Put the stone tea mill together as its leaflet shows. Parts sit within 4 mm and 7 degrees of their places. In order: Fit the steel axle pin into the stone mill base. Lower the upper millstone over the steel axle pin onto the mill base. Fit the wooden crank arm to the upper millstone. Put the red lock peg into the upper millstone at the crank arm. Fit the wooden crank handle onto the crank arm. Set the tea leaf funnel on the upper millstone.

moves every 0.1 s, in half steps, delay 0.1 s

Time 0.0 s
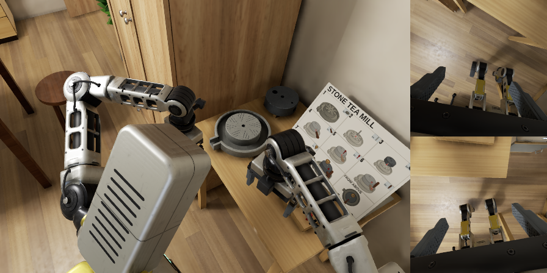C552 R541673335500600500567500426110e563630267 L487683379500600500567500426110e419640401

hold
B500500502
B500500509
B500500518
B500500527
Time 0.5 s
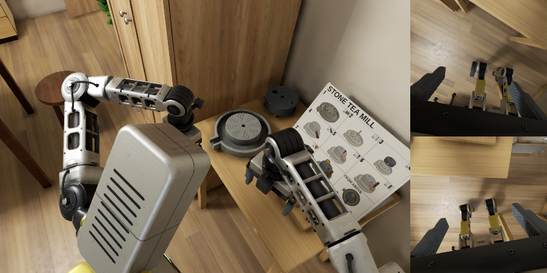C552 R540673337500600500569500427110e564630270 L485683379500600500569500428110e416639400

R499500502 B500500535
B500500543
L497500501 B500500551
B500500557
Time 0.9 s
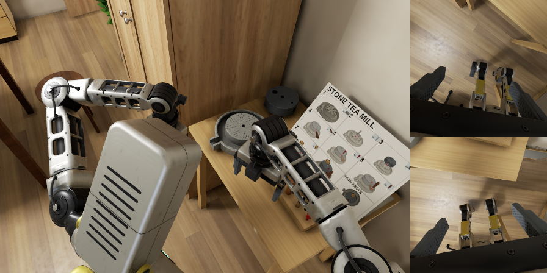C552 R532673348500600500578500437110e564630285 L472683382500600500578500437110e401640394

B500500563
B500500568
B500500573
R497500501 B500500576
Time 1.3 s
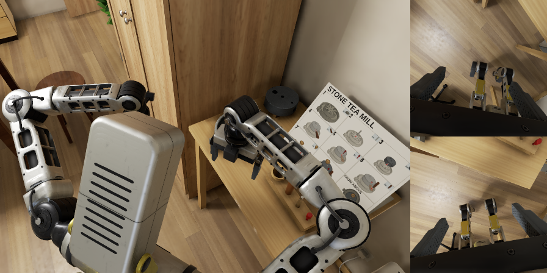C552 R519673361500600500587500452110e563630301 L454683384500600500588500452110e385640384

B500500579
B500500581
B500500581
B500500580
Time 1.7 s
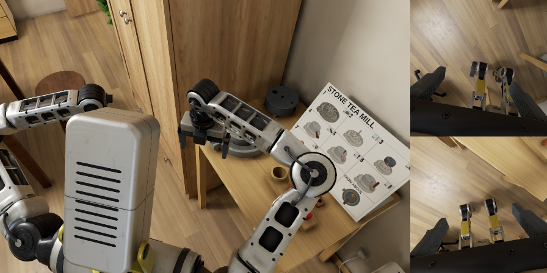C552 R498673374500600500597500474110e555630326 L429683380500600500597500475110e363640365

B500500579
B500500577
B500500573
B500500568
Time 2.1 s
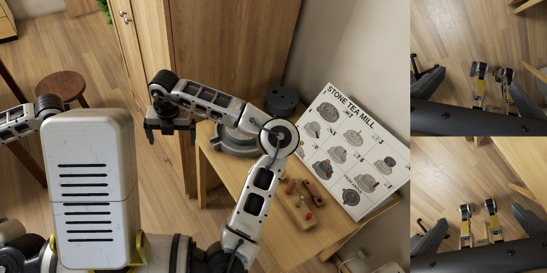C552 R473673382500600500600500501110e538630354 L404683370500600500600500501110e343640334

B500500563
B500500558
R502500501 B500500551
B500500544
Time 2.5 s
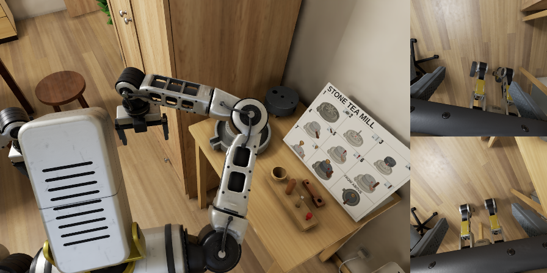C552 R455673384500600500598500519110e524630367 L390683359500600500598500519110e335640313

B500500536
B500500527
L502500501 B500500518
R503500499 B500500510
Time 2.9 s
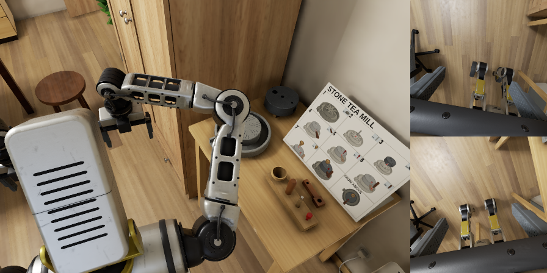C552 R446673383500600500596500527110e516630373 L383683353500600500596500528110e333640302

B503500503
B512500500
B526500500
B539500500
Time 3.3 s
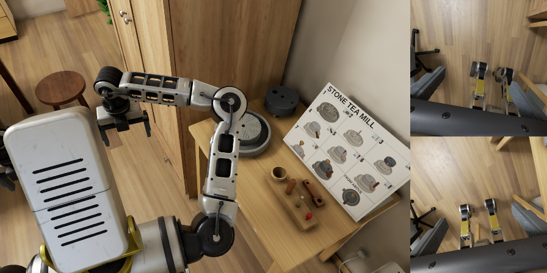C552 R445673386500600500596500528110e516630375 L382683356500600501596500528110e333640304

B550500500
B557500500
B560500500
B561500500
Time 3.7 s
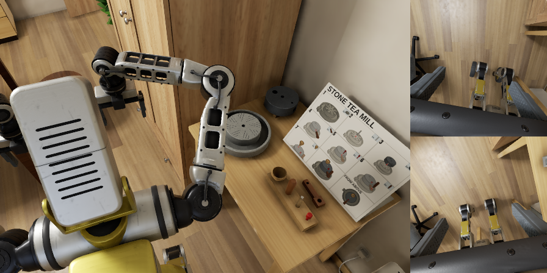C552 R437673411500600500596500528110e508630401 L375683381500600500596500528110e325640330

B558500500
B552500500
B544500501
B533500501
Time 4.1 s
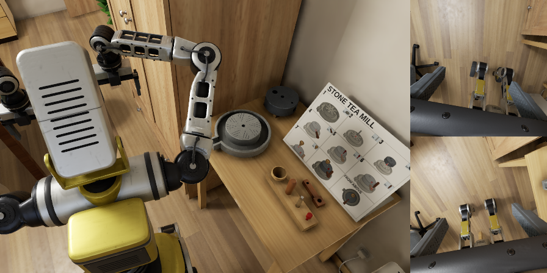C552 R432674432500600500596500528110e503630420 L369684402500600500596500528110e320640348

R501498498 B520500500
B508500499
B500500495
B498500488
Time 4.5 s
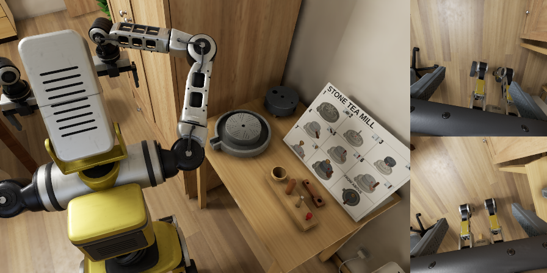C552 R430673439500600500596500527110e500630429 L367684409500600500596500528110e317640358

B500500480
L501500503 B501500472
B501500464
R503500499 L502500501 B500500457
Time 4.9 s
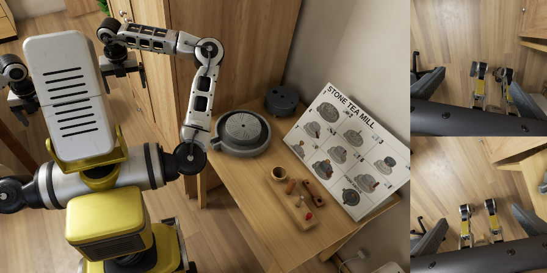C552 R438673439500600500598500519110e508630423 L373683415500600500598500520110e319639368

B500500451
B500500445
B500500439
B500500433
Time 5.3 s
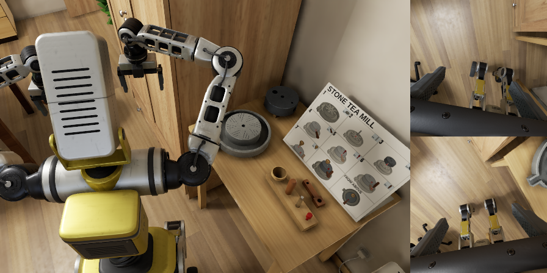C552 R455673438500600500600500503110e521630411 L387684425500600500600500503110e326639388

B500500429
L502500501 B500500426
B500500423
B500500420
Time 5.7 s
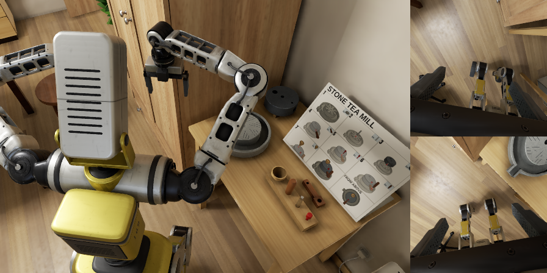C552 R474673433500600500599500483110e532630396 L405684433500600500599500484110e336639406

B500500418
B500500418
B500500418
B500500419
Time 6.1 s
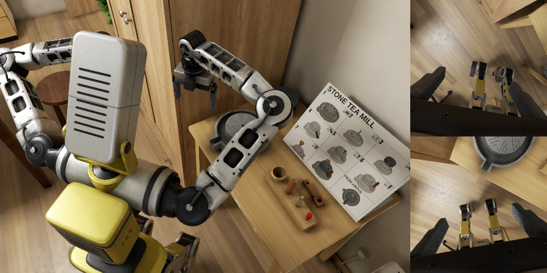C552 R499673419500600500590500456110e545630365 L433684439500600500590500457110e362639434

B500500420
B500500423
B500500426
B500500430
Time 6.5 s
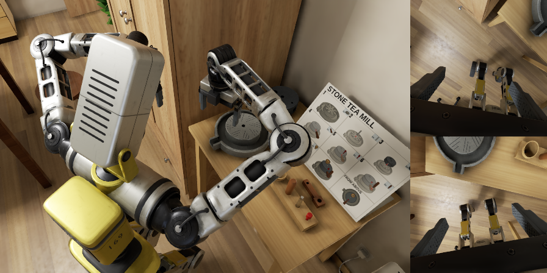C552 R515673405500600500579500438110e549630345 L455684438500600500579500439110e381639447

B500500435
B500500440
R500500500 B500500446
B500500452
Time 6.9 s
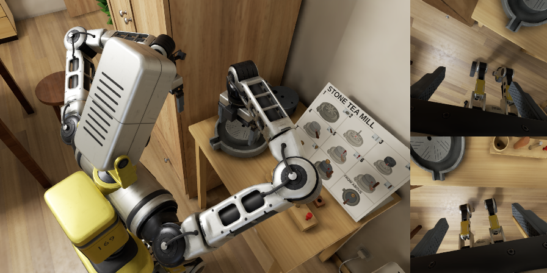C552 R528673387500600500564500423110e547630318 L476684433500600500564500423110e409639458

L497500501 B500500459
B500500466
R499500502 B500500474
B500500482
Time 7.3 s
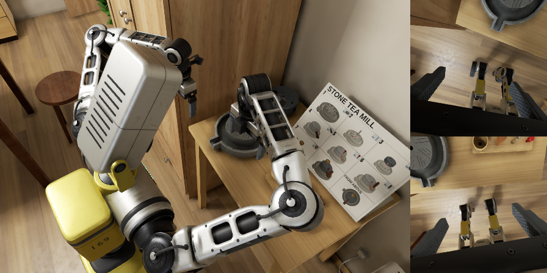C552 R532673377500600500555500417110e544630307 L485683428500600500555500417110e421639460

B500500490
R499500502
hold
hold
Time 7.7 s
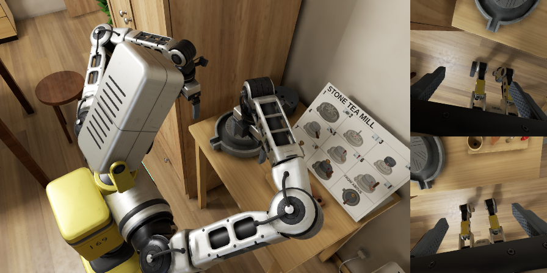C552 R533673376500600500554500416110e544630305 L487683427500600500554500416110e424639461

hold
R513512496501498498500
R527524491503494495500
R542538488505492494500
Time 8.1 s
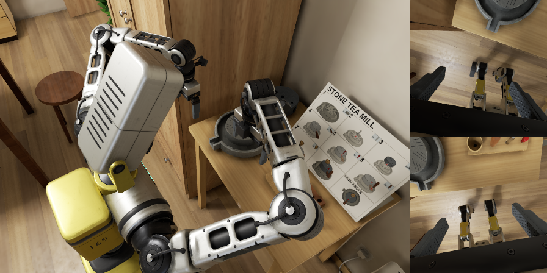C552 R536676375502600501555500417110e545631304 L487684428500600500554500416110e423640461

R555550485506490492460
R565560482507488490460
R570564482508486488460
R573566481511486488460
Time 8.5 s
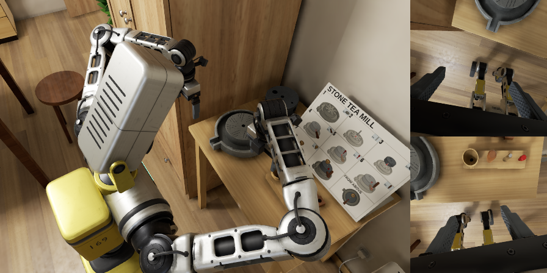C552 R549688371508599507563500422065e549640296 L487684427500600500554500416110e423640461

R573564481511486488468e510536454
R574564479510486489500
R573564481510486489500
R571566480510486489500
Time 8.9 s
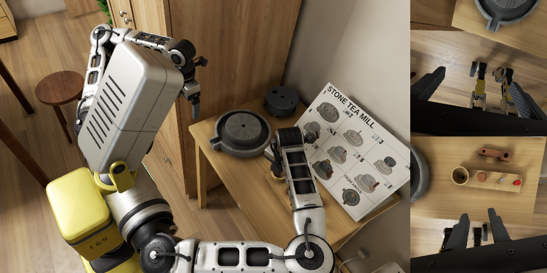C552 R565703367515598516571500429033e551649286 L487684427500600500554500416110e423640461

R570564482510486489500
R565556484510488489500
R555548485509490491500
R540538487507492495500
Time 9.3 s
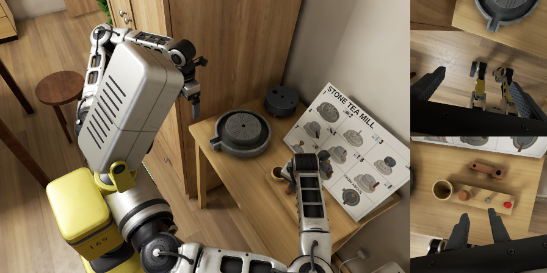C552 R579715363520595524577500436033e551657280 L487683427500600500554500416110e423640461

R527526491505494496500
R514512498
R504502500
hold
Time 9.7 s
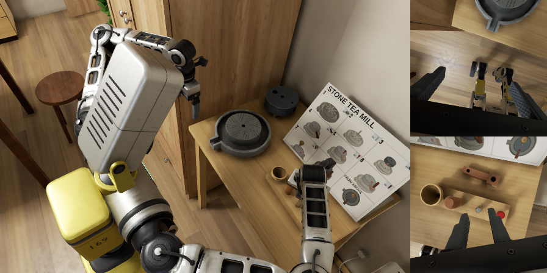C552 R583719362521594527579499439033e551659278 L487684428500600500554500416110e423640461

hold
R503510508499500502500
R506524514498500504500
R505542512498500504500
R503552504e503512511
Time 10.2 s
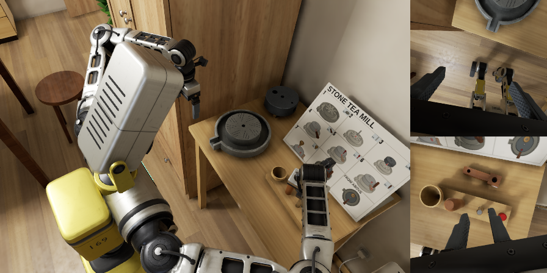C552 R584723364520595526579500439033e552661282 L487684428500600500554500416110e423640461

R500552500
R500544500
R500536500
R500526500
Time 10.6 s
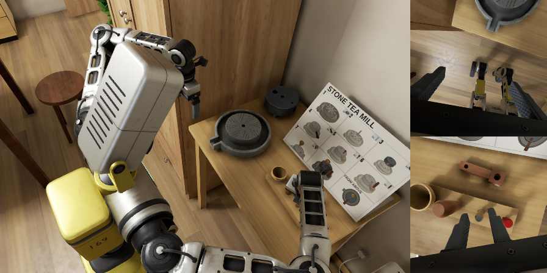C552 R584733364520595526579500439033e553664283 L487684427500600500554500416110e423640461

R500514500
hold
hold
hold
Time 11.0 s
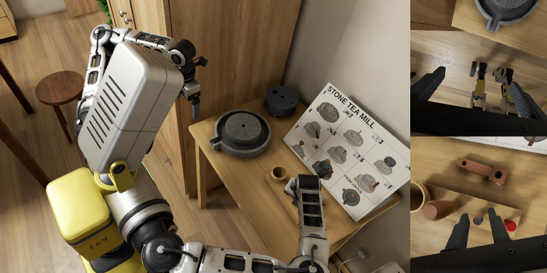C552 R584736364520595526579500439033e553665283 L487684427500600500554500416110e423640461

R500498500500500500467
hold
R500500500
hold
R500490500 L508498502500498500500
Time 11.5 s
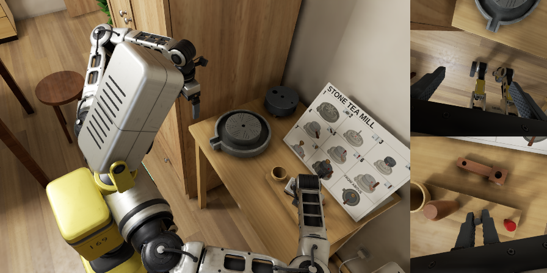C552 R584736364520595526579500439013e553665283 L487684427500600500554500416110e423640461

R500470500 L523496507500496500500
R498450499 L544492516500494500500
R492440498 L562488520500490500500
R477436497 L576486523500488500500
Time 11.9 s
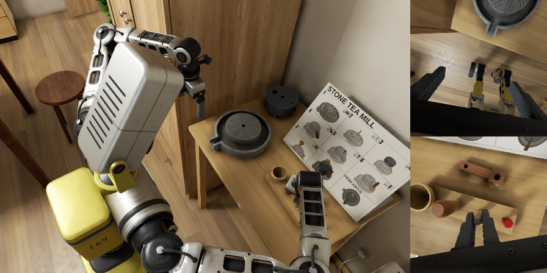C552 R584730364520595526579500438013e552663282 L492683429500600500556500417110e427639460

R454438494 L585484528500486500500
R429442489 L590482530501486498500e570484473
R415442486 L593482529501486498500e573484468
R413444485 L593482529501486498500e580490462
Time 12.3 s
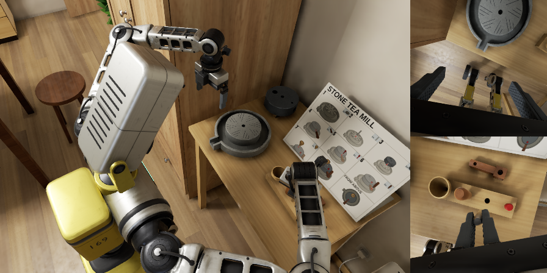C552 R574716362520595526579500438013e551657277 L510679435500600499564500423110e442636456

R418448485 L592484531500486500500e583498457
R432458488 L588486529501486498500e581502452
R450470492 L579486525503486499500
R471482496 L562488520503490499500
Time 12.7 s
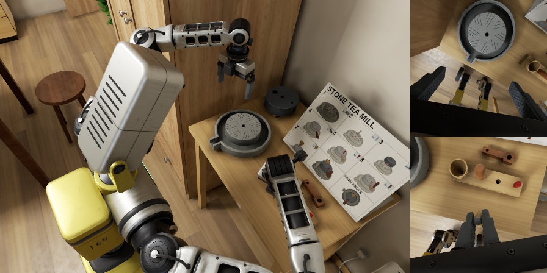C552 R556704359520595526579500439013e548651273 L532675442500600499573500432110e464636443

R487492498 L544490516501494498500
L527494509501496498500
L512498504
hold
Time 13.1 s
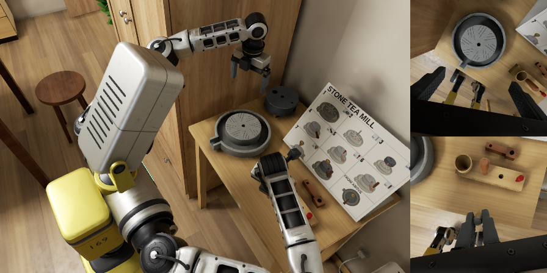C552 R553703359520595526579500439013e548651273 L540673444500600500576500435110e471637437

hold
hold
hold
B503500500
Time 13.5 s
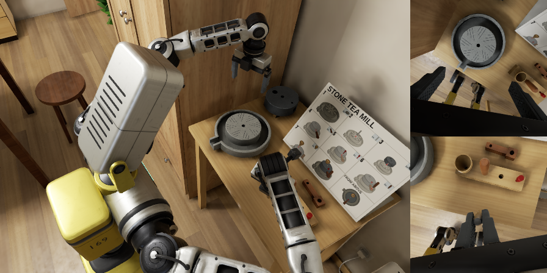C552 R553703359520595526579500439013e548651273 L540673444500600500576500435110e471637436

B512500498
B524500495
B537500492
B547500491
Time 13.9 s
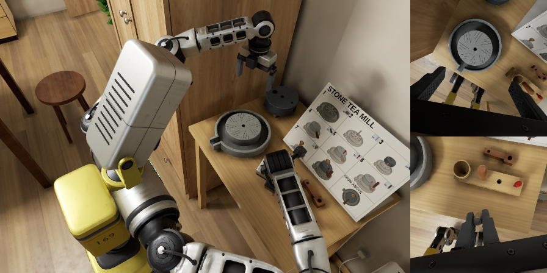C552 R561703362520595526578500437013e555651276 L550673448500600500575500434110e480637441

B555499489
B560499488
B563499487
B563499487
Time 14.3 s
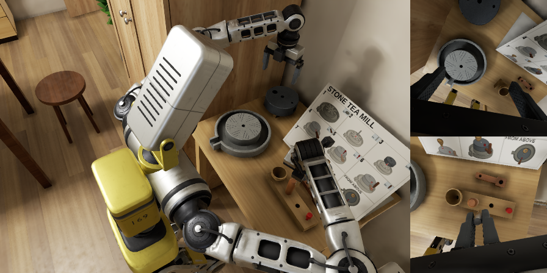C552 R584703371521595525576500435013e575651286 L576673458500600500573500432110e506637453

L500500500 B560499488
B554500489
B546500491
B536500493
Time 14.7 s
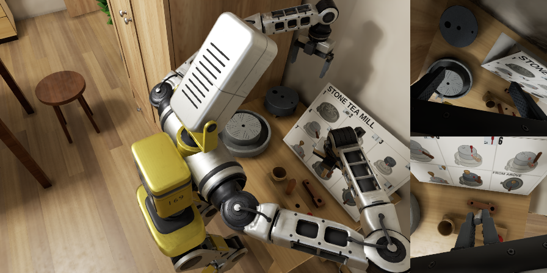C552 R606703379521595524573500432013e594651294 L601674466500600500571500429110e531637463

B525500495
B513500497
hold
hold
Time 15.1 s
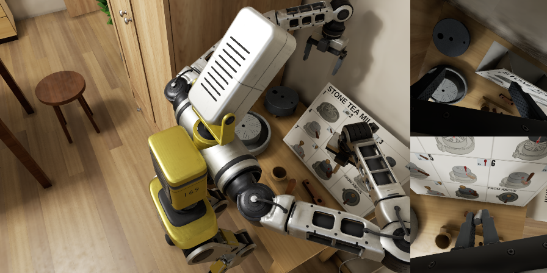C552 R613703382522595524573500431013e599651296 L608674468500600500570500428110e538637466

hold
hold
hold
hold
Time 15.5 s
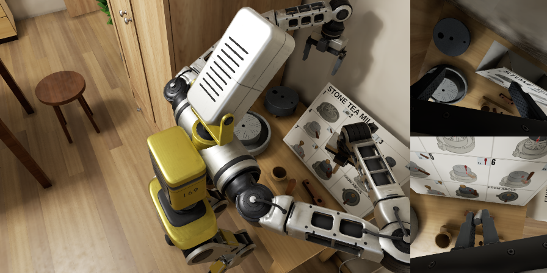C552 R612703381522595524573500431013e599651296 L608673468500600500570500428110e538637466

R496500503
R486502515500498500500
R469504529500496500500
R451508547500492500500
R438510560500490500500
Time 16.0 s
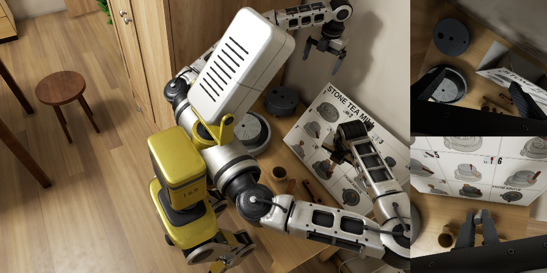C552 R608704386522595524574500433013e601650302 L608673468500600500570500428110e538637466

R428510571500490500500
R421510574499490502500e513480597
R421512576499488502500e506478602
R421512576500488500500
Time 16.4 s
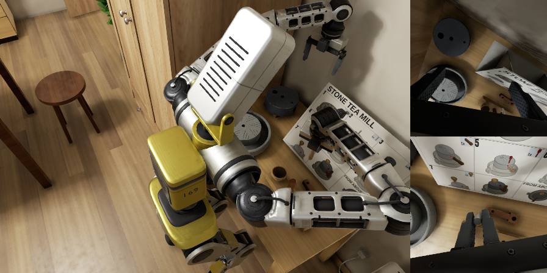C552 R594706400520595525579500438013e604647317 L608673468500600500570500428110e538637466

R421512576500488500500
R421514576499488502500
R420512578501490503500
R420510578502490501500
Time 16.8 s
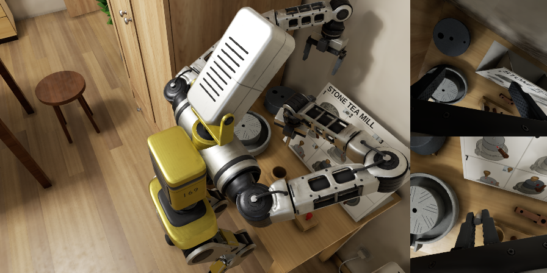C552 R577709417517595525584500445013e603645341 L608673468500600500570500428110e538637466

R421512576500488500500
R422512577500488500500
R423512575500488500500
R424512574500490500500
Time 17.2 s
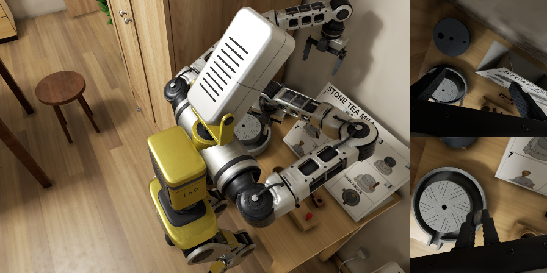C552 R559712434514595526588500452013e595647364 L608673468500600500570500428110e538637466

R433510565502490501500
R447510551502492501500
R467518533500494500500
R485524517
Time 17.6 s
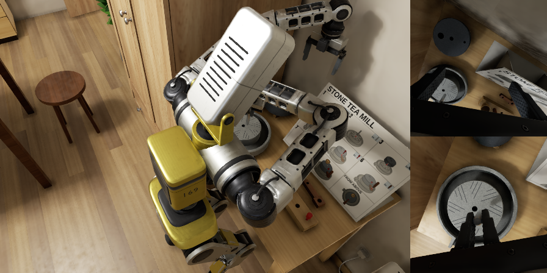C552 R544714448512595527591500459013e584650379 L608673468500600500570500428110e538637466

R495516506
hold
hold
R502500501
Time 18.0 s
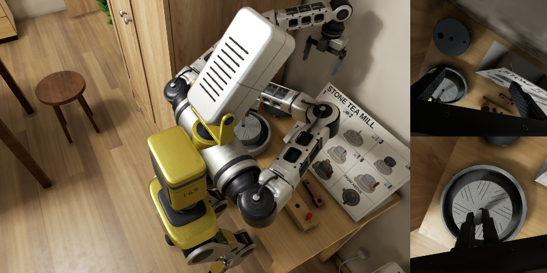C552 R542718450512596527592500460013e582652382 L608673468500600500570500428110e538637466

R502502501
R504506502
R504510502
R504510502
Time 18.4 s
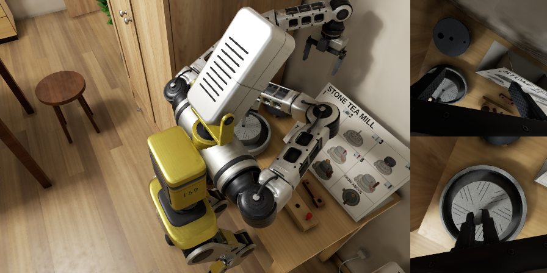C552 R543719451512596527592500460013e582652382 L608673468500600500570500428110e538637466

R502508501
R502508501
R500510500
R500510500
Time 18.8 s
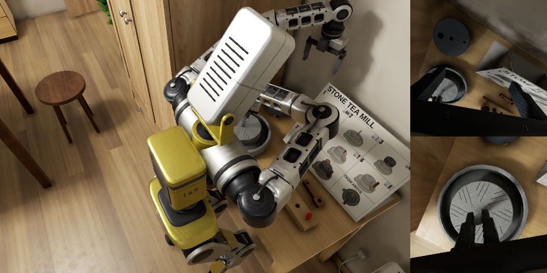C552 R543721451512596527592500460013e582653382 L608673468500600500570500428110e538637466

R502512501500500500500
R501510503
R501510503
R501510503
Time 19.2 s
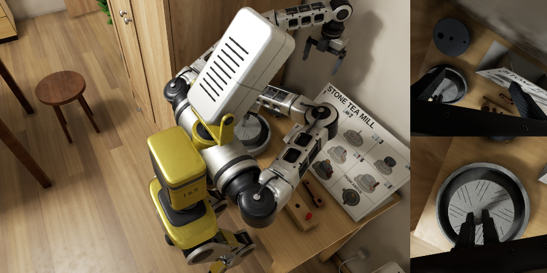C552 R543723451511596526592500460013e582655382 L608673468500600500570500428110e538637466

R502510501
R502510501
R501510503
R501510503
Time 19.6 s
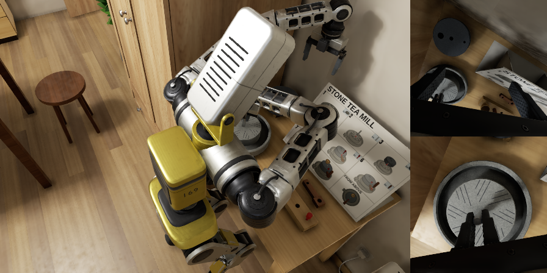C552 R543726451511596526592500460013e582656383 L608673468500600500570500428110e538637466

R501510503
R503508504
R501506503
R501508503500500500516
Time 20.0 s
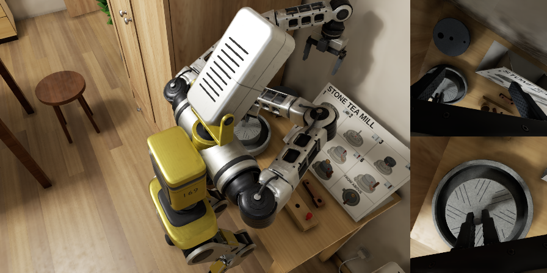C552 R543727451512596526592500460013e582656383 L608673468500600500570500428110e538637466

hold
R500498500
hold
hold
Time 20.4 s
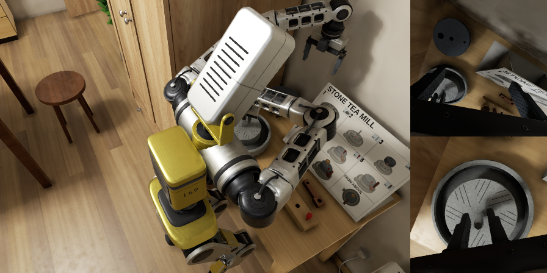C552 R543727451511596526592500460029e582656383 L608673468500600500570500428110e538637466

hold
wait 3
Le498488495
Le497480489
Le496478487
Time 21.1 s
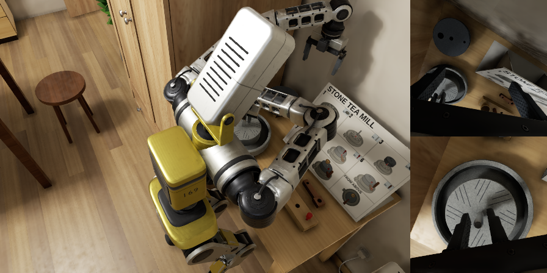C552 R543727451512596526592500460029e582656383 L608673468500600500570500428110e538636466

Le496478487
R500498500 Le497478485
Le497480485
Le499482484
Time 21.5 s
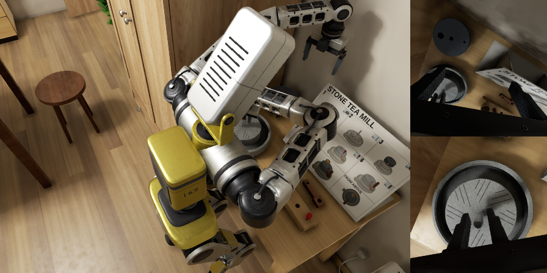C552 R543727451512596526592500460029e582656383 L608673468500600500570500428110e537630462

hold
hold
hold
R515502510503500499540 L494506515500496500500
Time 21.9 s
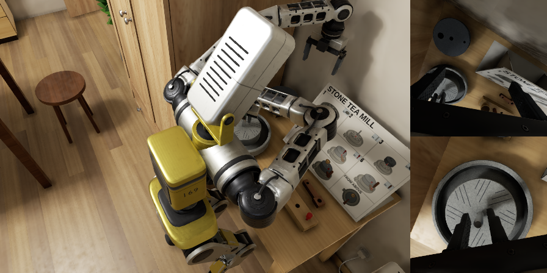C552 R543727451512596526592500460029e582656383 L608673468500600500570500428110e537629461

R534504522505498498540 L488512532499492502500
R552506534508496497540 L483518552496486503500e489522535
R568506544509496496540 L480526566496482503500e486532545
R579508552512496495539 L477540571496480503500e486534545
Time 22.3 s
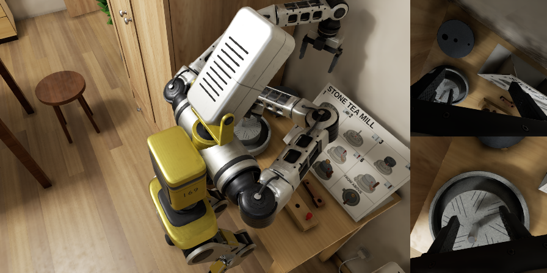C552 R552728456513594531592500462087e584658381 L605676476499600498575500434110e535633468

R586508555513496496500 L478552570499480502500
R590508557514496494500 L482566562499480502500
R586508555514496494500 L483576554496480503500
R580508550513496496500 L485584551496480503500
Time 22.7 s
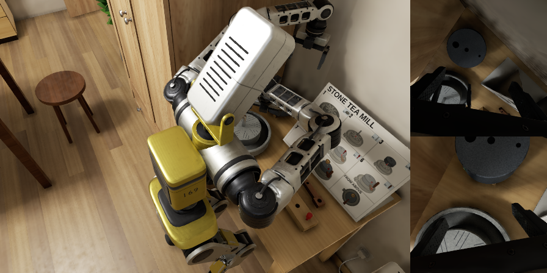C552 R568729467515591539593500464110e586662380 L601687489498600497583500445110e532638474

R569506544511496497500 L489584548497482501500
R552506534509498496500 L489584544497484501500
R533506524508498497500 L489584539497486501500
R517504511 L493582532497488501500
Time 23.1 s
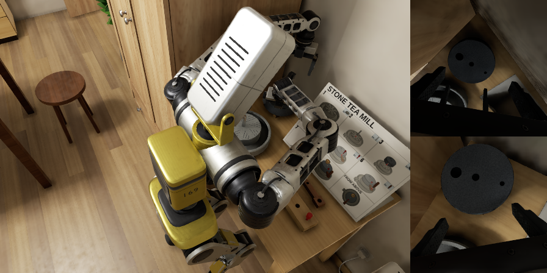C552 R585731476517587547594500467110e586668381 L598708501497600493591500458110e532651480

L495576527500490500500
L497572523500492500500
L497568519500492500500
L498554513500494500500
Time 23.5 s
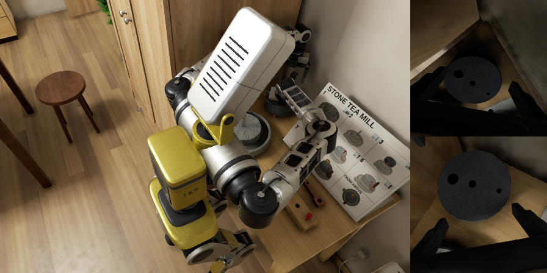C552 R586731477516586548595500467110e586668381 L597724507497600492594500465110e534662481

L499536511
L499518506500498500500
hold
hold
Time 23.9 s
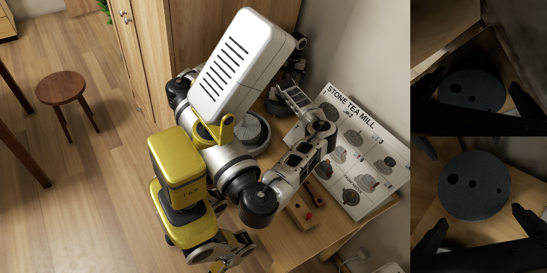C552 R586731477517586548594500467110e586668381 L596731508497600492595500468110e535666480

hold
R499516502 L500516500
R498532504 L500532500
R498542504 L498542499
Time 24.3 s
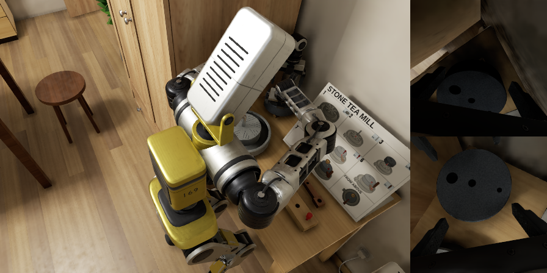C552 R586735478516586548594500467110e585670382 L596735508497600492595500468110e535668480

R501544503 L498544499
R501544503 L499544497
R501538503 L499540497
R501532503 L499532497
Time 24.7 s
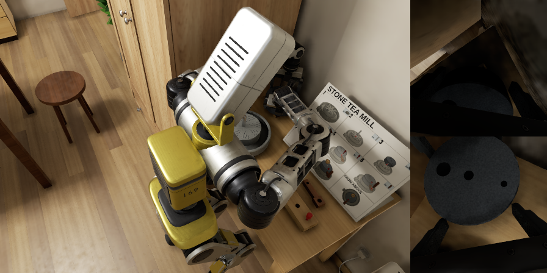C552 R586744478516586548594500467110e583676383 L596744508497600492595500468110e536673478

R499526502 L501524498
R500514500 L500514500
hold
hold
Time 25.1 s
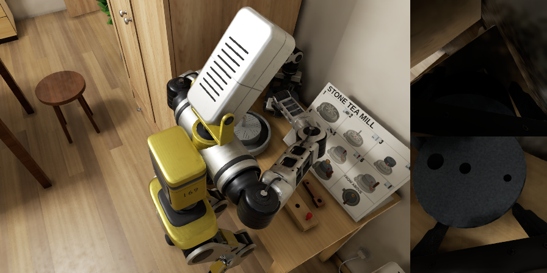C552 R586748478517586548594500467110e582678383 L596747508497600492595500468110e537676477

hold
R502500505 L497500492
R503500511 L495500484
L496500487
hold
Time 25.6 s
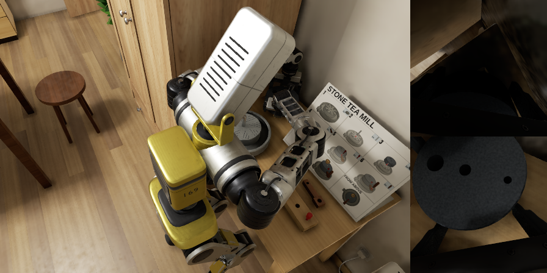C552 R586748479516587547595500467110e581679384 L596747507498600493595500468110e534673480

L497500485
hold
hold
R504498513 Le504492497
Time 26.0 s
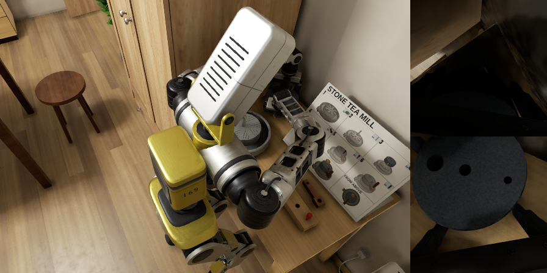C552 R586748479516587547595500467110e581679384 L596747507498600494595500468110e534673481

R506498519 L496500482
R508500524 L495500479
R510498528 L494498477492502503500
R511490526 L496490473
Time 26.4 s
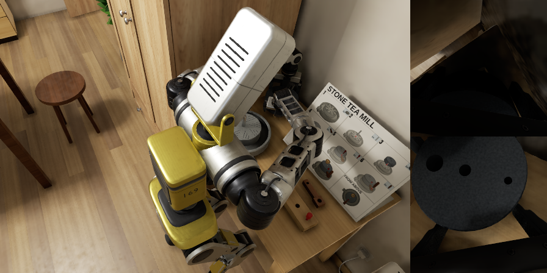C552 R586748480515588546595500468110e579679386 L595747508499600496595500469110e533671481

R513478522 L498480470
R515466519 L501468467
R518452514 L504458462
R521438511 L506450458
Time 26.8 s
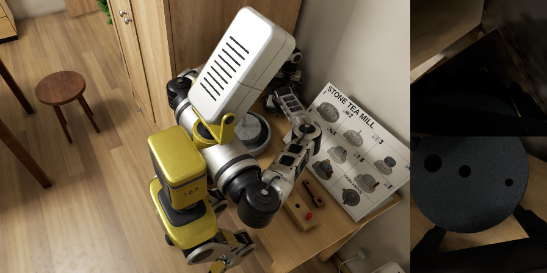C552 R586745480515589544595500468110e580677385 L596744508499600496595500469110e533668482

R522430509 L508442459
R523422512 L508436459
R524418510 L508432457
R524412510 L508426457
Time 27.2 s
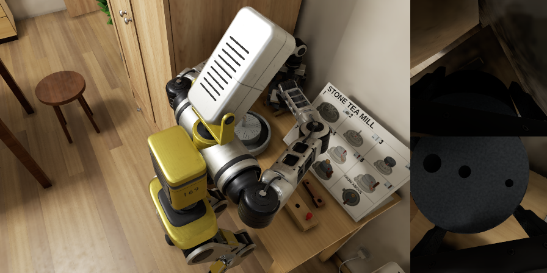C552 R588736478514589543595500468110e583672383 L598734506499600496595500469110e533664482

R524408510 L510422458
R524410510 L508424457
R521418511 L508430459
R518432514 L504444462
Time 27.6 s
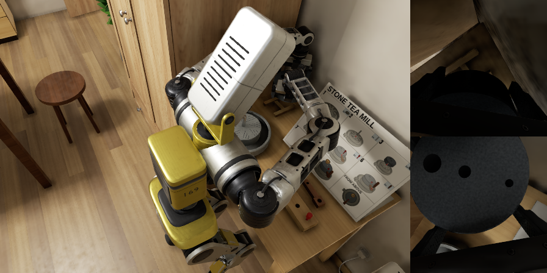C552 R591720476514589543595500468110e587662380 L600718504499600496595500469110e534656479

R517446515 L503458463e510480485
R514462516 L500474464
R513472518
hold
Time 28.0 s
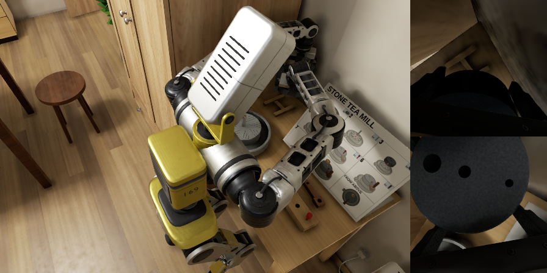C552 R592714475514589543595500468110e587660379 L601712503499600496595500469110e535654478

hold
hold
B499500500
B497500500
B495500500
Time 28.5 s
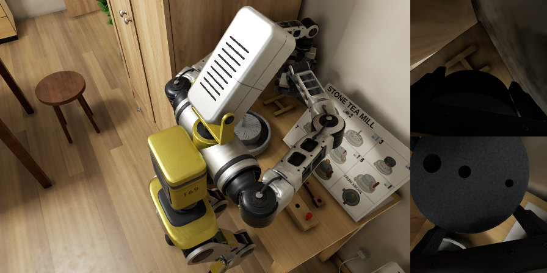C552 R592714475514589543595500468110e587660379 L601712503499600496595500469110e535654478

B494500500
B493500500
B492500500
B491500500
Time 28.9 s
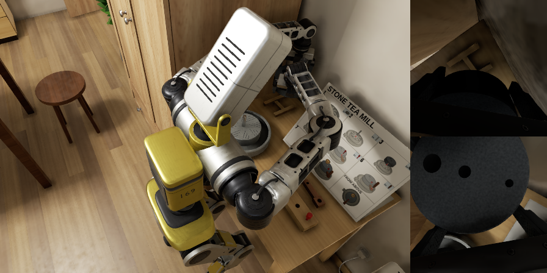C552 R589714473514589543595500468110e584660377 L598712502499600496595500469110e532654476

B490500500
B490500500
B490500500
B490500500
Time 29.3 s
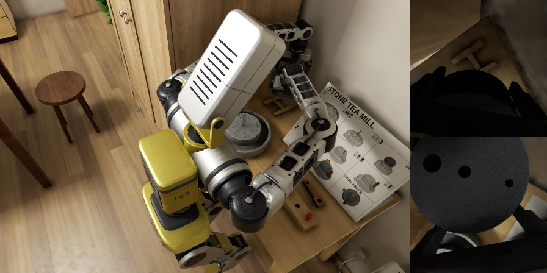C552 R585714471514589543595500468110e580660375 L594712500499600496595500469110e528654474

B490500500
B491500500
B492500500
B492500500
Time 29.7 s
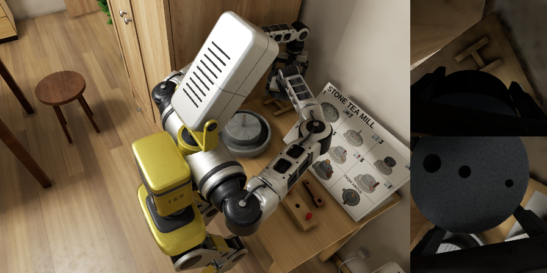C552 R582714470514589543595500468110e577660374 L591712498499600496595500469110e525654473

B493500500
B495500500
B496500500
hold
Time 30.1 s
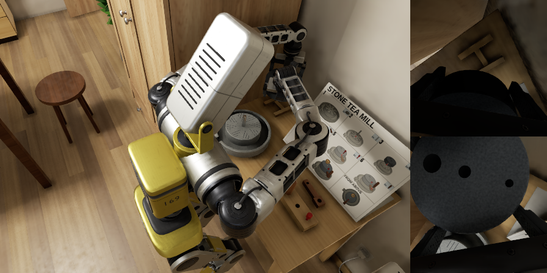C552 R579714469514589543595500468110e574660373 L589712497499600496595500469110e522654472

hold
B499500500
B497500500
B496500500
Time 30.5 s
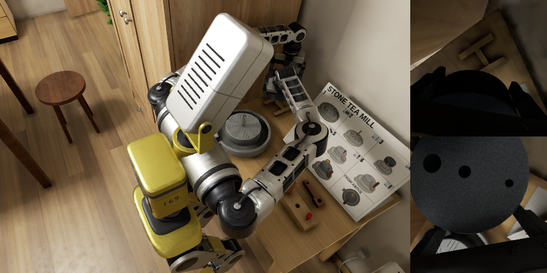C552 R579714468514589543595500468110e574660372 L588712496499600496595500469110e522654471

B495500500
B493500500
B492500500
B491500500
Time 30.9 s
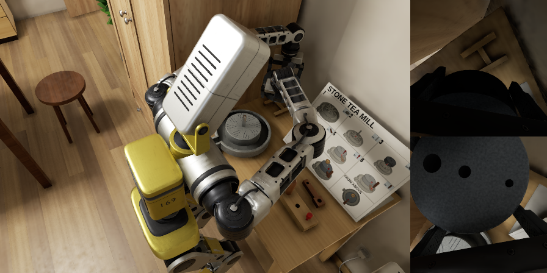C552 R576714467514589543595500468110e571660371 L585712495499600496595500469110e519654470

B491500500
B490500500
B490500500
B490500500
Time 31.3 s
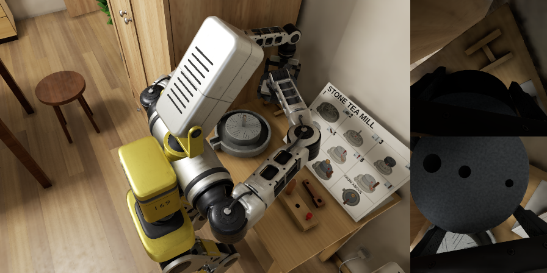C552 R572714465514589543595500468110e567660369 L582712493499600496595500469110e515654468

B490500500
B491500500
B492500500
B493500500
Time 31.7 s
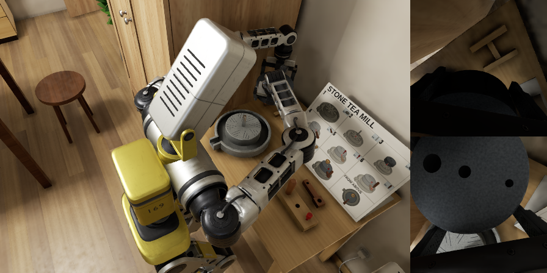C552 R569714463514589543595500468110e564660367 L578712491499600496595500469110e511654466

B494500500
B495500500
B497500500
hold
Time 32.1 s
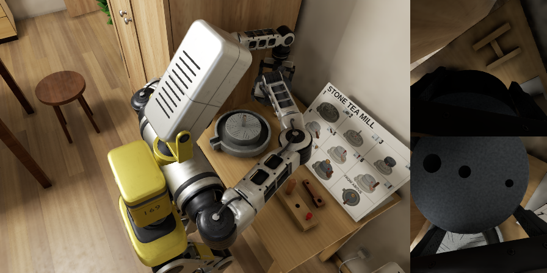C552 R567714462514589543595500468110e562660366 L576712490499600496595500469110e510654465

B499500500
B498500500
B497500500
B495500500
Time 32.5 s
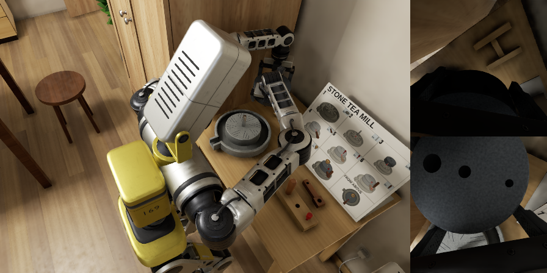C552 R566714462514589543595500468110e561660366 L576712490499600496595500469110e509654465

B493500500
B492500500
B492500500
B491500500
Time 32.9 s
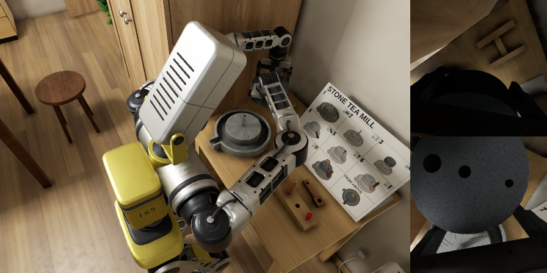C552 R563714460514589543595500468110e558660364 L573712488499600496595500469110e506654463

B490500500
B490500500
B490500500
B490500500
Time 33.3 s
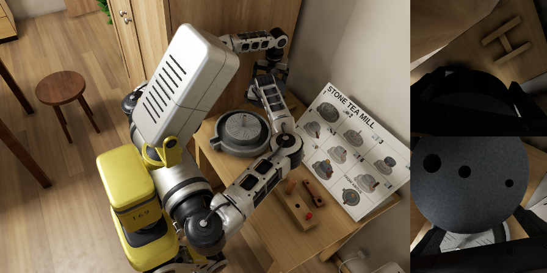C552 R560714459514589543595500468110e555660363 L569712487499600496595500469110e503654462

B491500500
B492500500
B492500500
B493500500
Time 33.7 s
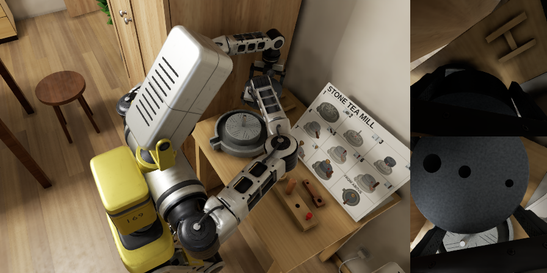C552 R556714457514589543595500468110e552660361 L566712485499600496595500469110e499654460

B495500500
B497500500
hold
B499500500
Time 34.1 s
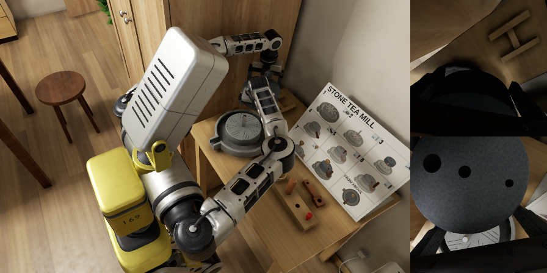C552 R554714456514589543595500468110e549660360 L564712484499600496595500469110e497654459

B498500500
B497500500
B496500500
B494500500
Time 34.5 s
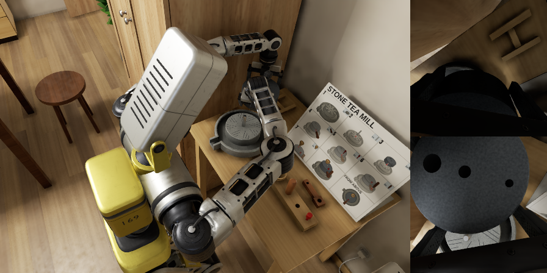C552 R553714455514589543595500468110e548660359 L563712483499600496595500469110e496654458

B493500500
B492500500
B491500500
B490500500
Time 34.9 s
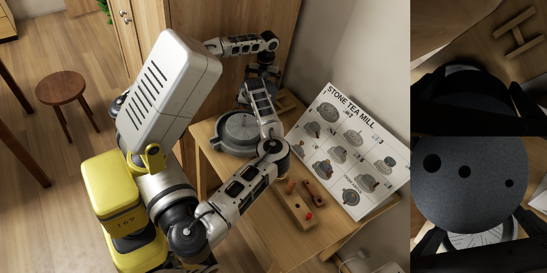C552 R551714454514589543595500468110e546660358 L560712482499600496595500469110e494654457

B490500500
B490500500
B490500500
B490500500
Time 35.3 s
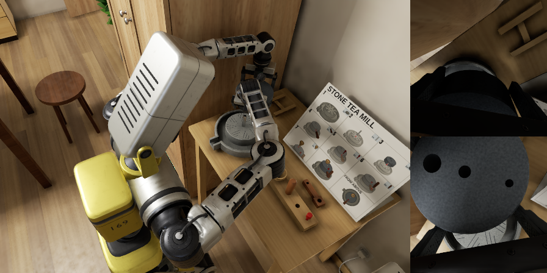C552 R547714452514589543595500468110e542660356 L556712480499600496595500469110e490654455

B491500500
B492500500
B493500500
B494500500
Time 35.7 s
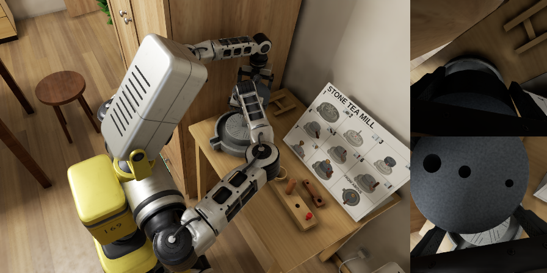C552 R543714450514589543595500468110e539660354 L553712478499600496595500469110e487654453

B495500500
B496500500
hold
hold
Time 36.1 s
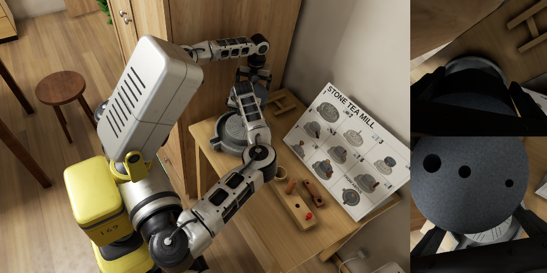C552 R542714449514589543595500468110e537660353 L551712477499600496595500469110e485654452

B497500500
B494500500
B492500500
B493500500
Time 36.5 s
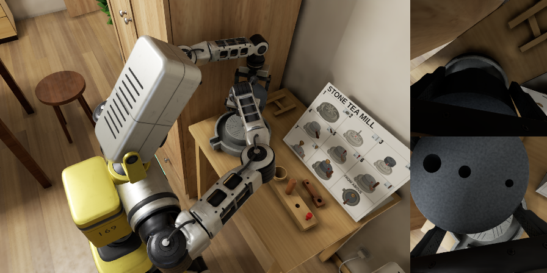C552 R540714448514589543595500468110e535660352 L549712476499600496595500469110e483654451

B494500500
hold
hold
hold
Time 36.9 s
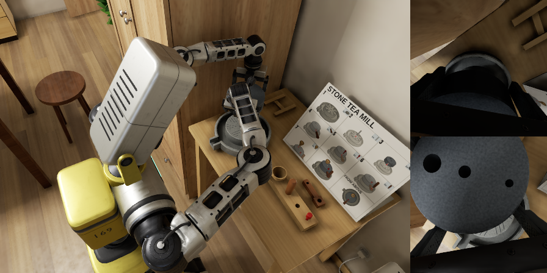C552 R538714448514589543595500468110e533660351 L548712476499600496595500469110e481654451

hold
hold
R507476513513508496500 L499494459489508503500
R506476505512512495500 L500498451489514503500
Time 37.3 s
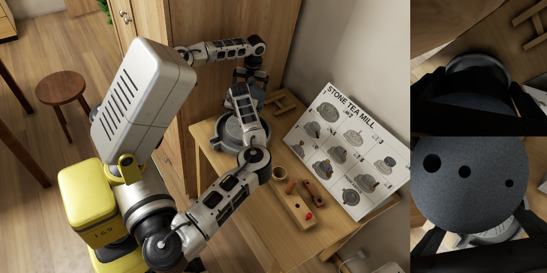C552 R538714448515589543595500468110e533660352 L548712476499600496595500468110e481654451

R504476500512516495500 L500498444489518503500
R504478497512520495500 L500496439489520503500
R504480493512522495500 L501494437488522505500
R506482492513522493500 L501494436488524505500
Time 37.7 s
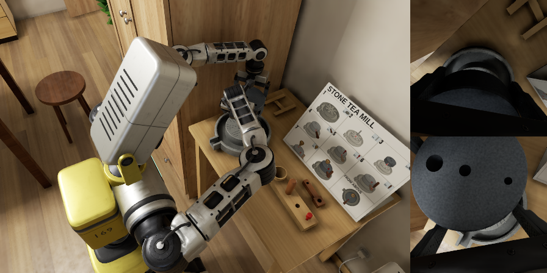C552 R536714443520589541589500455110e535656349 L549714469498600496590500456110e481653451

R508484493513522493500 L501494437491522504500
R509484496511520492500 L497492440491520504500
R511482501510516494500 L495492448491516504500
R513482505510512494500 L494492454490512506500
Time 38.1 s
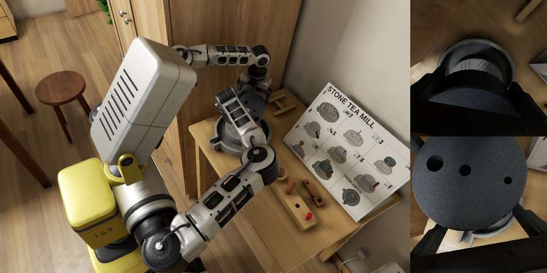C552 R534714439526589538583500444110e535654348 L550715463498600496583500445110e481653451

L494490463492508507500
R520480513 L492490467
hold
L490490470491502504500
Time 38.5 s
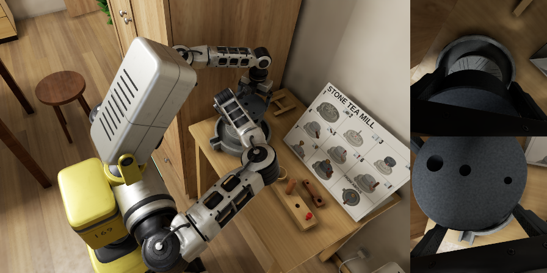C552 R533715437526589537581500441110e536654348 L551715462497600497581500442110e481653450

hold
L491488473
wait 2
L492490471
R521484515 L492492471
R523488516 L494494472
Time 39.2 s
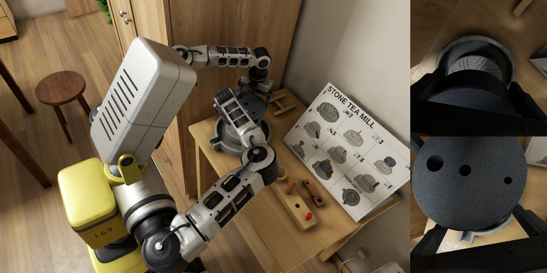C552 R533715437527589537581500441110e535654348 L551715462497600496581500442110e481653450

R523492516 L494496472
R523492516 L495496470
R521494515 L493496470
R520492514 L490498470
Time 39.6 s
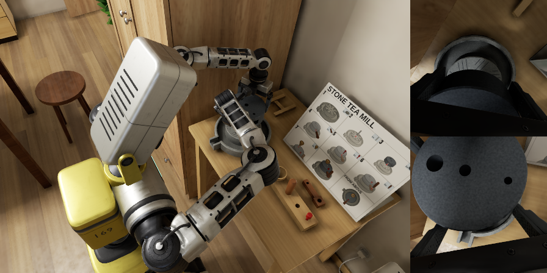C552 R534717438527589537581500441110e536655348 L551717462498600497581500442110e482654450

R520492514 L490498470
R520492517 L490498472
R520492517 L492500471
R520490514 L490500470490502506500
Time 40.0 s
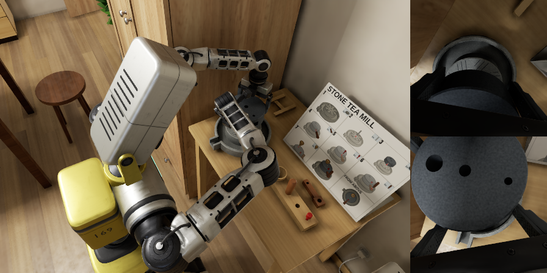C552 R534719437527589537581500441110e536656348 L551719462498600497581500442110e482655450

R521486515511500492500
hold
hold
R519496516 L490504470
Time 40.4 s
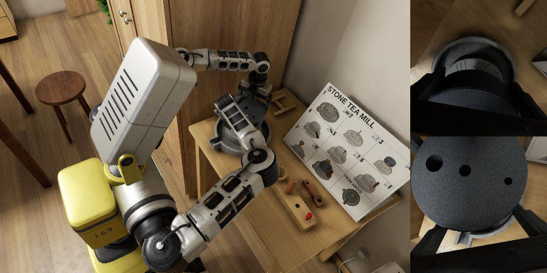C552 R534720437527589537581500442110e536656348 L551720462498600497582500442110e482655450

R519512516 L490520470
R519522516 L490530472e507510495
R519522516 L490530472e510510494
R519518516 L490524470e506516496
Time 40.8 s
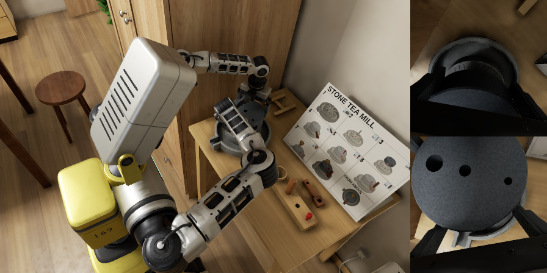C552 R534727438527589537581500442110e536660349 L551727462498600497582500442110e482658450

R519512516 L490520470
R520504517 L491514473
R519498516 L491508473
R517496515 L491504473
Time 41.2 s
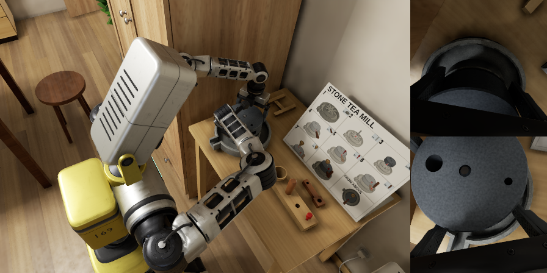C552 R534732437527589537581500442110e536663349 L551732462498600497582500442110e483660450

R516492513 L492502476
R511488510 L497498485
R504488505 L501498494
R499488497 L505498503
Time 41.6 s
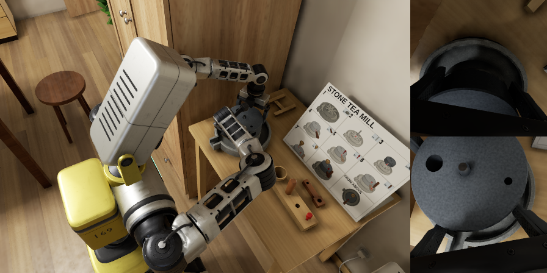C552 R534734437528588538581500441110e536664349 L551734462497600496581500442110e484662449

R496490491 L509498509
R494498490 L506500510
hold
hold
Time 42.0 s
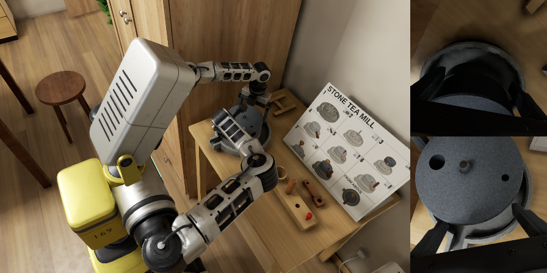C552 R533732436530586541581500441110e537662348 L552734463495600493581500441110e487666446

hold
hold
R500480500 L500478500
R500460500 L500458500
R500444500 L500442500
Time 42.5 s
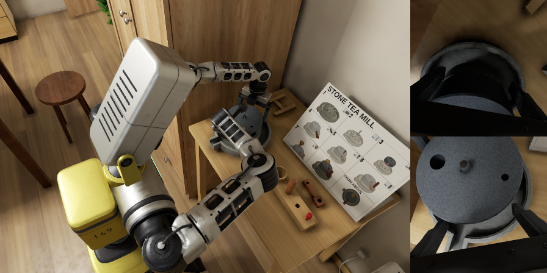C552 R533730436530586541581500441110e537660347 L552730463495600493581500441110e487664446

R501440498 L499438497
R506444488499506502500 L499438488500496500500
R512456472496510503500 L499444475502494501500e490456502
R521474455493516505500 L501462467502494501500e489460499
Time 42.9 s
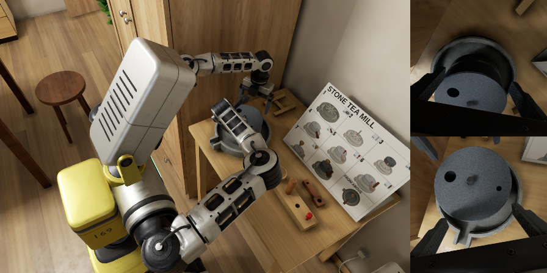C552 R533719435530586540580500440110e538655346 L552719462495600493582500442110e486658447

R532488438492524507500 L500478464501494498500
R537496423491528509500 L500486464501494498500
R539498414490530511500 L499486466500494500500
R541498411489532512500 L501486467500494500500
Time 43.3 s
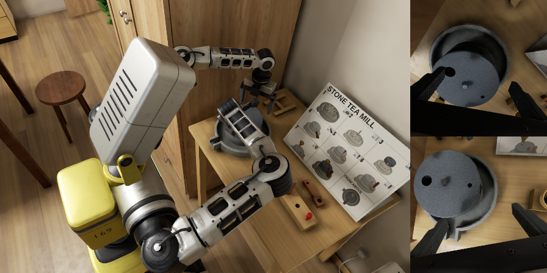C552 R540715419531591529567500426110e544650334 L552712453496600494584500447110e483650448

R541498411489534512500 L501486467501494498500
R541496411491534513500 L501488467501494498500
R539496410491532513500 L500488464500494500500
R539498410493532514500 L501484458502492501500
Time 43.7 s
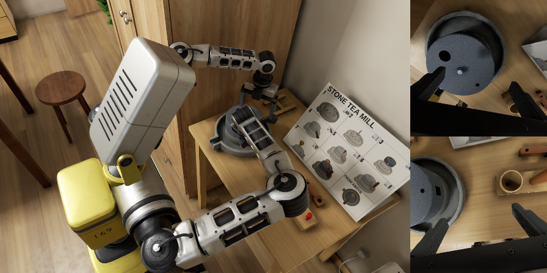C552 R548714402528594517549501413110e548649324 L552710447497600494587500450110e482648448

R539498410493534514500 L500482455503492499500
R540496413494534512500e510494431 L500482453501492498500e499476488
R539496414495532513500e506494431 L499484454501492498500
R537496414496532516500 L500482455502492501500
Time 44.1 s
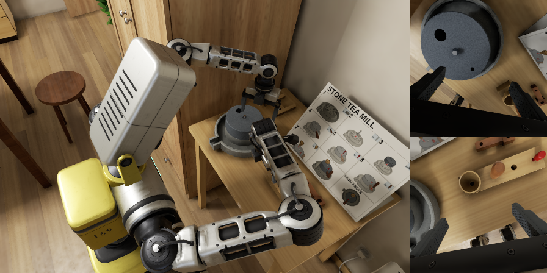C552 R558714380520598505523500403110e552648304 L552706436498600496590500456110e482642445

R538496412496532516500 L501482454502492501500
R537496414499532515500 L501484454501492498500
R537496415500532513500 L500484453501492498500
R535496423500530513500 L500482453503492499500
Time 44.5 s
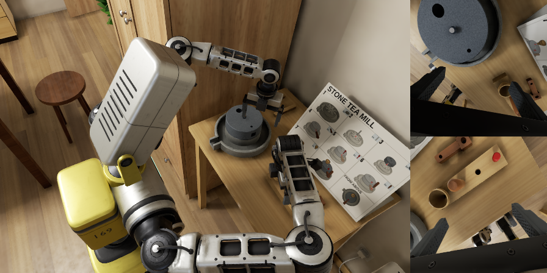C552 R565713363510599501501501400110e552649291 L552703427499600497592500461110e483639443

R530498432500526513500 L501482454503492499500
R522498448500520509500 L501484458500492500500
R516498465500518504500 L500484460500492500500e507482477
R509498482499532502500 L499484462502492501500
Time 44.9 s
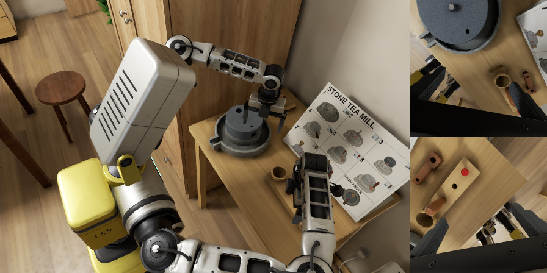C552 R571712347501600500480500402110e549652278 L552699416499600498595500468110e484635437

R503500495499548502500e497488501 L499486462503494499500
R502500501500564500500 L501488467501494498500
R501498503500572500500 L501490471500494500500
R499500502500562500500 L501490471500494500500
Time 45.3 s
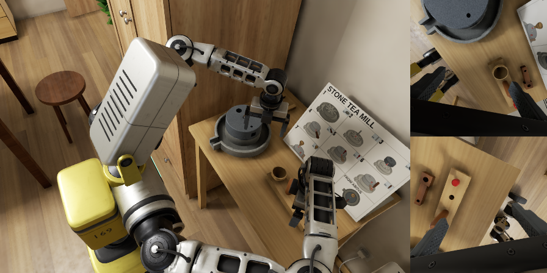C552 R572712346500600500443500418110e549650278 L552696408500600500596500473110e485633433

R500500500500544500500 L500490473
R500500500500522500500 L499494484500498500500
R500500500500508500500
L500500500
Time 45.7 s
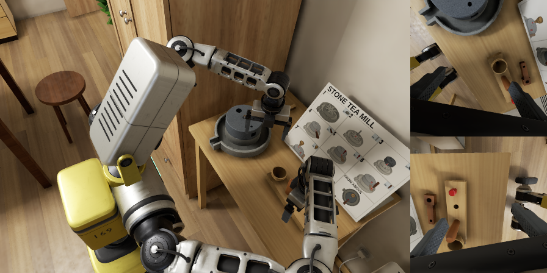C552 R572712346500600500423500436110e549650278 L552694404500600500597500475110e486632431

hold
B500500501
B499500507
B498500519
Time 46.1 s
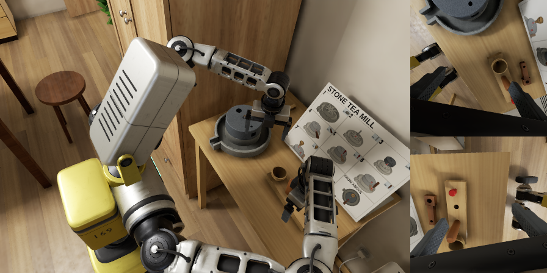C552 R572712347500600500423500436110e549650279 L552694404500600500597500476110e485632432

R499500502 B497500533
L499500502 B497500546
L499500502 B496500556
R499500502 L499500502 B495500564
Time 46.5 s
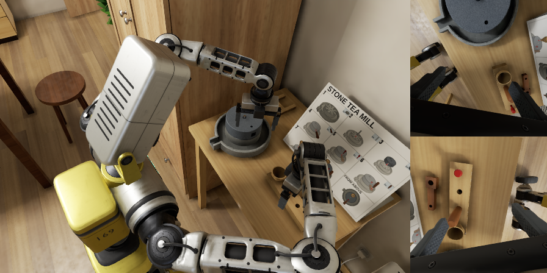C552 R570712360500600500430500428110e554650288 L544694415500600500599500487110e477632434

B495499569
R499498502 L497500501 B495499573
R502500501500498500500 B495500573
B495500571
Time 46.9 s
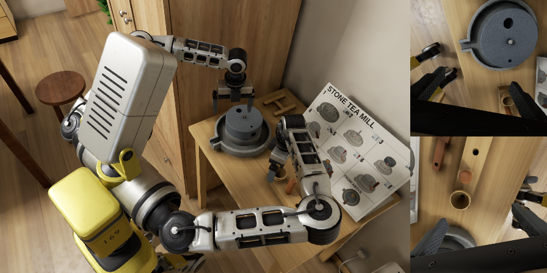C552 R560712389500600500450500413110e562650318 L521694436500600500599500511110e449632439

B495500566
B496500558
B496500548
L503500499 B497500537
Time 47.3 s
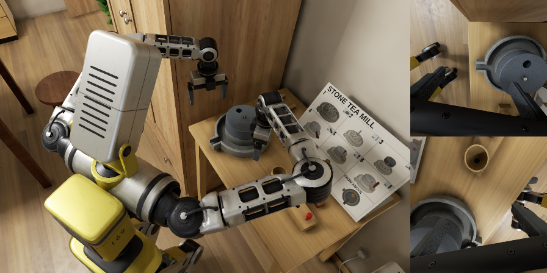C552 R549712407500600500465500406110e563650335 L503694447500600500596500527110e434632438

R501500498 B498500524
R501500498 B500500510
R502500496500502500500 L503500499
hold
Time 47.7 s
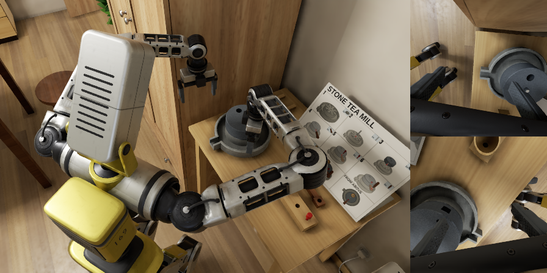C552 R545712413500600500471500404110e563650344 L496694450500600500594500533110e426632436

hold
hold
hold
hold
R513504491500506500500
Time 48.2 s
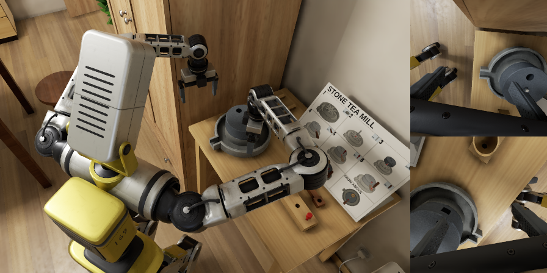C552 R545712412500600500470500405110e563650343 L497694450500600500594500533110e426632436

R529508479500512500500
R546512467500520500500
R559514459501526503460
R569516452501530503460
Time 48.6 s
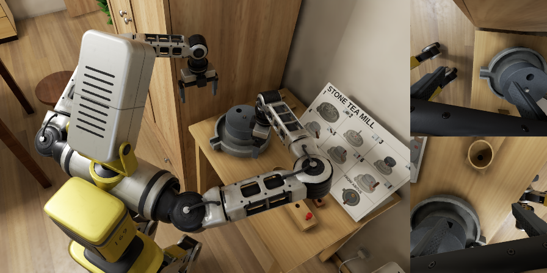C552 R552714407500600500459500409110e565652338 L497694450500600500594500533110e426632436

R577518447500534500460
R577520445500536500481
R579520446500534500500
R578524448500534500500e500510451
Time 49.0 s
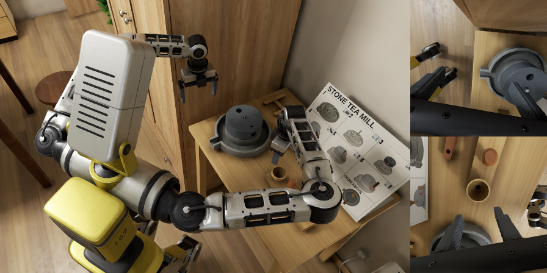C552 R569718395499600501437500422053e567656325 L497694450500600500594500533110e426632436

R577532447500534500500
R573540450502532501500
R573550450502532501500
R572558451500530500500
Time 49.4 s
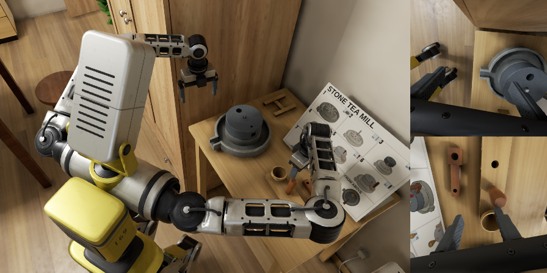C552 R585724385498600503420500440053e567660315 L497694450500600500594500533110e426632436

R573584445498530499500
R581604434494528495500
R510510503502500501500 B500500500
hold
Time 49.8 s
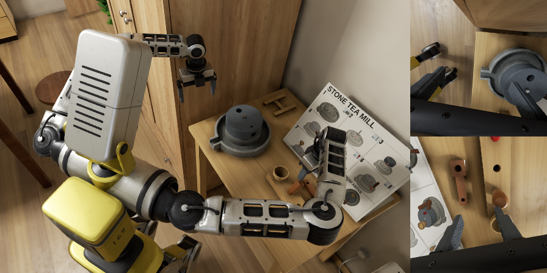C552 R591724382491600505412494453053e567661315 L496694450500600500594500533110e426632436

R504510505504496493500
R497498501
hold
hold
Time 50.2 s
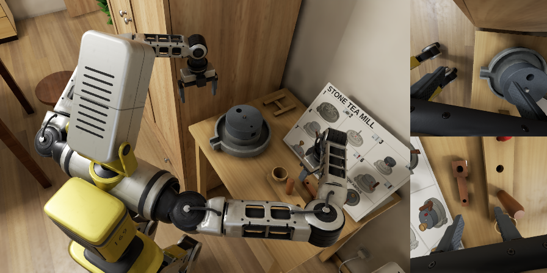C552 R592725383494600506413497451053e567662314 L497694450500600500594500533110e426632436

R513506491499504497500
R528514481499508497500
R539530468497512496500
R544544462498514495500
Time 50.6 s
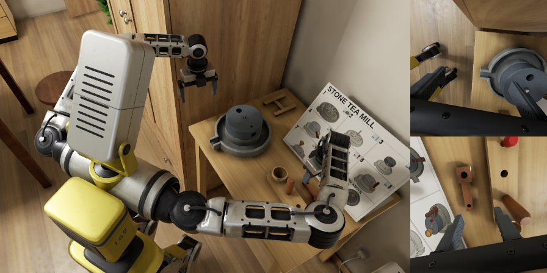C552 R597729379496600505410499456053e567663312 L497694450500600500594500533110e426632436

R541554465498514495500
R532558469497512496500
R523548476497508496500
R515534483499504497500
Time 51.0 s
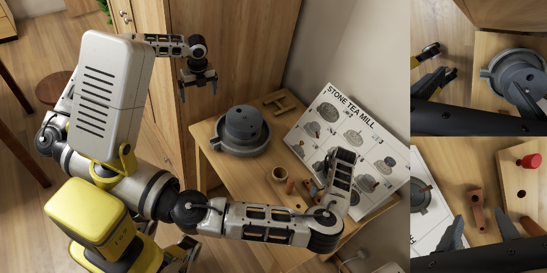C552 R604739372499600504407500464053e567665311 L497694450500600500594500533110e426632436

R508516493
hold
R500500500
R500500500
R500502500
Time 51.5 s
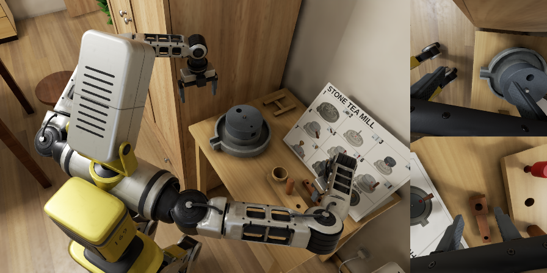C552 R605742371500600504406501465053e567666311 L496694450500600500594500533110e426632436

R500514500500502500500
R499526497497502501500
R500532496e501502512
R501532498e502502510
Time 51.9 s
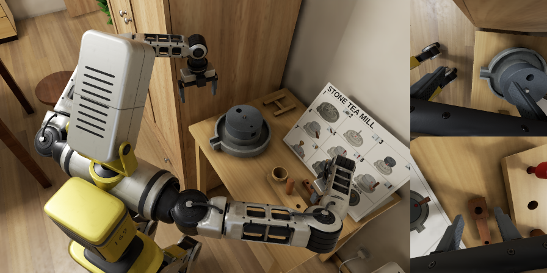C552 R605746370500600502406500466053e567667312 L497694450500600500594500533110e426632436

R501528498e502504510
R500522500
hold
R500504500
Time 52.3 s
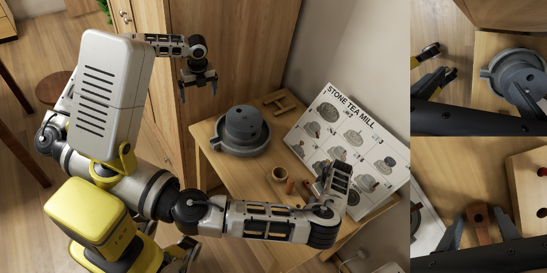C552 R605752370500600502406500466053e567668315 L497694450500600500594500533110e426632436

hold
hold
R500500500500500500460
R498500499500500500460
R498500499500500500460
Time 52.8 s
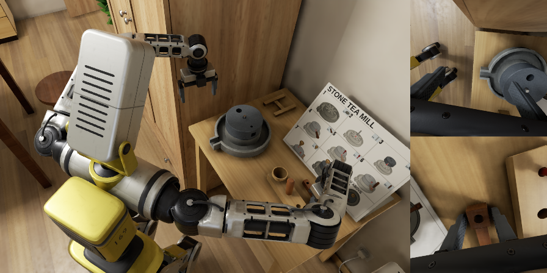C552 R605752370500600502406501466031e567668315 L496694450500600500594500533110e426631436

R500500500500500500490
R500496500500500500490
R500482500500500500490
R499464502
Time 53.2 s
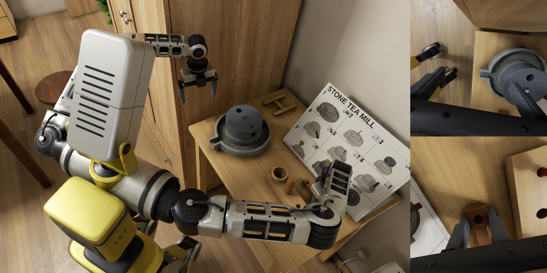C552 R605751370500600502406500466031e567668314 L497694450500600500594500533110e426631436

R492450507
R484438514
R472430524500498500500
R462424535
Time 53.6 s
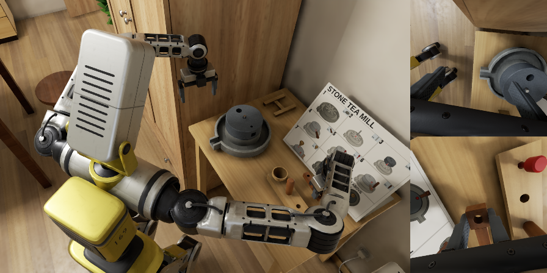C552 R602737373500600503406501465031e567665311 L497694450500600500594500533110e426632436

R455422540499496502500
R451424542
R443434550500496500500e501470525
R437448558500494500500e501472537
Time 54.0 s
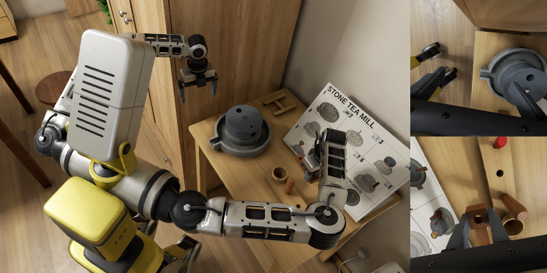C552 R591721383500600503407501463031e567660314 L497694450500600500594500533110e426632436

R431466564500494500500e501482541
R428484566500494500500e500482552
R425492567500494500500
R425492567
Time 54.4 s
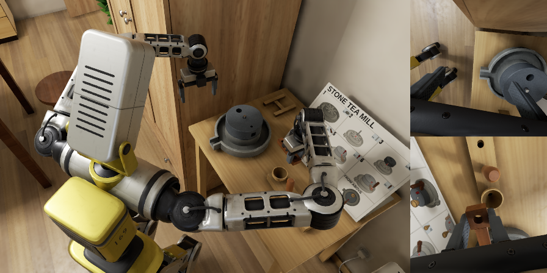C552 R577716395500600502409501459031e567656321 L497694450500600500594500533110e426632436

R432494562502496501500
R444500552503494499500
R459516537
R474532525500498500500
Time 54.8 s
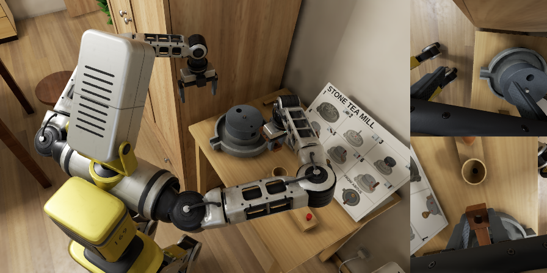C552 R563716409501600503410502456031e566654336 L496694450500600500594500533110e426632436

R488546514
R498556504
R500550500
R500538500
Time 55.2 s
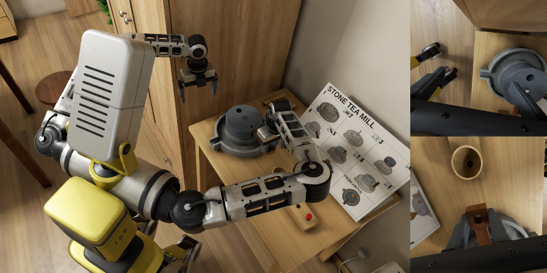C552 R561727411500600502411501455031e566658339 L497694450500600500594500533110e426632436

R500520500
hold
hold
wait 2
R499500502
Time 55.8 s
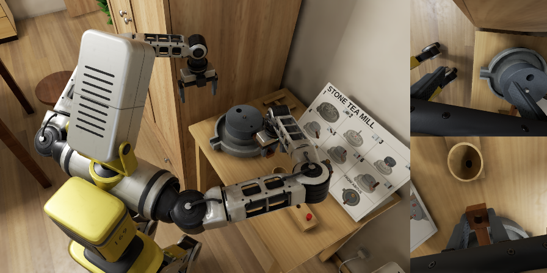C552 R561730411500600503411502455031e566659339 L497694450500600500594500533110e426632436

R497500505501502503500
R495500509
R495500509e496492512
R495500509
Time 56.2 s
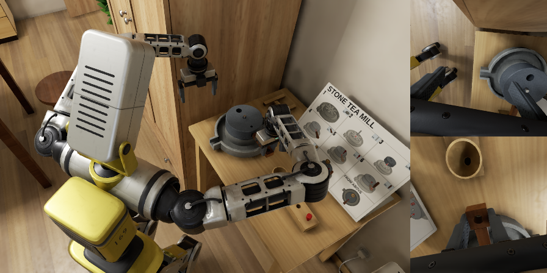C552 R561730412499600503410500456031e565659340 L497694450500600500594500533110e426632436

R496498512
R496500512
R494500515502502501500
R495498513
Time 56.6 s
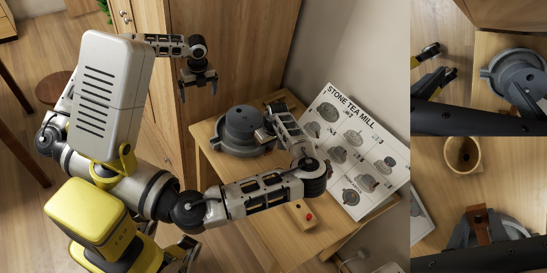C552 R560730414499600502410500455031e565658342 L497694450500600500594500533110e426632436

R496498512
R496498512
R496498512
R496498512
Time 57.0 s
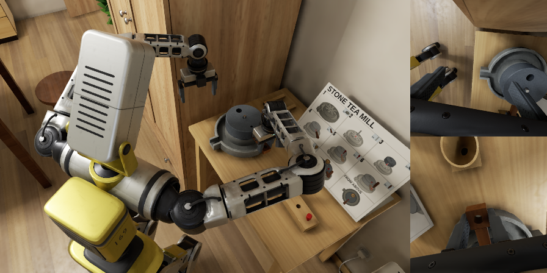C552 R558730416499600502410500456031e564658345 L496694450500600500594500533110e426632436

R496498512
R496498512
R496498512
R496498512
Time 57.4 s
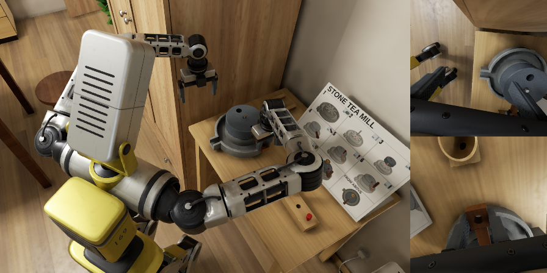C552 R557730418499600502410500456031e564658347 L496694450500600500594500533110e426632436

R496498512
R498498513
R498498513502500501500
R497498510
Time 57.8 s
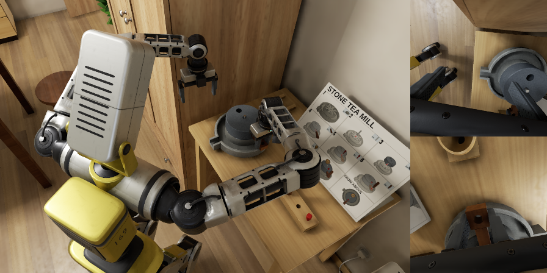C552 R556730420499600502410500456031e563658349 L496694450500600500594500533110e426632436

R499498506
R500498504501502498516
hold
R500498504502500501500
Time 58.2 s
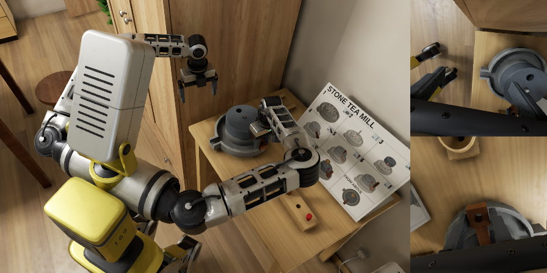C552 R556730421499600502410501456047e563658350 L497694450500600500594500533110e426632436

hold
R501502498
hold
hold
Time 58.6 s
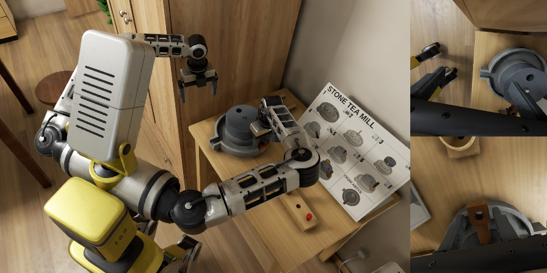C552 R556730421499600503410500456047e563658350 L496694450500600500594500533110e426632436

hold
R498482499
R499462497
R505454489
R512456477498498499500
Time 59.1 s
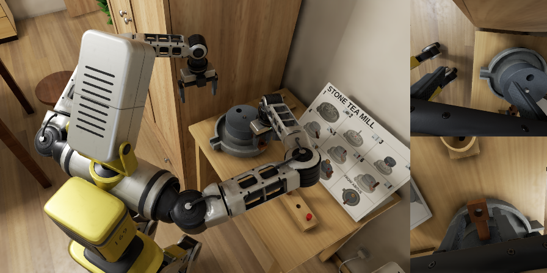C552 R556725421499600503410500456047e563656348 L496694450500600500594500533110e426632436

R520470456498496499500
R530484437500494500489
R539492419500494500500
R544494410498494499500
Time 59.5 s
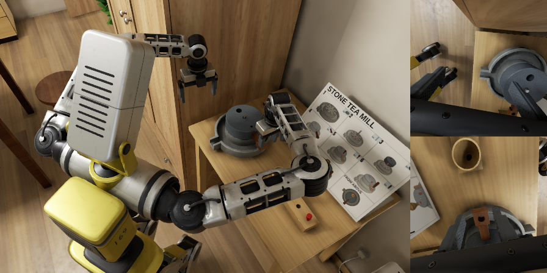C552 R562719410499600503412501453037e566655334 L496694450500600500594500533110e426632436

R546494407498492499500
R546494407498492499500e502510409
R546496407498492499500
R545498408498492499500
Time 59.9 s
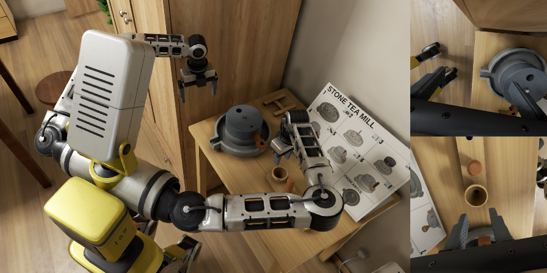C552 R570718392500600502414501449036e567657318 L497694450500600500594500533110e426632436

R546506407496492498500
R545516408496492498500
R542532414498494499500
R542544418498494499500
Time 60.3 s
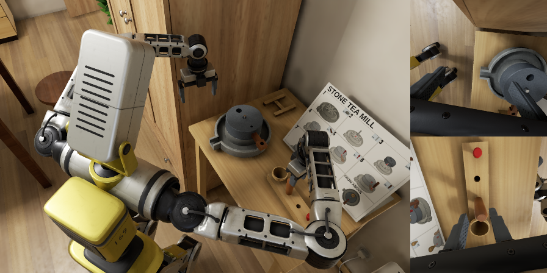C552 R581720369501600501418501443036e563665296 L496694450500600500594500533110e426632436

R537548427498494499500
R531544439498496499500
R523534455500496500500
R514524469
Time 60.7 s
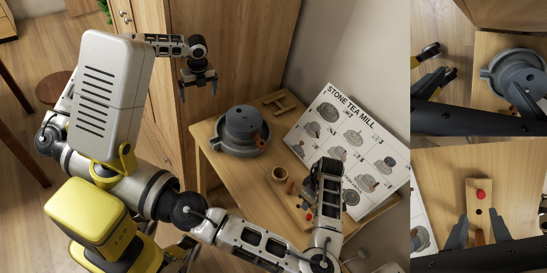C552 R588729355501600501420501440036e559669288 L497694450500600500594500533110e426632436

R508512484
R503504495499500497500
hold
R499500502500500500500
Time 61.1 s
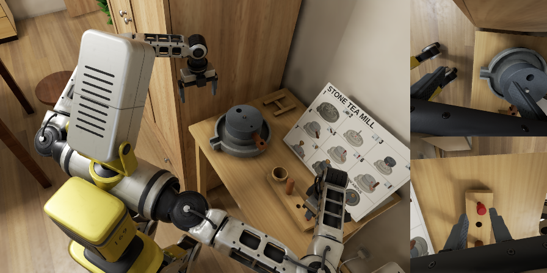C552 R590732351501600501421502439036e558670286 L497694450500600500594500533110e426632436

R500502500
R500516500499500502500
R498532499498500504500
R498536499
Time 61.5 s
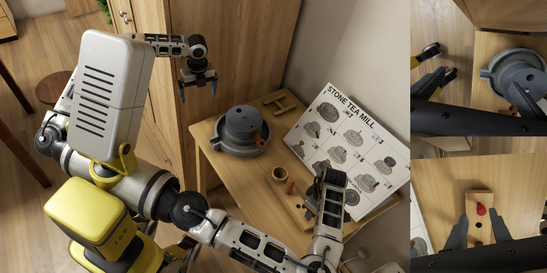C552 R590733351501600500421501439036e558670286 L496694450500600500594500533110e426632436

R498530499
R500516500
hold
R500500500
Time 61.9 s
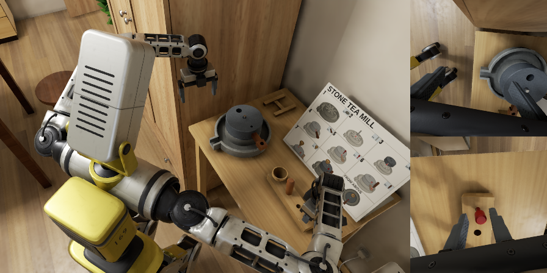C552 R590740351500600500421500439036e558670287 L497694450500600500594500533110e426632436

hold
R500500500500500500464
hold
hold
hold
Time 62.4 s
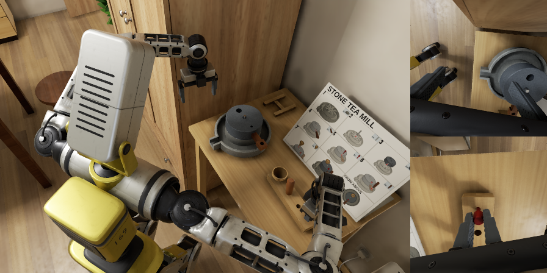C552 R590740351500600500421500439017e558670287 L496694450500600500594500533110e426632436

R500498500
R500480500
R500460500
R495446504
R492438512
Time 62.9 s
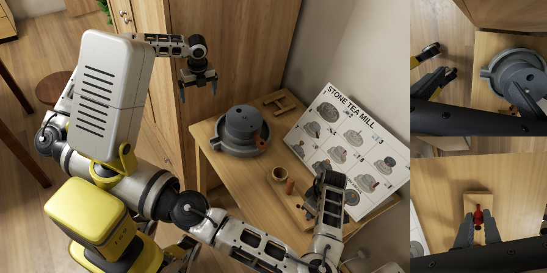C552 R589734351500600500421500439017e558670286 L496694450500600500594500533110e426632436

R485432530
R475430548501498503500
R468428562
R464428569502498501500
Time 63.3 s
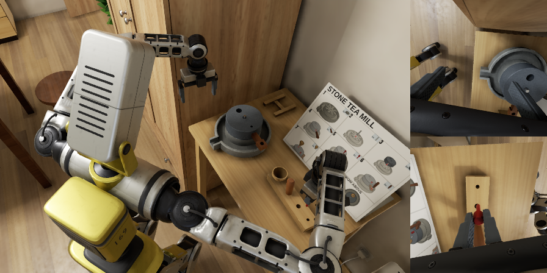C552 R585719358499600500421500438017e560668290 L496694450500600500594500533110e426632436

R460440578e520464562
R457456588502498501500e520454571
R456472594
R453488595504498502500
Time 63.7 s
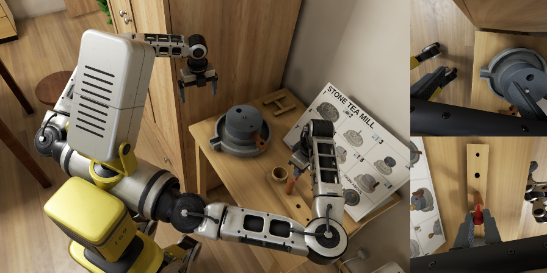C552 R577707377499600501422500437017e565660303 L496694450500600500594500533110e426632436

R452496599
R452498599504498502500
R450498598504498502500
R452498599
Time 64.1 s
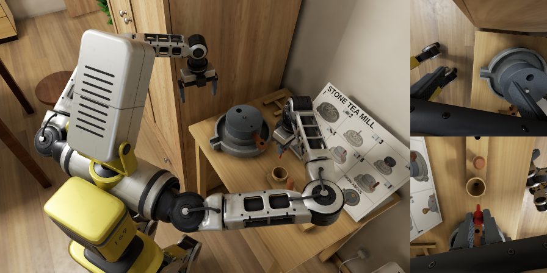C552 R565706401498600503423500436017e566652327 L497694450500600500594500533110e426632436

R452498599504498502500
R453498597504498502500e476482591
R453496597
R454496593504500500500
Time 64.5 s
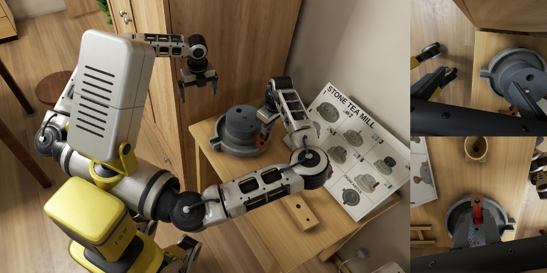C552 R555705423497600504424500435017e561649348 L497694450500600500594500533110e426632436

R462502579504498500500
R471506561
R483516538502500501500
R493524519502500501500
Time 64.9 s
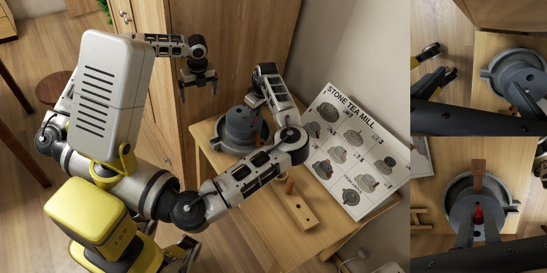C552 R548706436496600506424501435017e556650360 L496694450500600500594500533110e426632436

R499518506
R499506502
hold
hold
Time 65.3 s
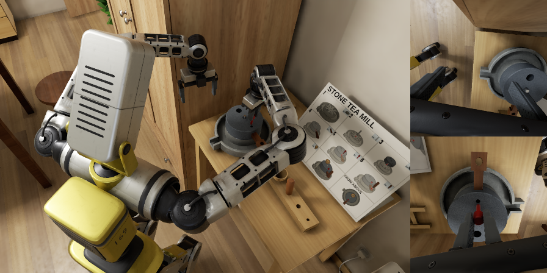C552 R547709438496600507424501435017e555651362 L496694450500600500594500533110e426632436

R501500498
R504504497
R504508497497502501500
R504510497
R501510498
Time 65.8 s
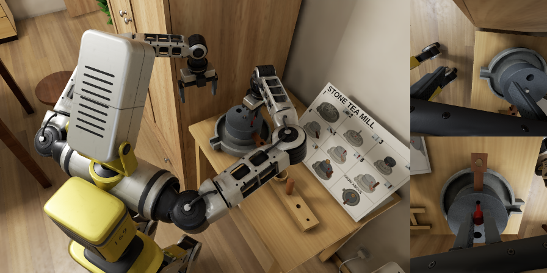C552 R548710437496600506424501435017e555652362 L497694450500600500594500533110e426632436

R501512498
R501512498
R502510501
R500510500
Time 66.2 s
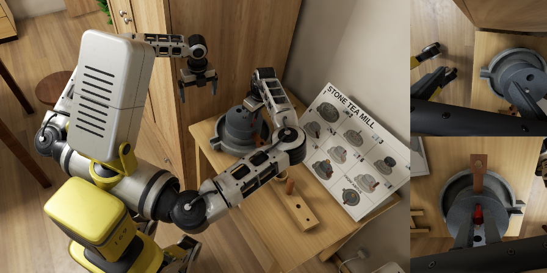C552 R548712437496600506424500435017e556653362 L497694450500600500594500533110e426632436

R500510500
R500510500
R500510500
R500510500
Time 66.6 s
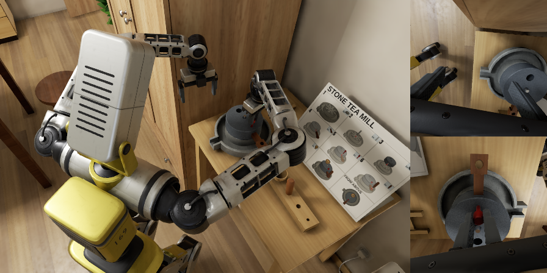C552 R548715437496600506424500435017e556654362 L497694450500600500594500533110e426632436

R500510500
R500512500
R500512500
R499510502
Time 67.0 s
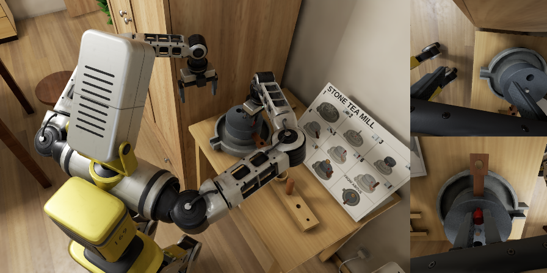C552 R548717437496600506424500435017e556655362 L496694450500600500594500533110e426632436

R501510503
R502510501
R500510500
R500510500
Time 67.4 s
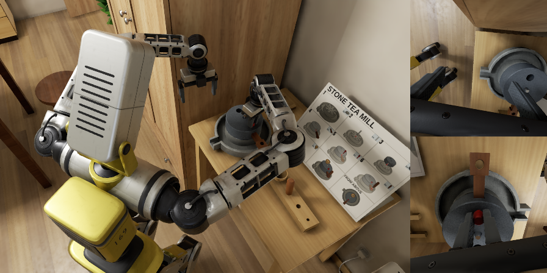C552 R548719437496600506424500435017e556656363 L496694450500600500594500533110e426632436

R500510500
R500510500
hold
R500502500500500500516
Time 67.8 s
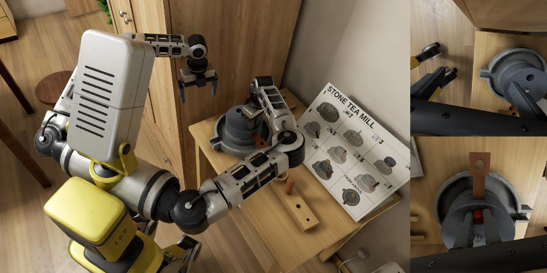C552 R548721437496600506424500435017e556657363 L496694450500600500594500533110e426632436

hold
hold
hold
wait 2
R500482500
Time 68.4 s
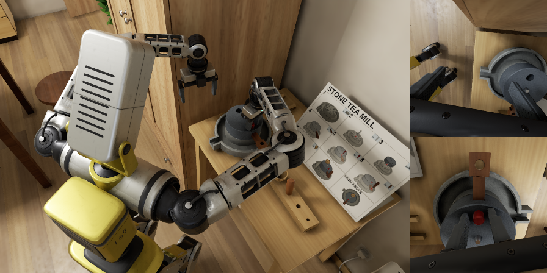C552 R548721437496600506424500435033e556657363 L497694450500600500594500533110e426632436

R501464498500500500513
R505456491
R508462480498498499500
R517476462498496499500
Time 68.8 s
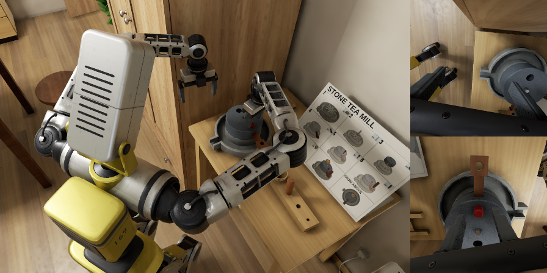C552 R549713435496600505424500435046e557653360 L496694450500600500594500533110e426632436

R527492447498496499500
R536504429497496496500e529494434
R541510415497494496500e530496423
R544510410498492499500
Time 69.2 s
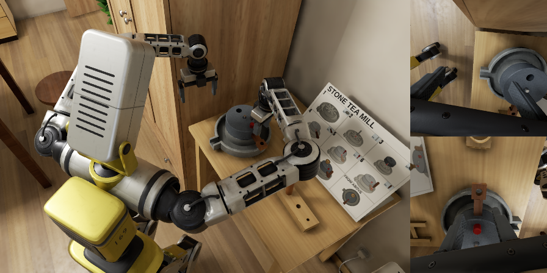C552 R556713420498600504427501432046e563652346 L496694450500600500594500533110e426632436

R546510409496492498500
R546510411496494498500
R544510410497494496500
R545510408497492496500
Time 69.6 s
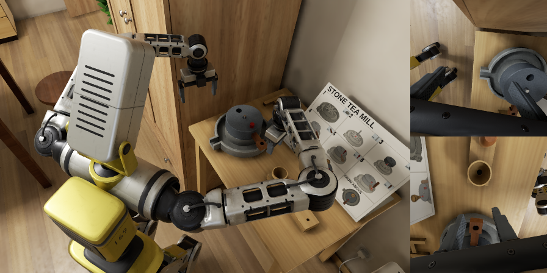C552 R566715400499600503430501428046e567656327 L496694450500600500594500533110e426632436

R544510410496492498500
R539512419496494498500
R533514431
R526516450498496499500
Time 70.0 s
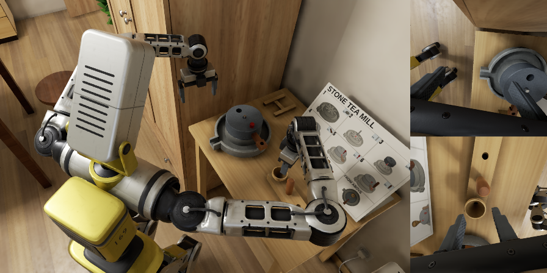C552 R574718382501600501434501425046e566660310 L497694450500600500594500533110e426632436

R516516468
R507510486
hold
hold
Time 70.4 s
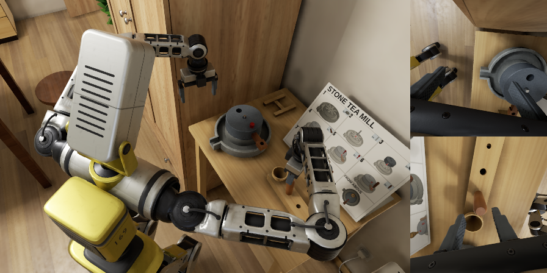C552 R577720378501600501435501424046e566662306 L496694450500600500594500533110e426632436

R502518501
R503536499
R503544499497502501500
R501546498
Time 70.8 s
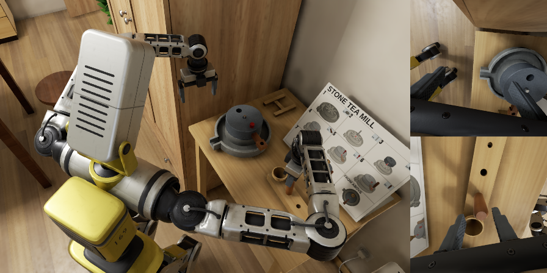C552 R577725378501600500435501424046e566663306 L497694450500600500594500533110e426632436

R500540500500500500500
R500528500
R500514500
hold
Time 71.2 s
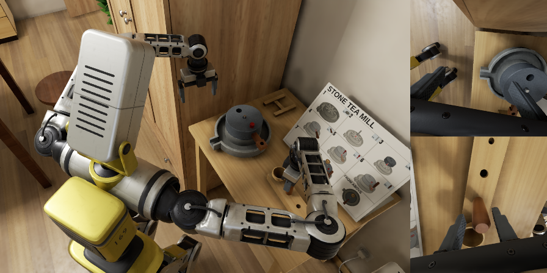C552 R577733378500600499434500425046e566664308 L497694450500600500594500533110e426632436

hold
R500500500500500500460
R500500500500500500460
R500500500500500500460
hold
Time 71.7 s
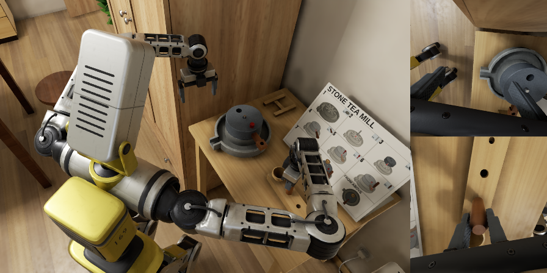C552 R577733378501600500434500425026e566664308 L497694450500600500594500533110e426632436

R500498500
R500482500e498488499
R500462500
R498446504
R494440508500500500500
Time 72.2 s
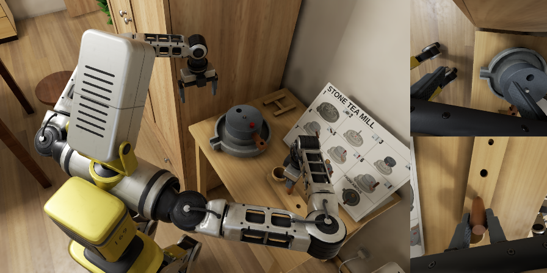C552 R577727378500600500434500425026e566662307 L496694450500600500594500533110e426632436

R487434525502498501500
R478434543
R467442564503498504500
R459452580504496505500
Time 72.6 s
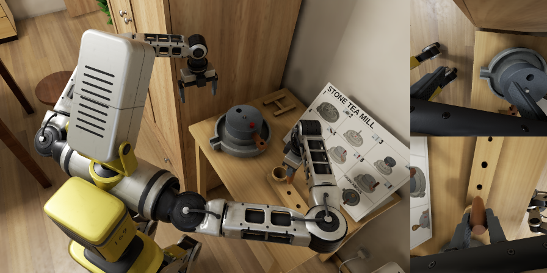C552 R574715383500600501435501424026e566659311 L497694450500600500594500533110e426632436

R455460587504494505500
R452468590504494505500e494470582
R452474590504496505500e488470581
R456478585504496505500
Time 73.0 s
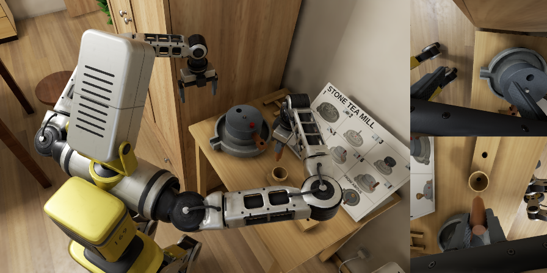C552 R563705404496600504438500421026e566651332 L497694450500600500594500533110e426632436

R464488571504496505500
R472500555505496503500
R484514537504498502500
R493524519
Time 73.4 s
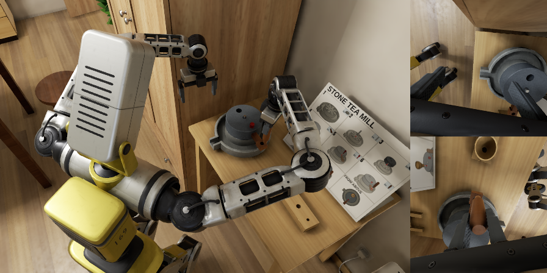C552 R557703418494600506440501420026e563650342 L497694450500600500594500533110e426632436

R497518505
hold
hold
R500500500
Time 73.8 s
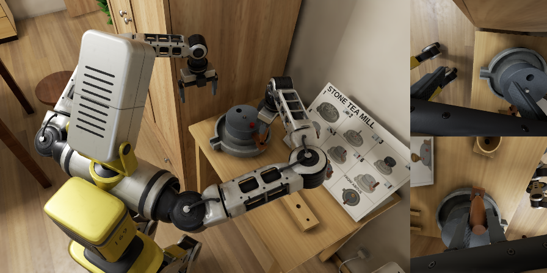C552 R556706420493600507440501420026e563651344 L497694450500600500594500533110e426632436

hold
R502504501
R504508502499500502500
R504510502
R502510501
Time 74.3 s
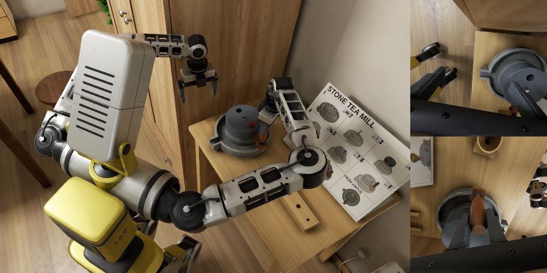C552 R556707420492600506440500420026e563651344 L497694450500600500594500533110e426632436

R503512499
R501512498
R500510500
R499510502
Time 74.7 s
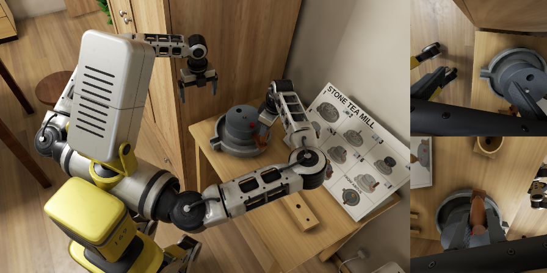C552 R556710420492600506440500420026e563653345 L497694450500600500594500533110e426632436

R499510502
R501510503
R501512503
R501512503
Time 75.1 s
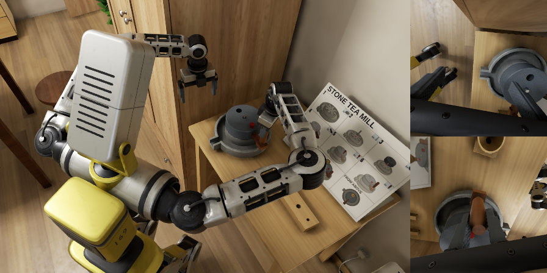C552 R556712420492600506440500420026e563653345 L497694450500600500594500533110e426632436

R499510502
R499510502
hold
R501502503500500500516
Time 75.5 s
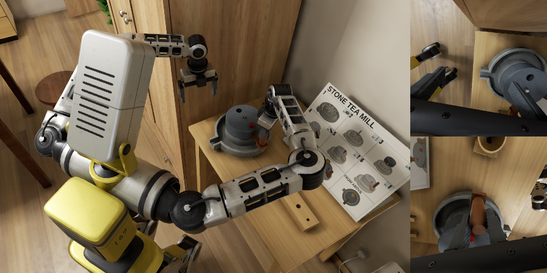C552 R556715420493600506440500420026e563654345 L497694450500600500594500533110e426632436

hold
hold
R500500500
hold
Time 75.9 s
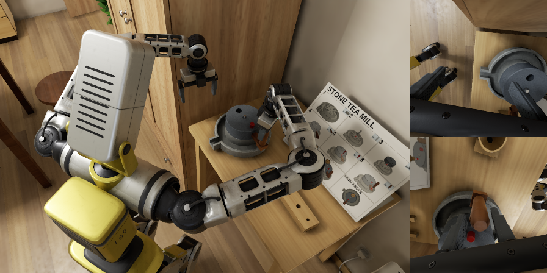C552 R556715421493600506440500420042e563654346 L496694450500600500594500533110e426632436

hold
R500482500
R501464498500500500533
R502458492500498500500
R507468481498496499500
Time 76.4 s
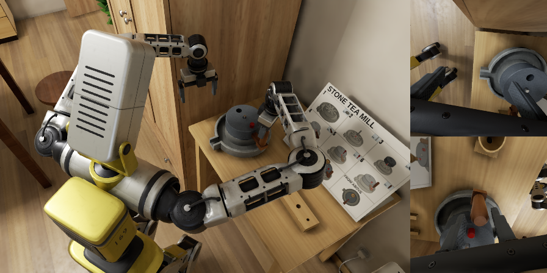C552 R557711421493600506440500420057e563653345 L497694450500600500594500533110e426632436

R516488468497492496500
R523510455497486496500e510500463
R531536444498482495500e514510451
R534554439496482494500
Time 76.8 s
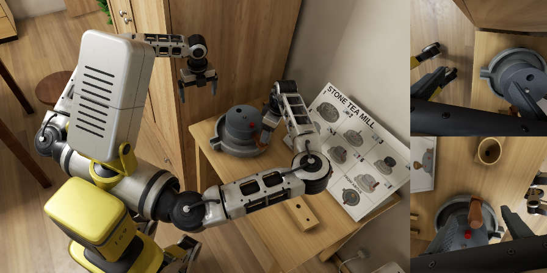C552 R560709412495600504447500415075e565653337 L497694450500600500594500533110e426632436

R535568437496482494500
R532572442496482494500
R529568447498484495500
R525560456498488495500
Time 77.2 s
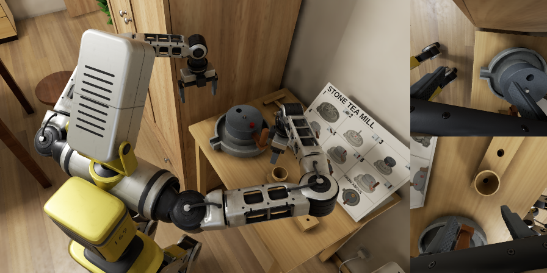C552 R568723399499600501459501409075e567659326 L497694450500600500594500533110e426632436

R517546466499490497500
R512530477499494497500
R506514488
hold
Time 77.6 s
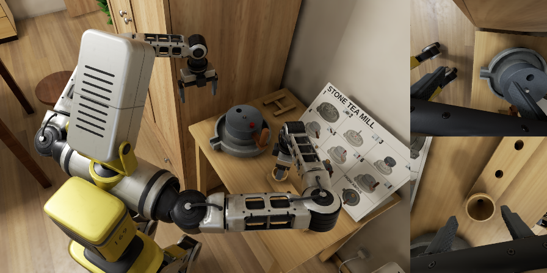C552 R571732393501600501465501406075e568662322 L497694450500600500594500533110e426632436

hold
R500500500
R500502500
R501516498499500502500
R501530498498500504500
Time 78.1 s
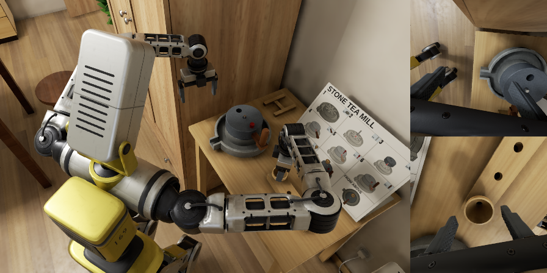C552 R571733392502600501465501406075e568662322 L496694450500600500594500533110e426632436

R500534500
R500528500
R500516500
hold
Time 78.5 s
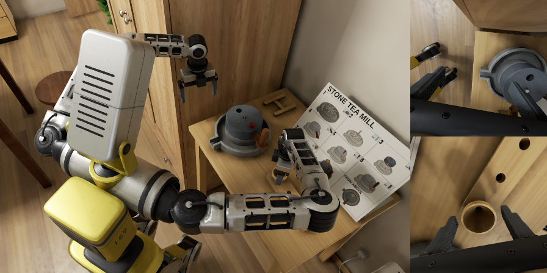C552 R571740392500600500465500406075e568664323 L497694450500600500594500533110e426632436

hold
hold
R500500500500500500460
R500500500500500500460
R500500500500500500460
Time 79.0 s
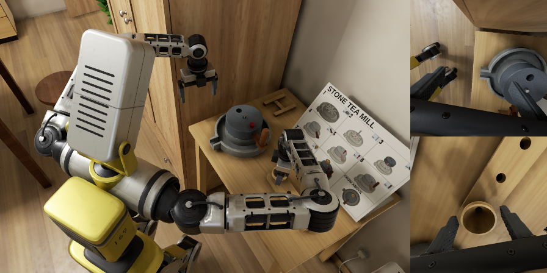C552 R571740392500600500465500406053e568664323 L497694450500600500594500533110e426632436

R500500500500500500490
R500490500500500500490
R500472500500500500490
R499454502e498478495
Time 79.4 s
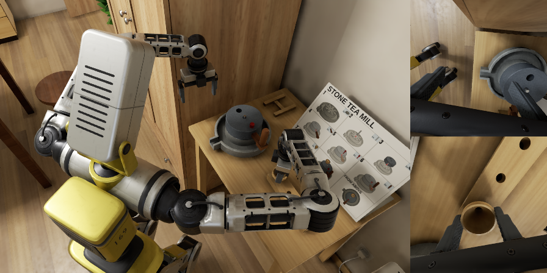C552 R571738392500600500465500406054e568663322 L497694450500600500594500533110e426632436

R498444504e498476499
R497434514
R497426528
R494420542
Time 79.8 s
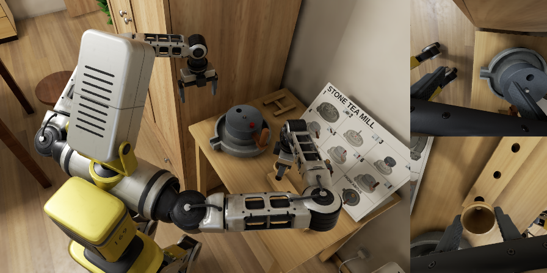C552 R571727393500600500465500406054e568660322 L497694450500600500594500533110e426632436

R491414549
R489410553
R489410553
R484418557
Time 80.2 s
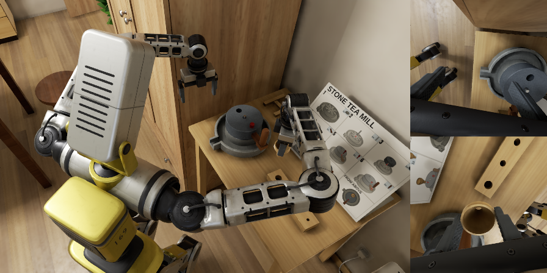C552 R569706405500600500465500406054e565651335 L497694450500600500594500533110e426632436

R480426566e474460568
R474446577e467466578
R468470585501498498500e462478584
R460496587
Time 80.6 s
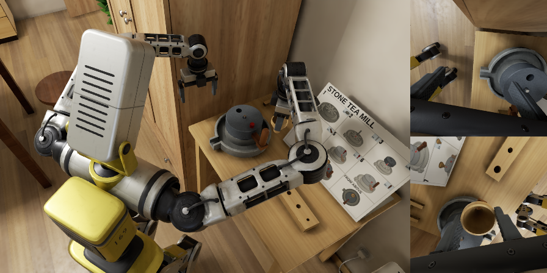C552 R564692420500600500465500406054e559644352 L496694450500600500594500533110e426632436

R454514589
R449526586
R446534583
R442538578
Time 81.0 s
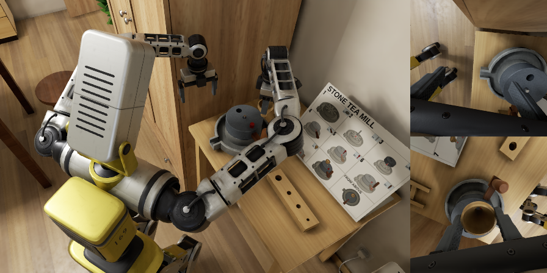C552 R555694437500600499466499406054e551646366 L497694450500600500594500533110e426632436

R437538575502500496500
R441536567
R449534552
R463532537
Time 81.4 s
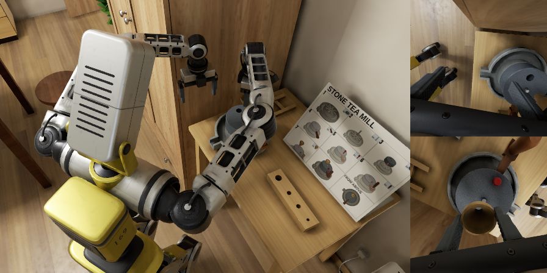C552 R542702454502600500466500406054e537651382 L496694450500600500594500533110e426632436

R480532521
R494526508
R497514501
R500502500
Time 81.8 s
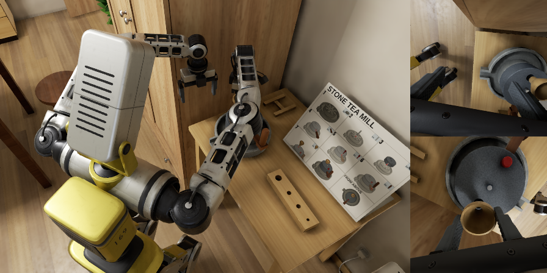C552 R537709459502600500466501406054e531656387 L497694450500600500594500533110e426632436

hold
hold
hold
R500502500501500503500
R503504499500500504500
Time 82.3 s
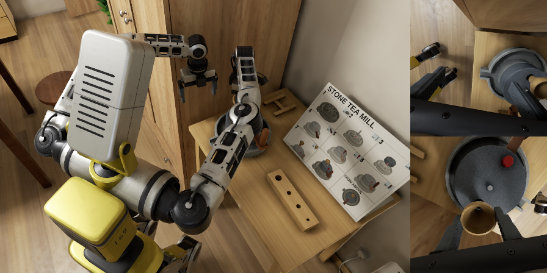C552 R537709459502600500466501406054e531656387 L497694450500600500594500533110e426632436

R504506497500500504500
R501506498
R502506501501500503500
R500508500
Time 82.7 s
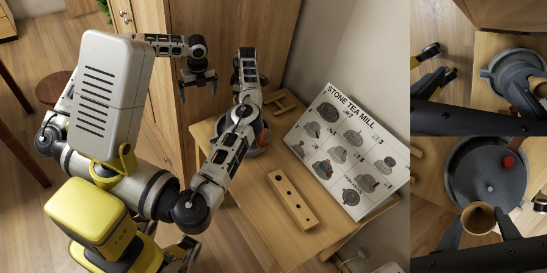C552 R538710459499600501466500406054e532657387 L497694450500600500594500533110e426632436

R500510500
R500510500
R500510500
R500510500
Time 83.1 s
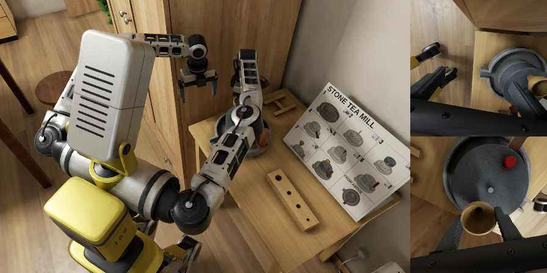C552 R538712459498600501466500406054e532658387 L497694450500600500594500533110e426632436

R502510501
R502510501
R500510500
R501510498
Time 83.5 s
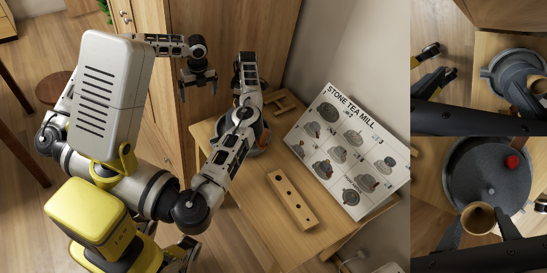C552 R538714459498600501466500406054e532659387 L497694450500600500594500533110e426632436

R501510498
R500508500
R500504500
R500500500500500500518
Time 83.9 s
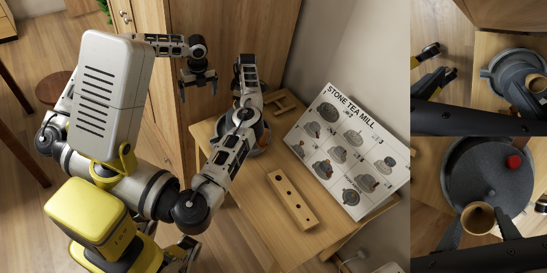C552 R538717459498600501466500406054e533660387 L497694450500600500594500533110e426632436

hold
hold
hold
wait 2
R500486500
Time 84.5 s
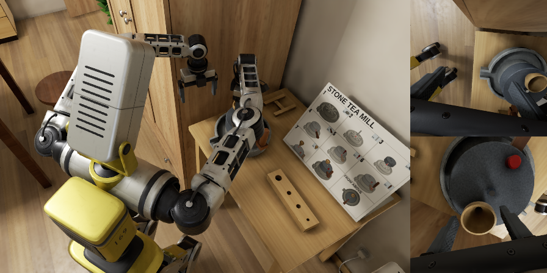C552 R538717459498600501466500406072e533660387 L497694450500600500594500533110e426632436

R499468497
R500452491
R504446484
R506448467
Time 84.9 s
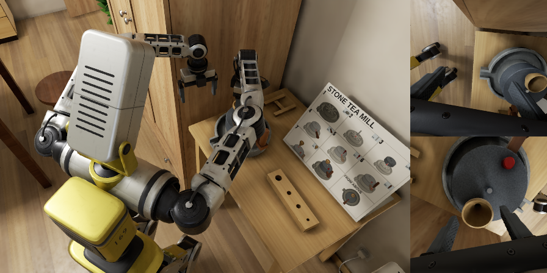C552 R538709458498600501466500406072e534655385 L496694450500600500594500533110e426632436

R510456449
R511462443
R512468446
R508476457e530476459
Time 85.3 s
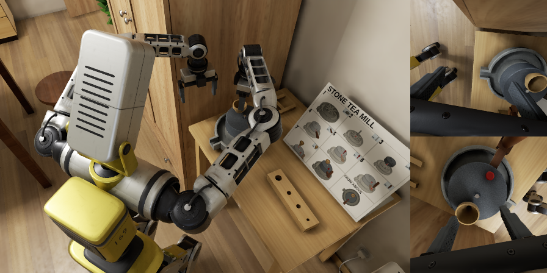C552 R540699447498600501466501406072e546648373 L497694450500600500594500533110e426632436

R507484470
R501492485
R500498496
hold
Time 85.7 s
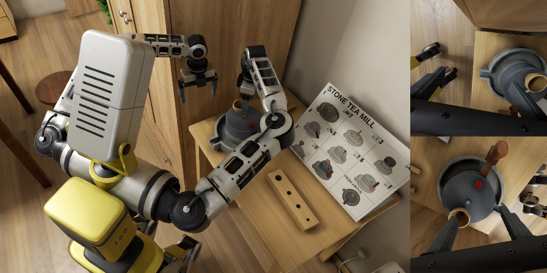C552 R541696441498600501466500406072e548646369 L497694450500600500594500533110e426632436

hold
R500500500
hold
hold
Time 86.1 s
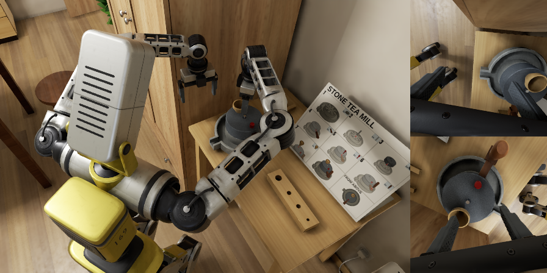C552 R541696441498600501466500406072e548646369 L497694450500600500594500533110e426632436

hold
hold
hold
hold
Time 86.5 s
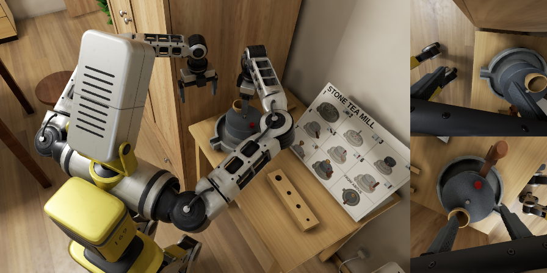C552 R541696441498600501466500406072e548646369 L497694450500600500594500533110e426632436

done
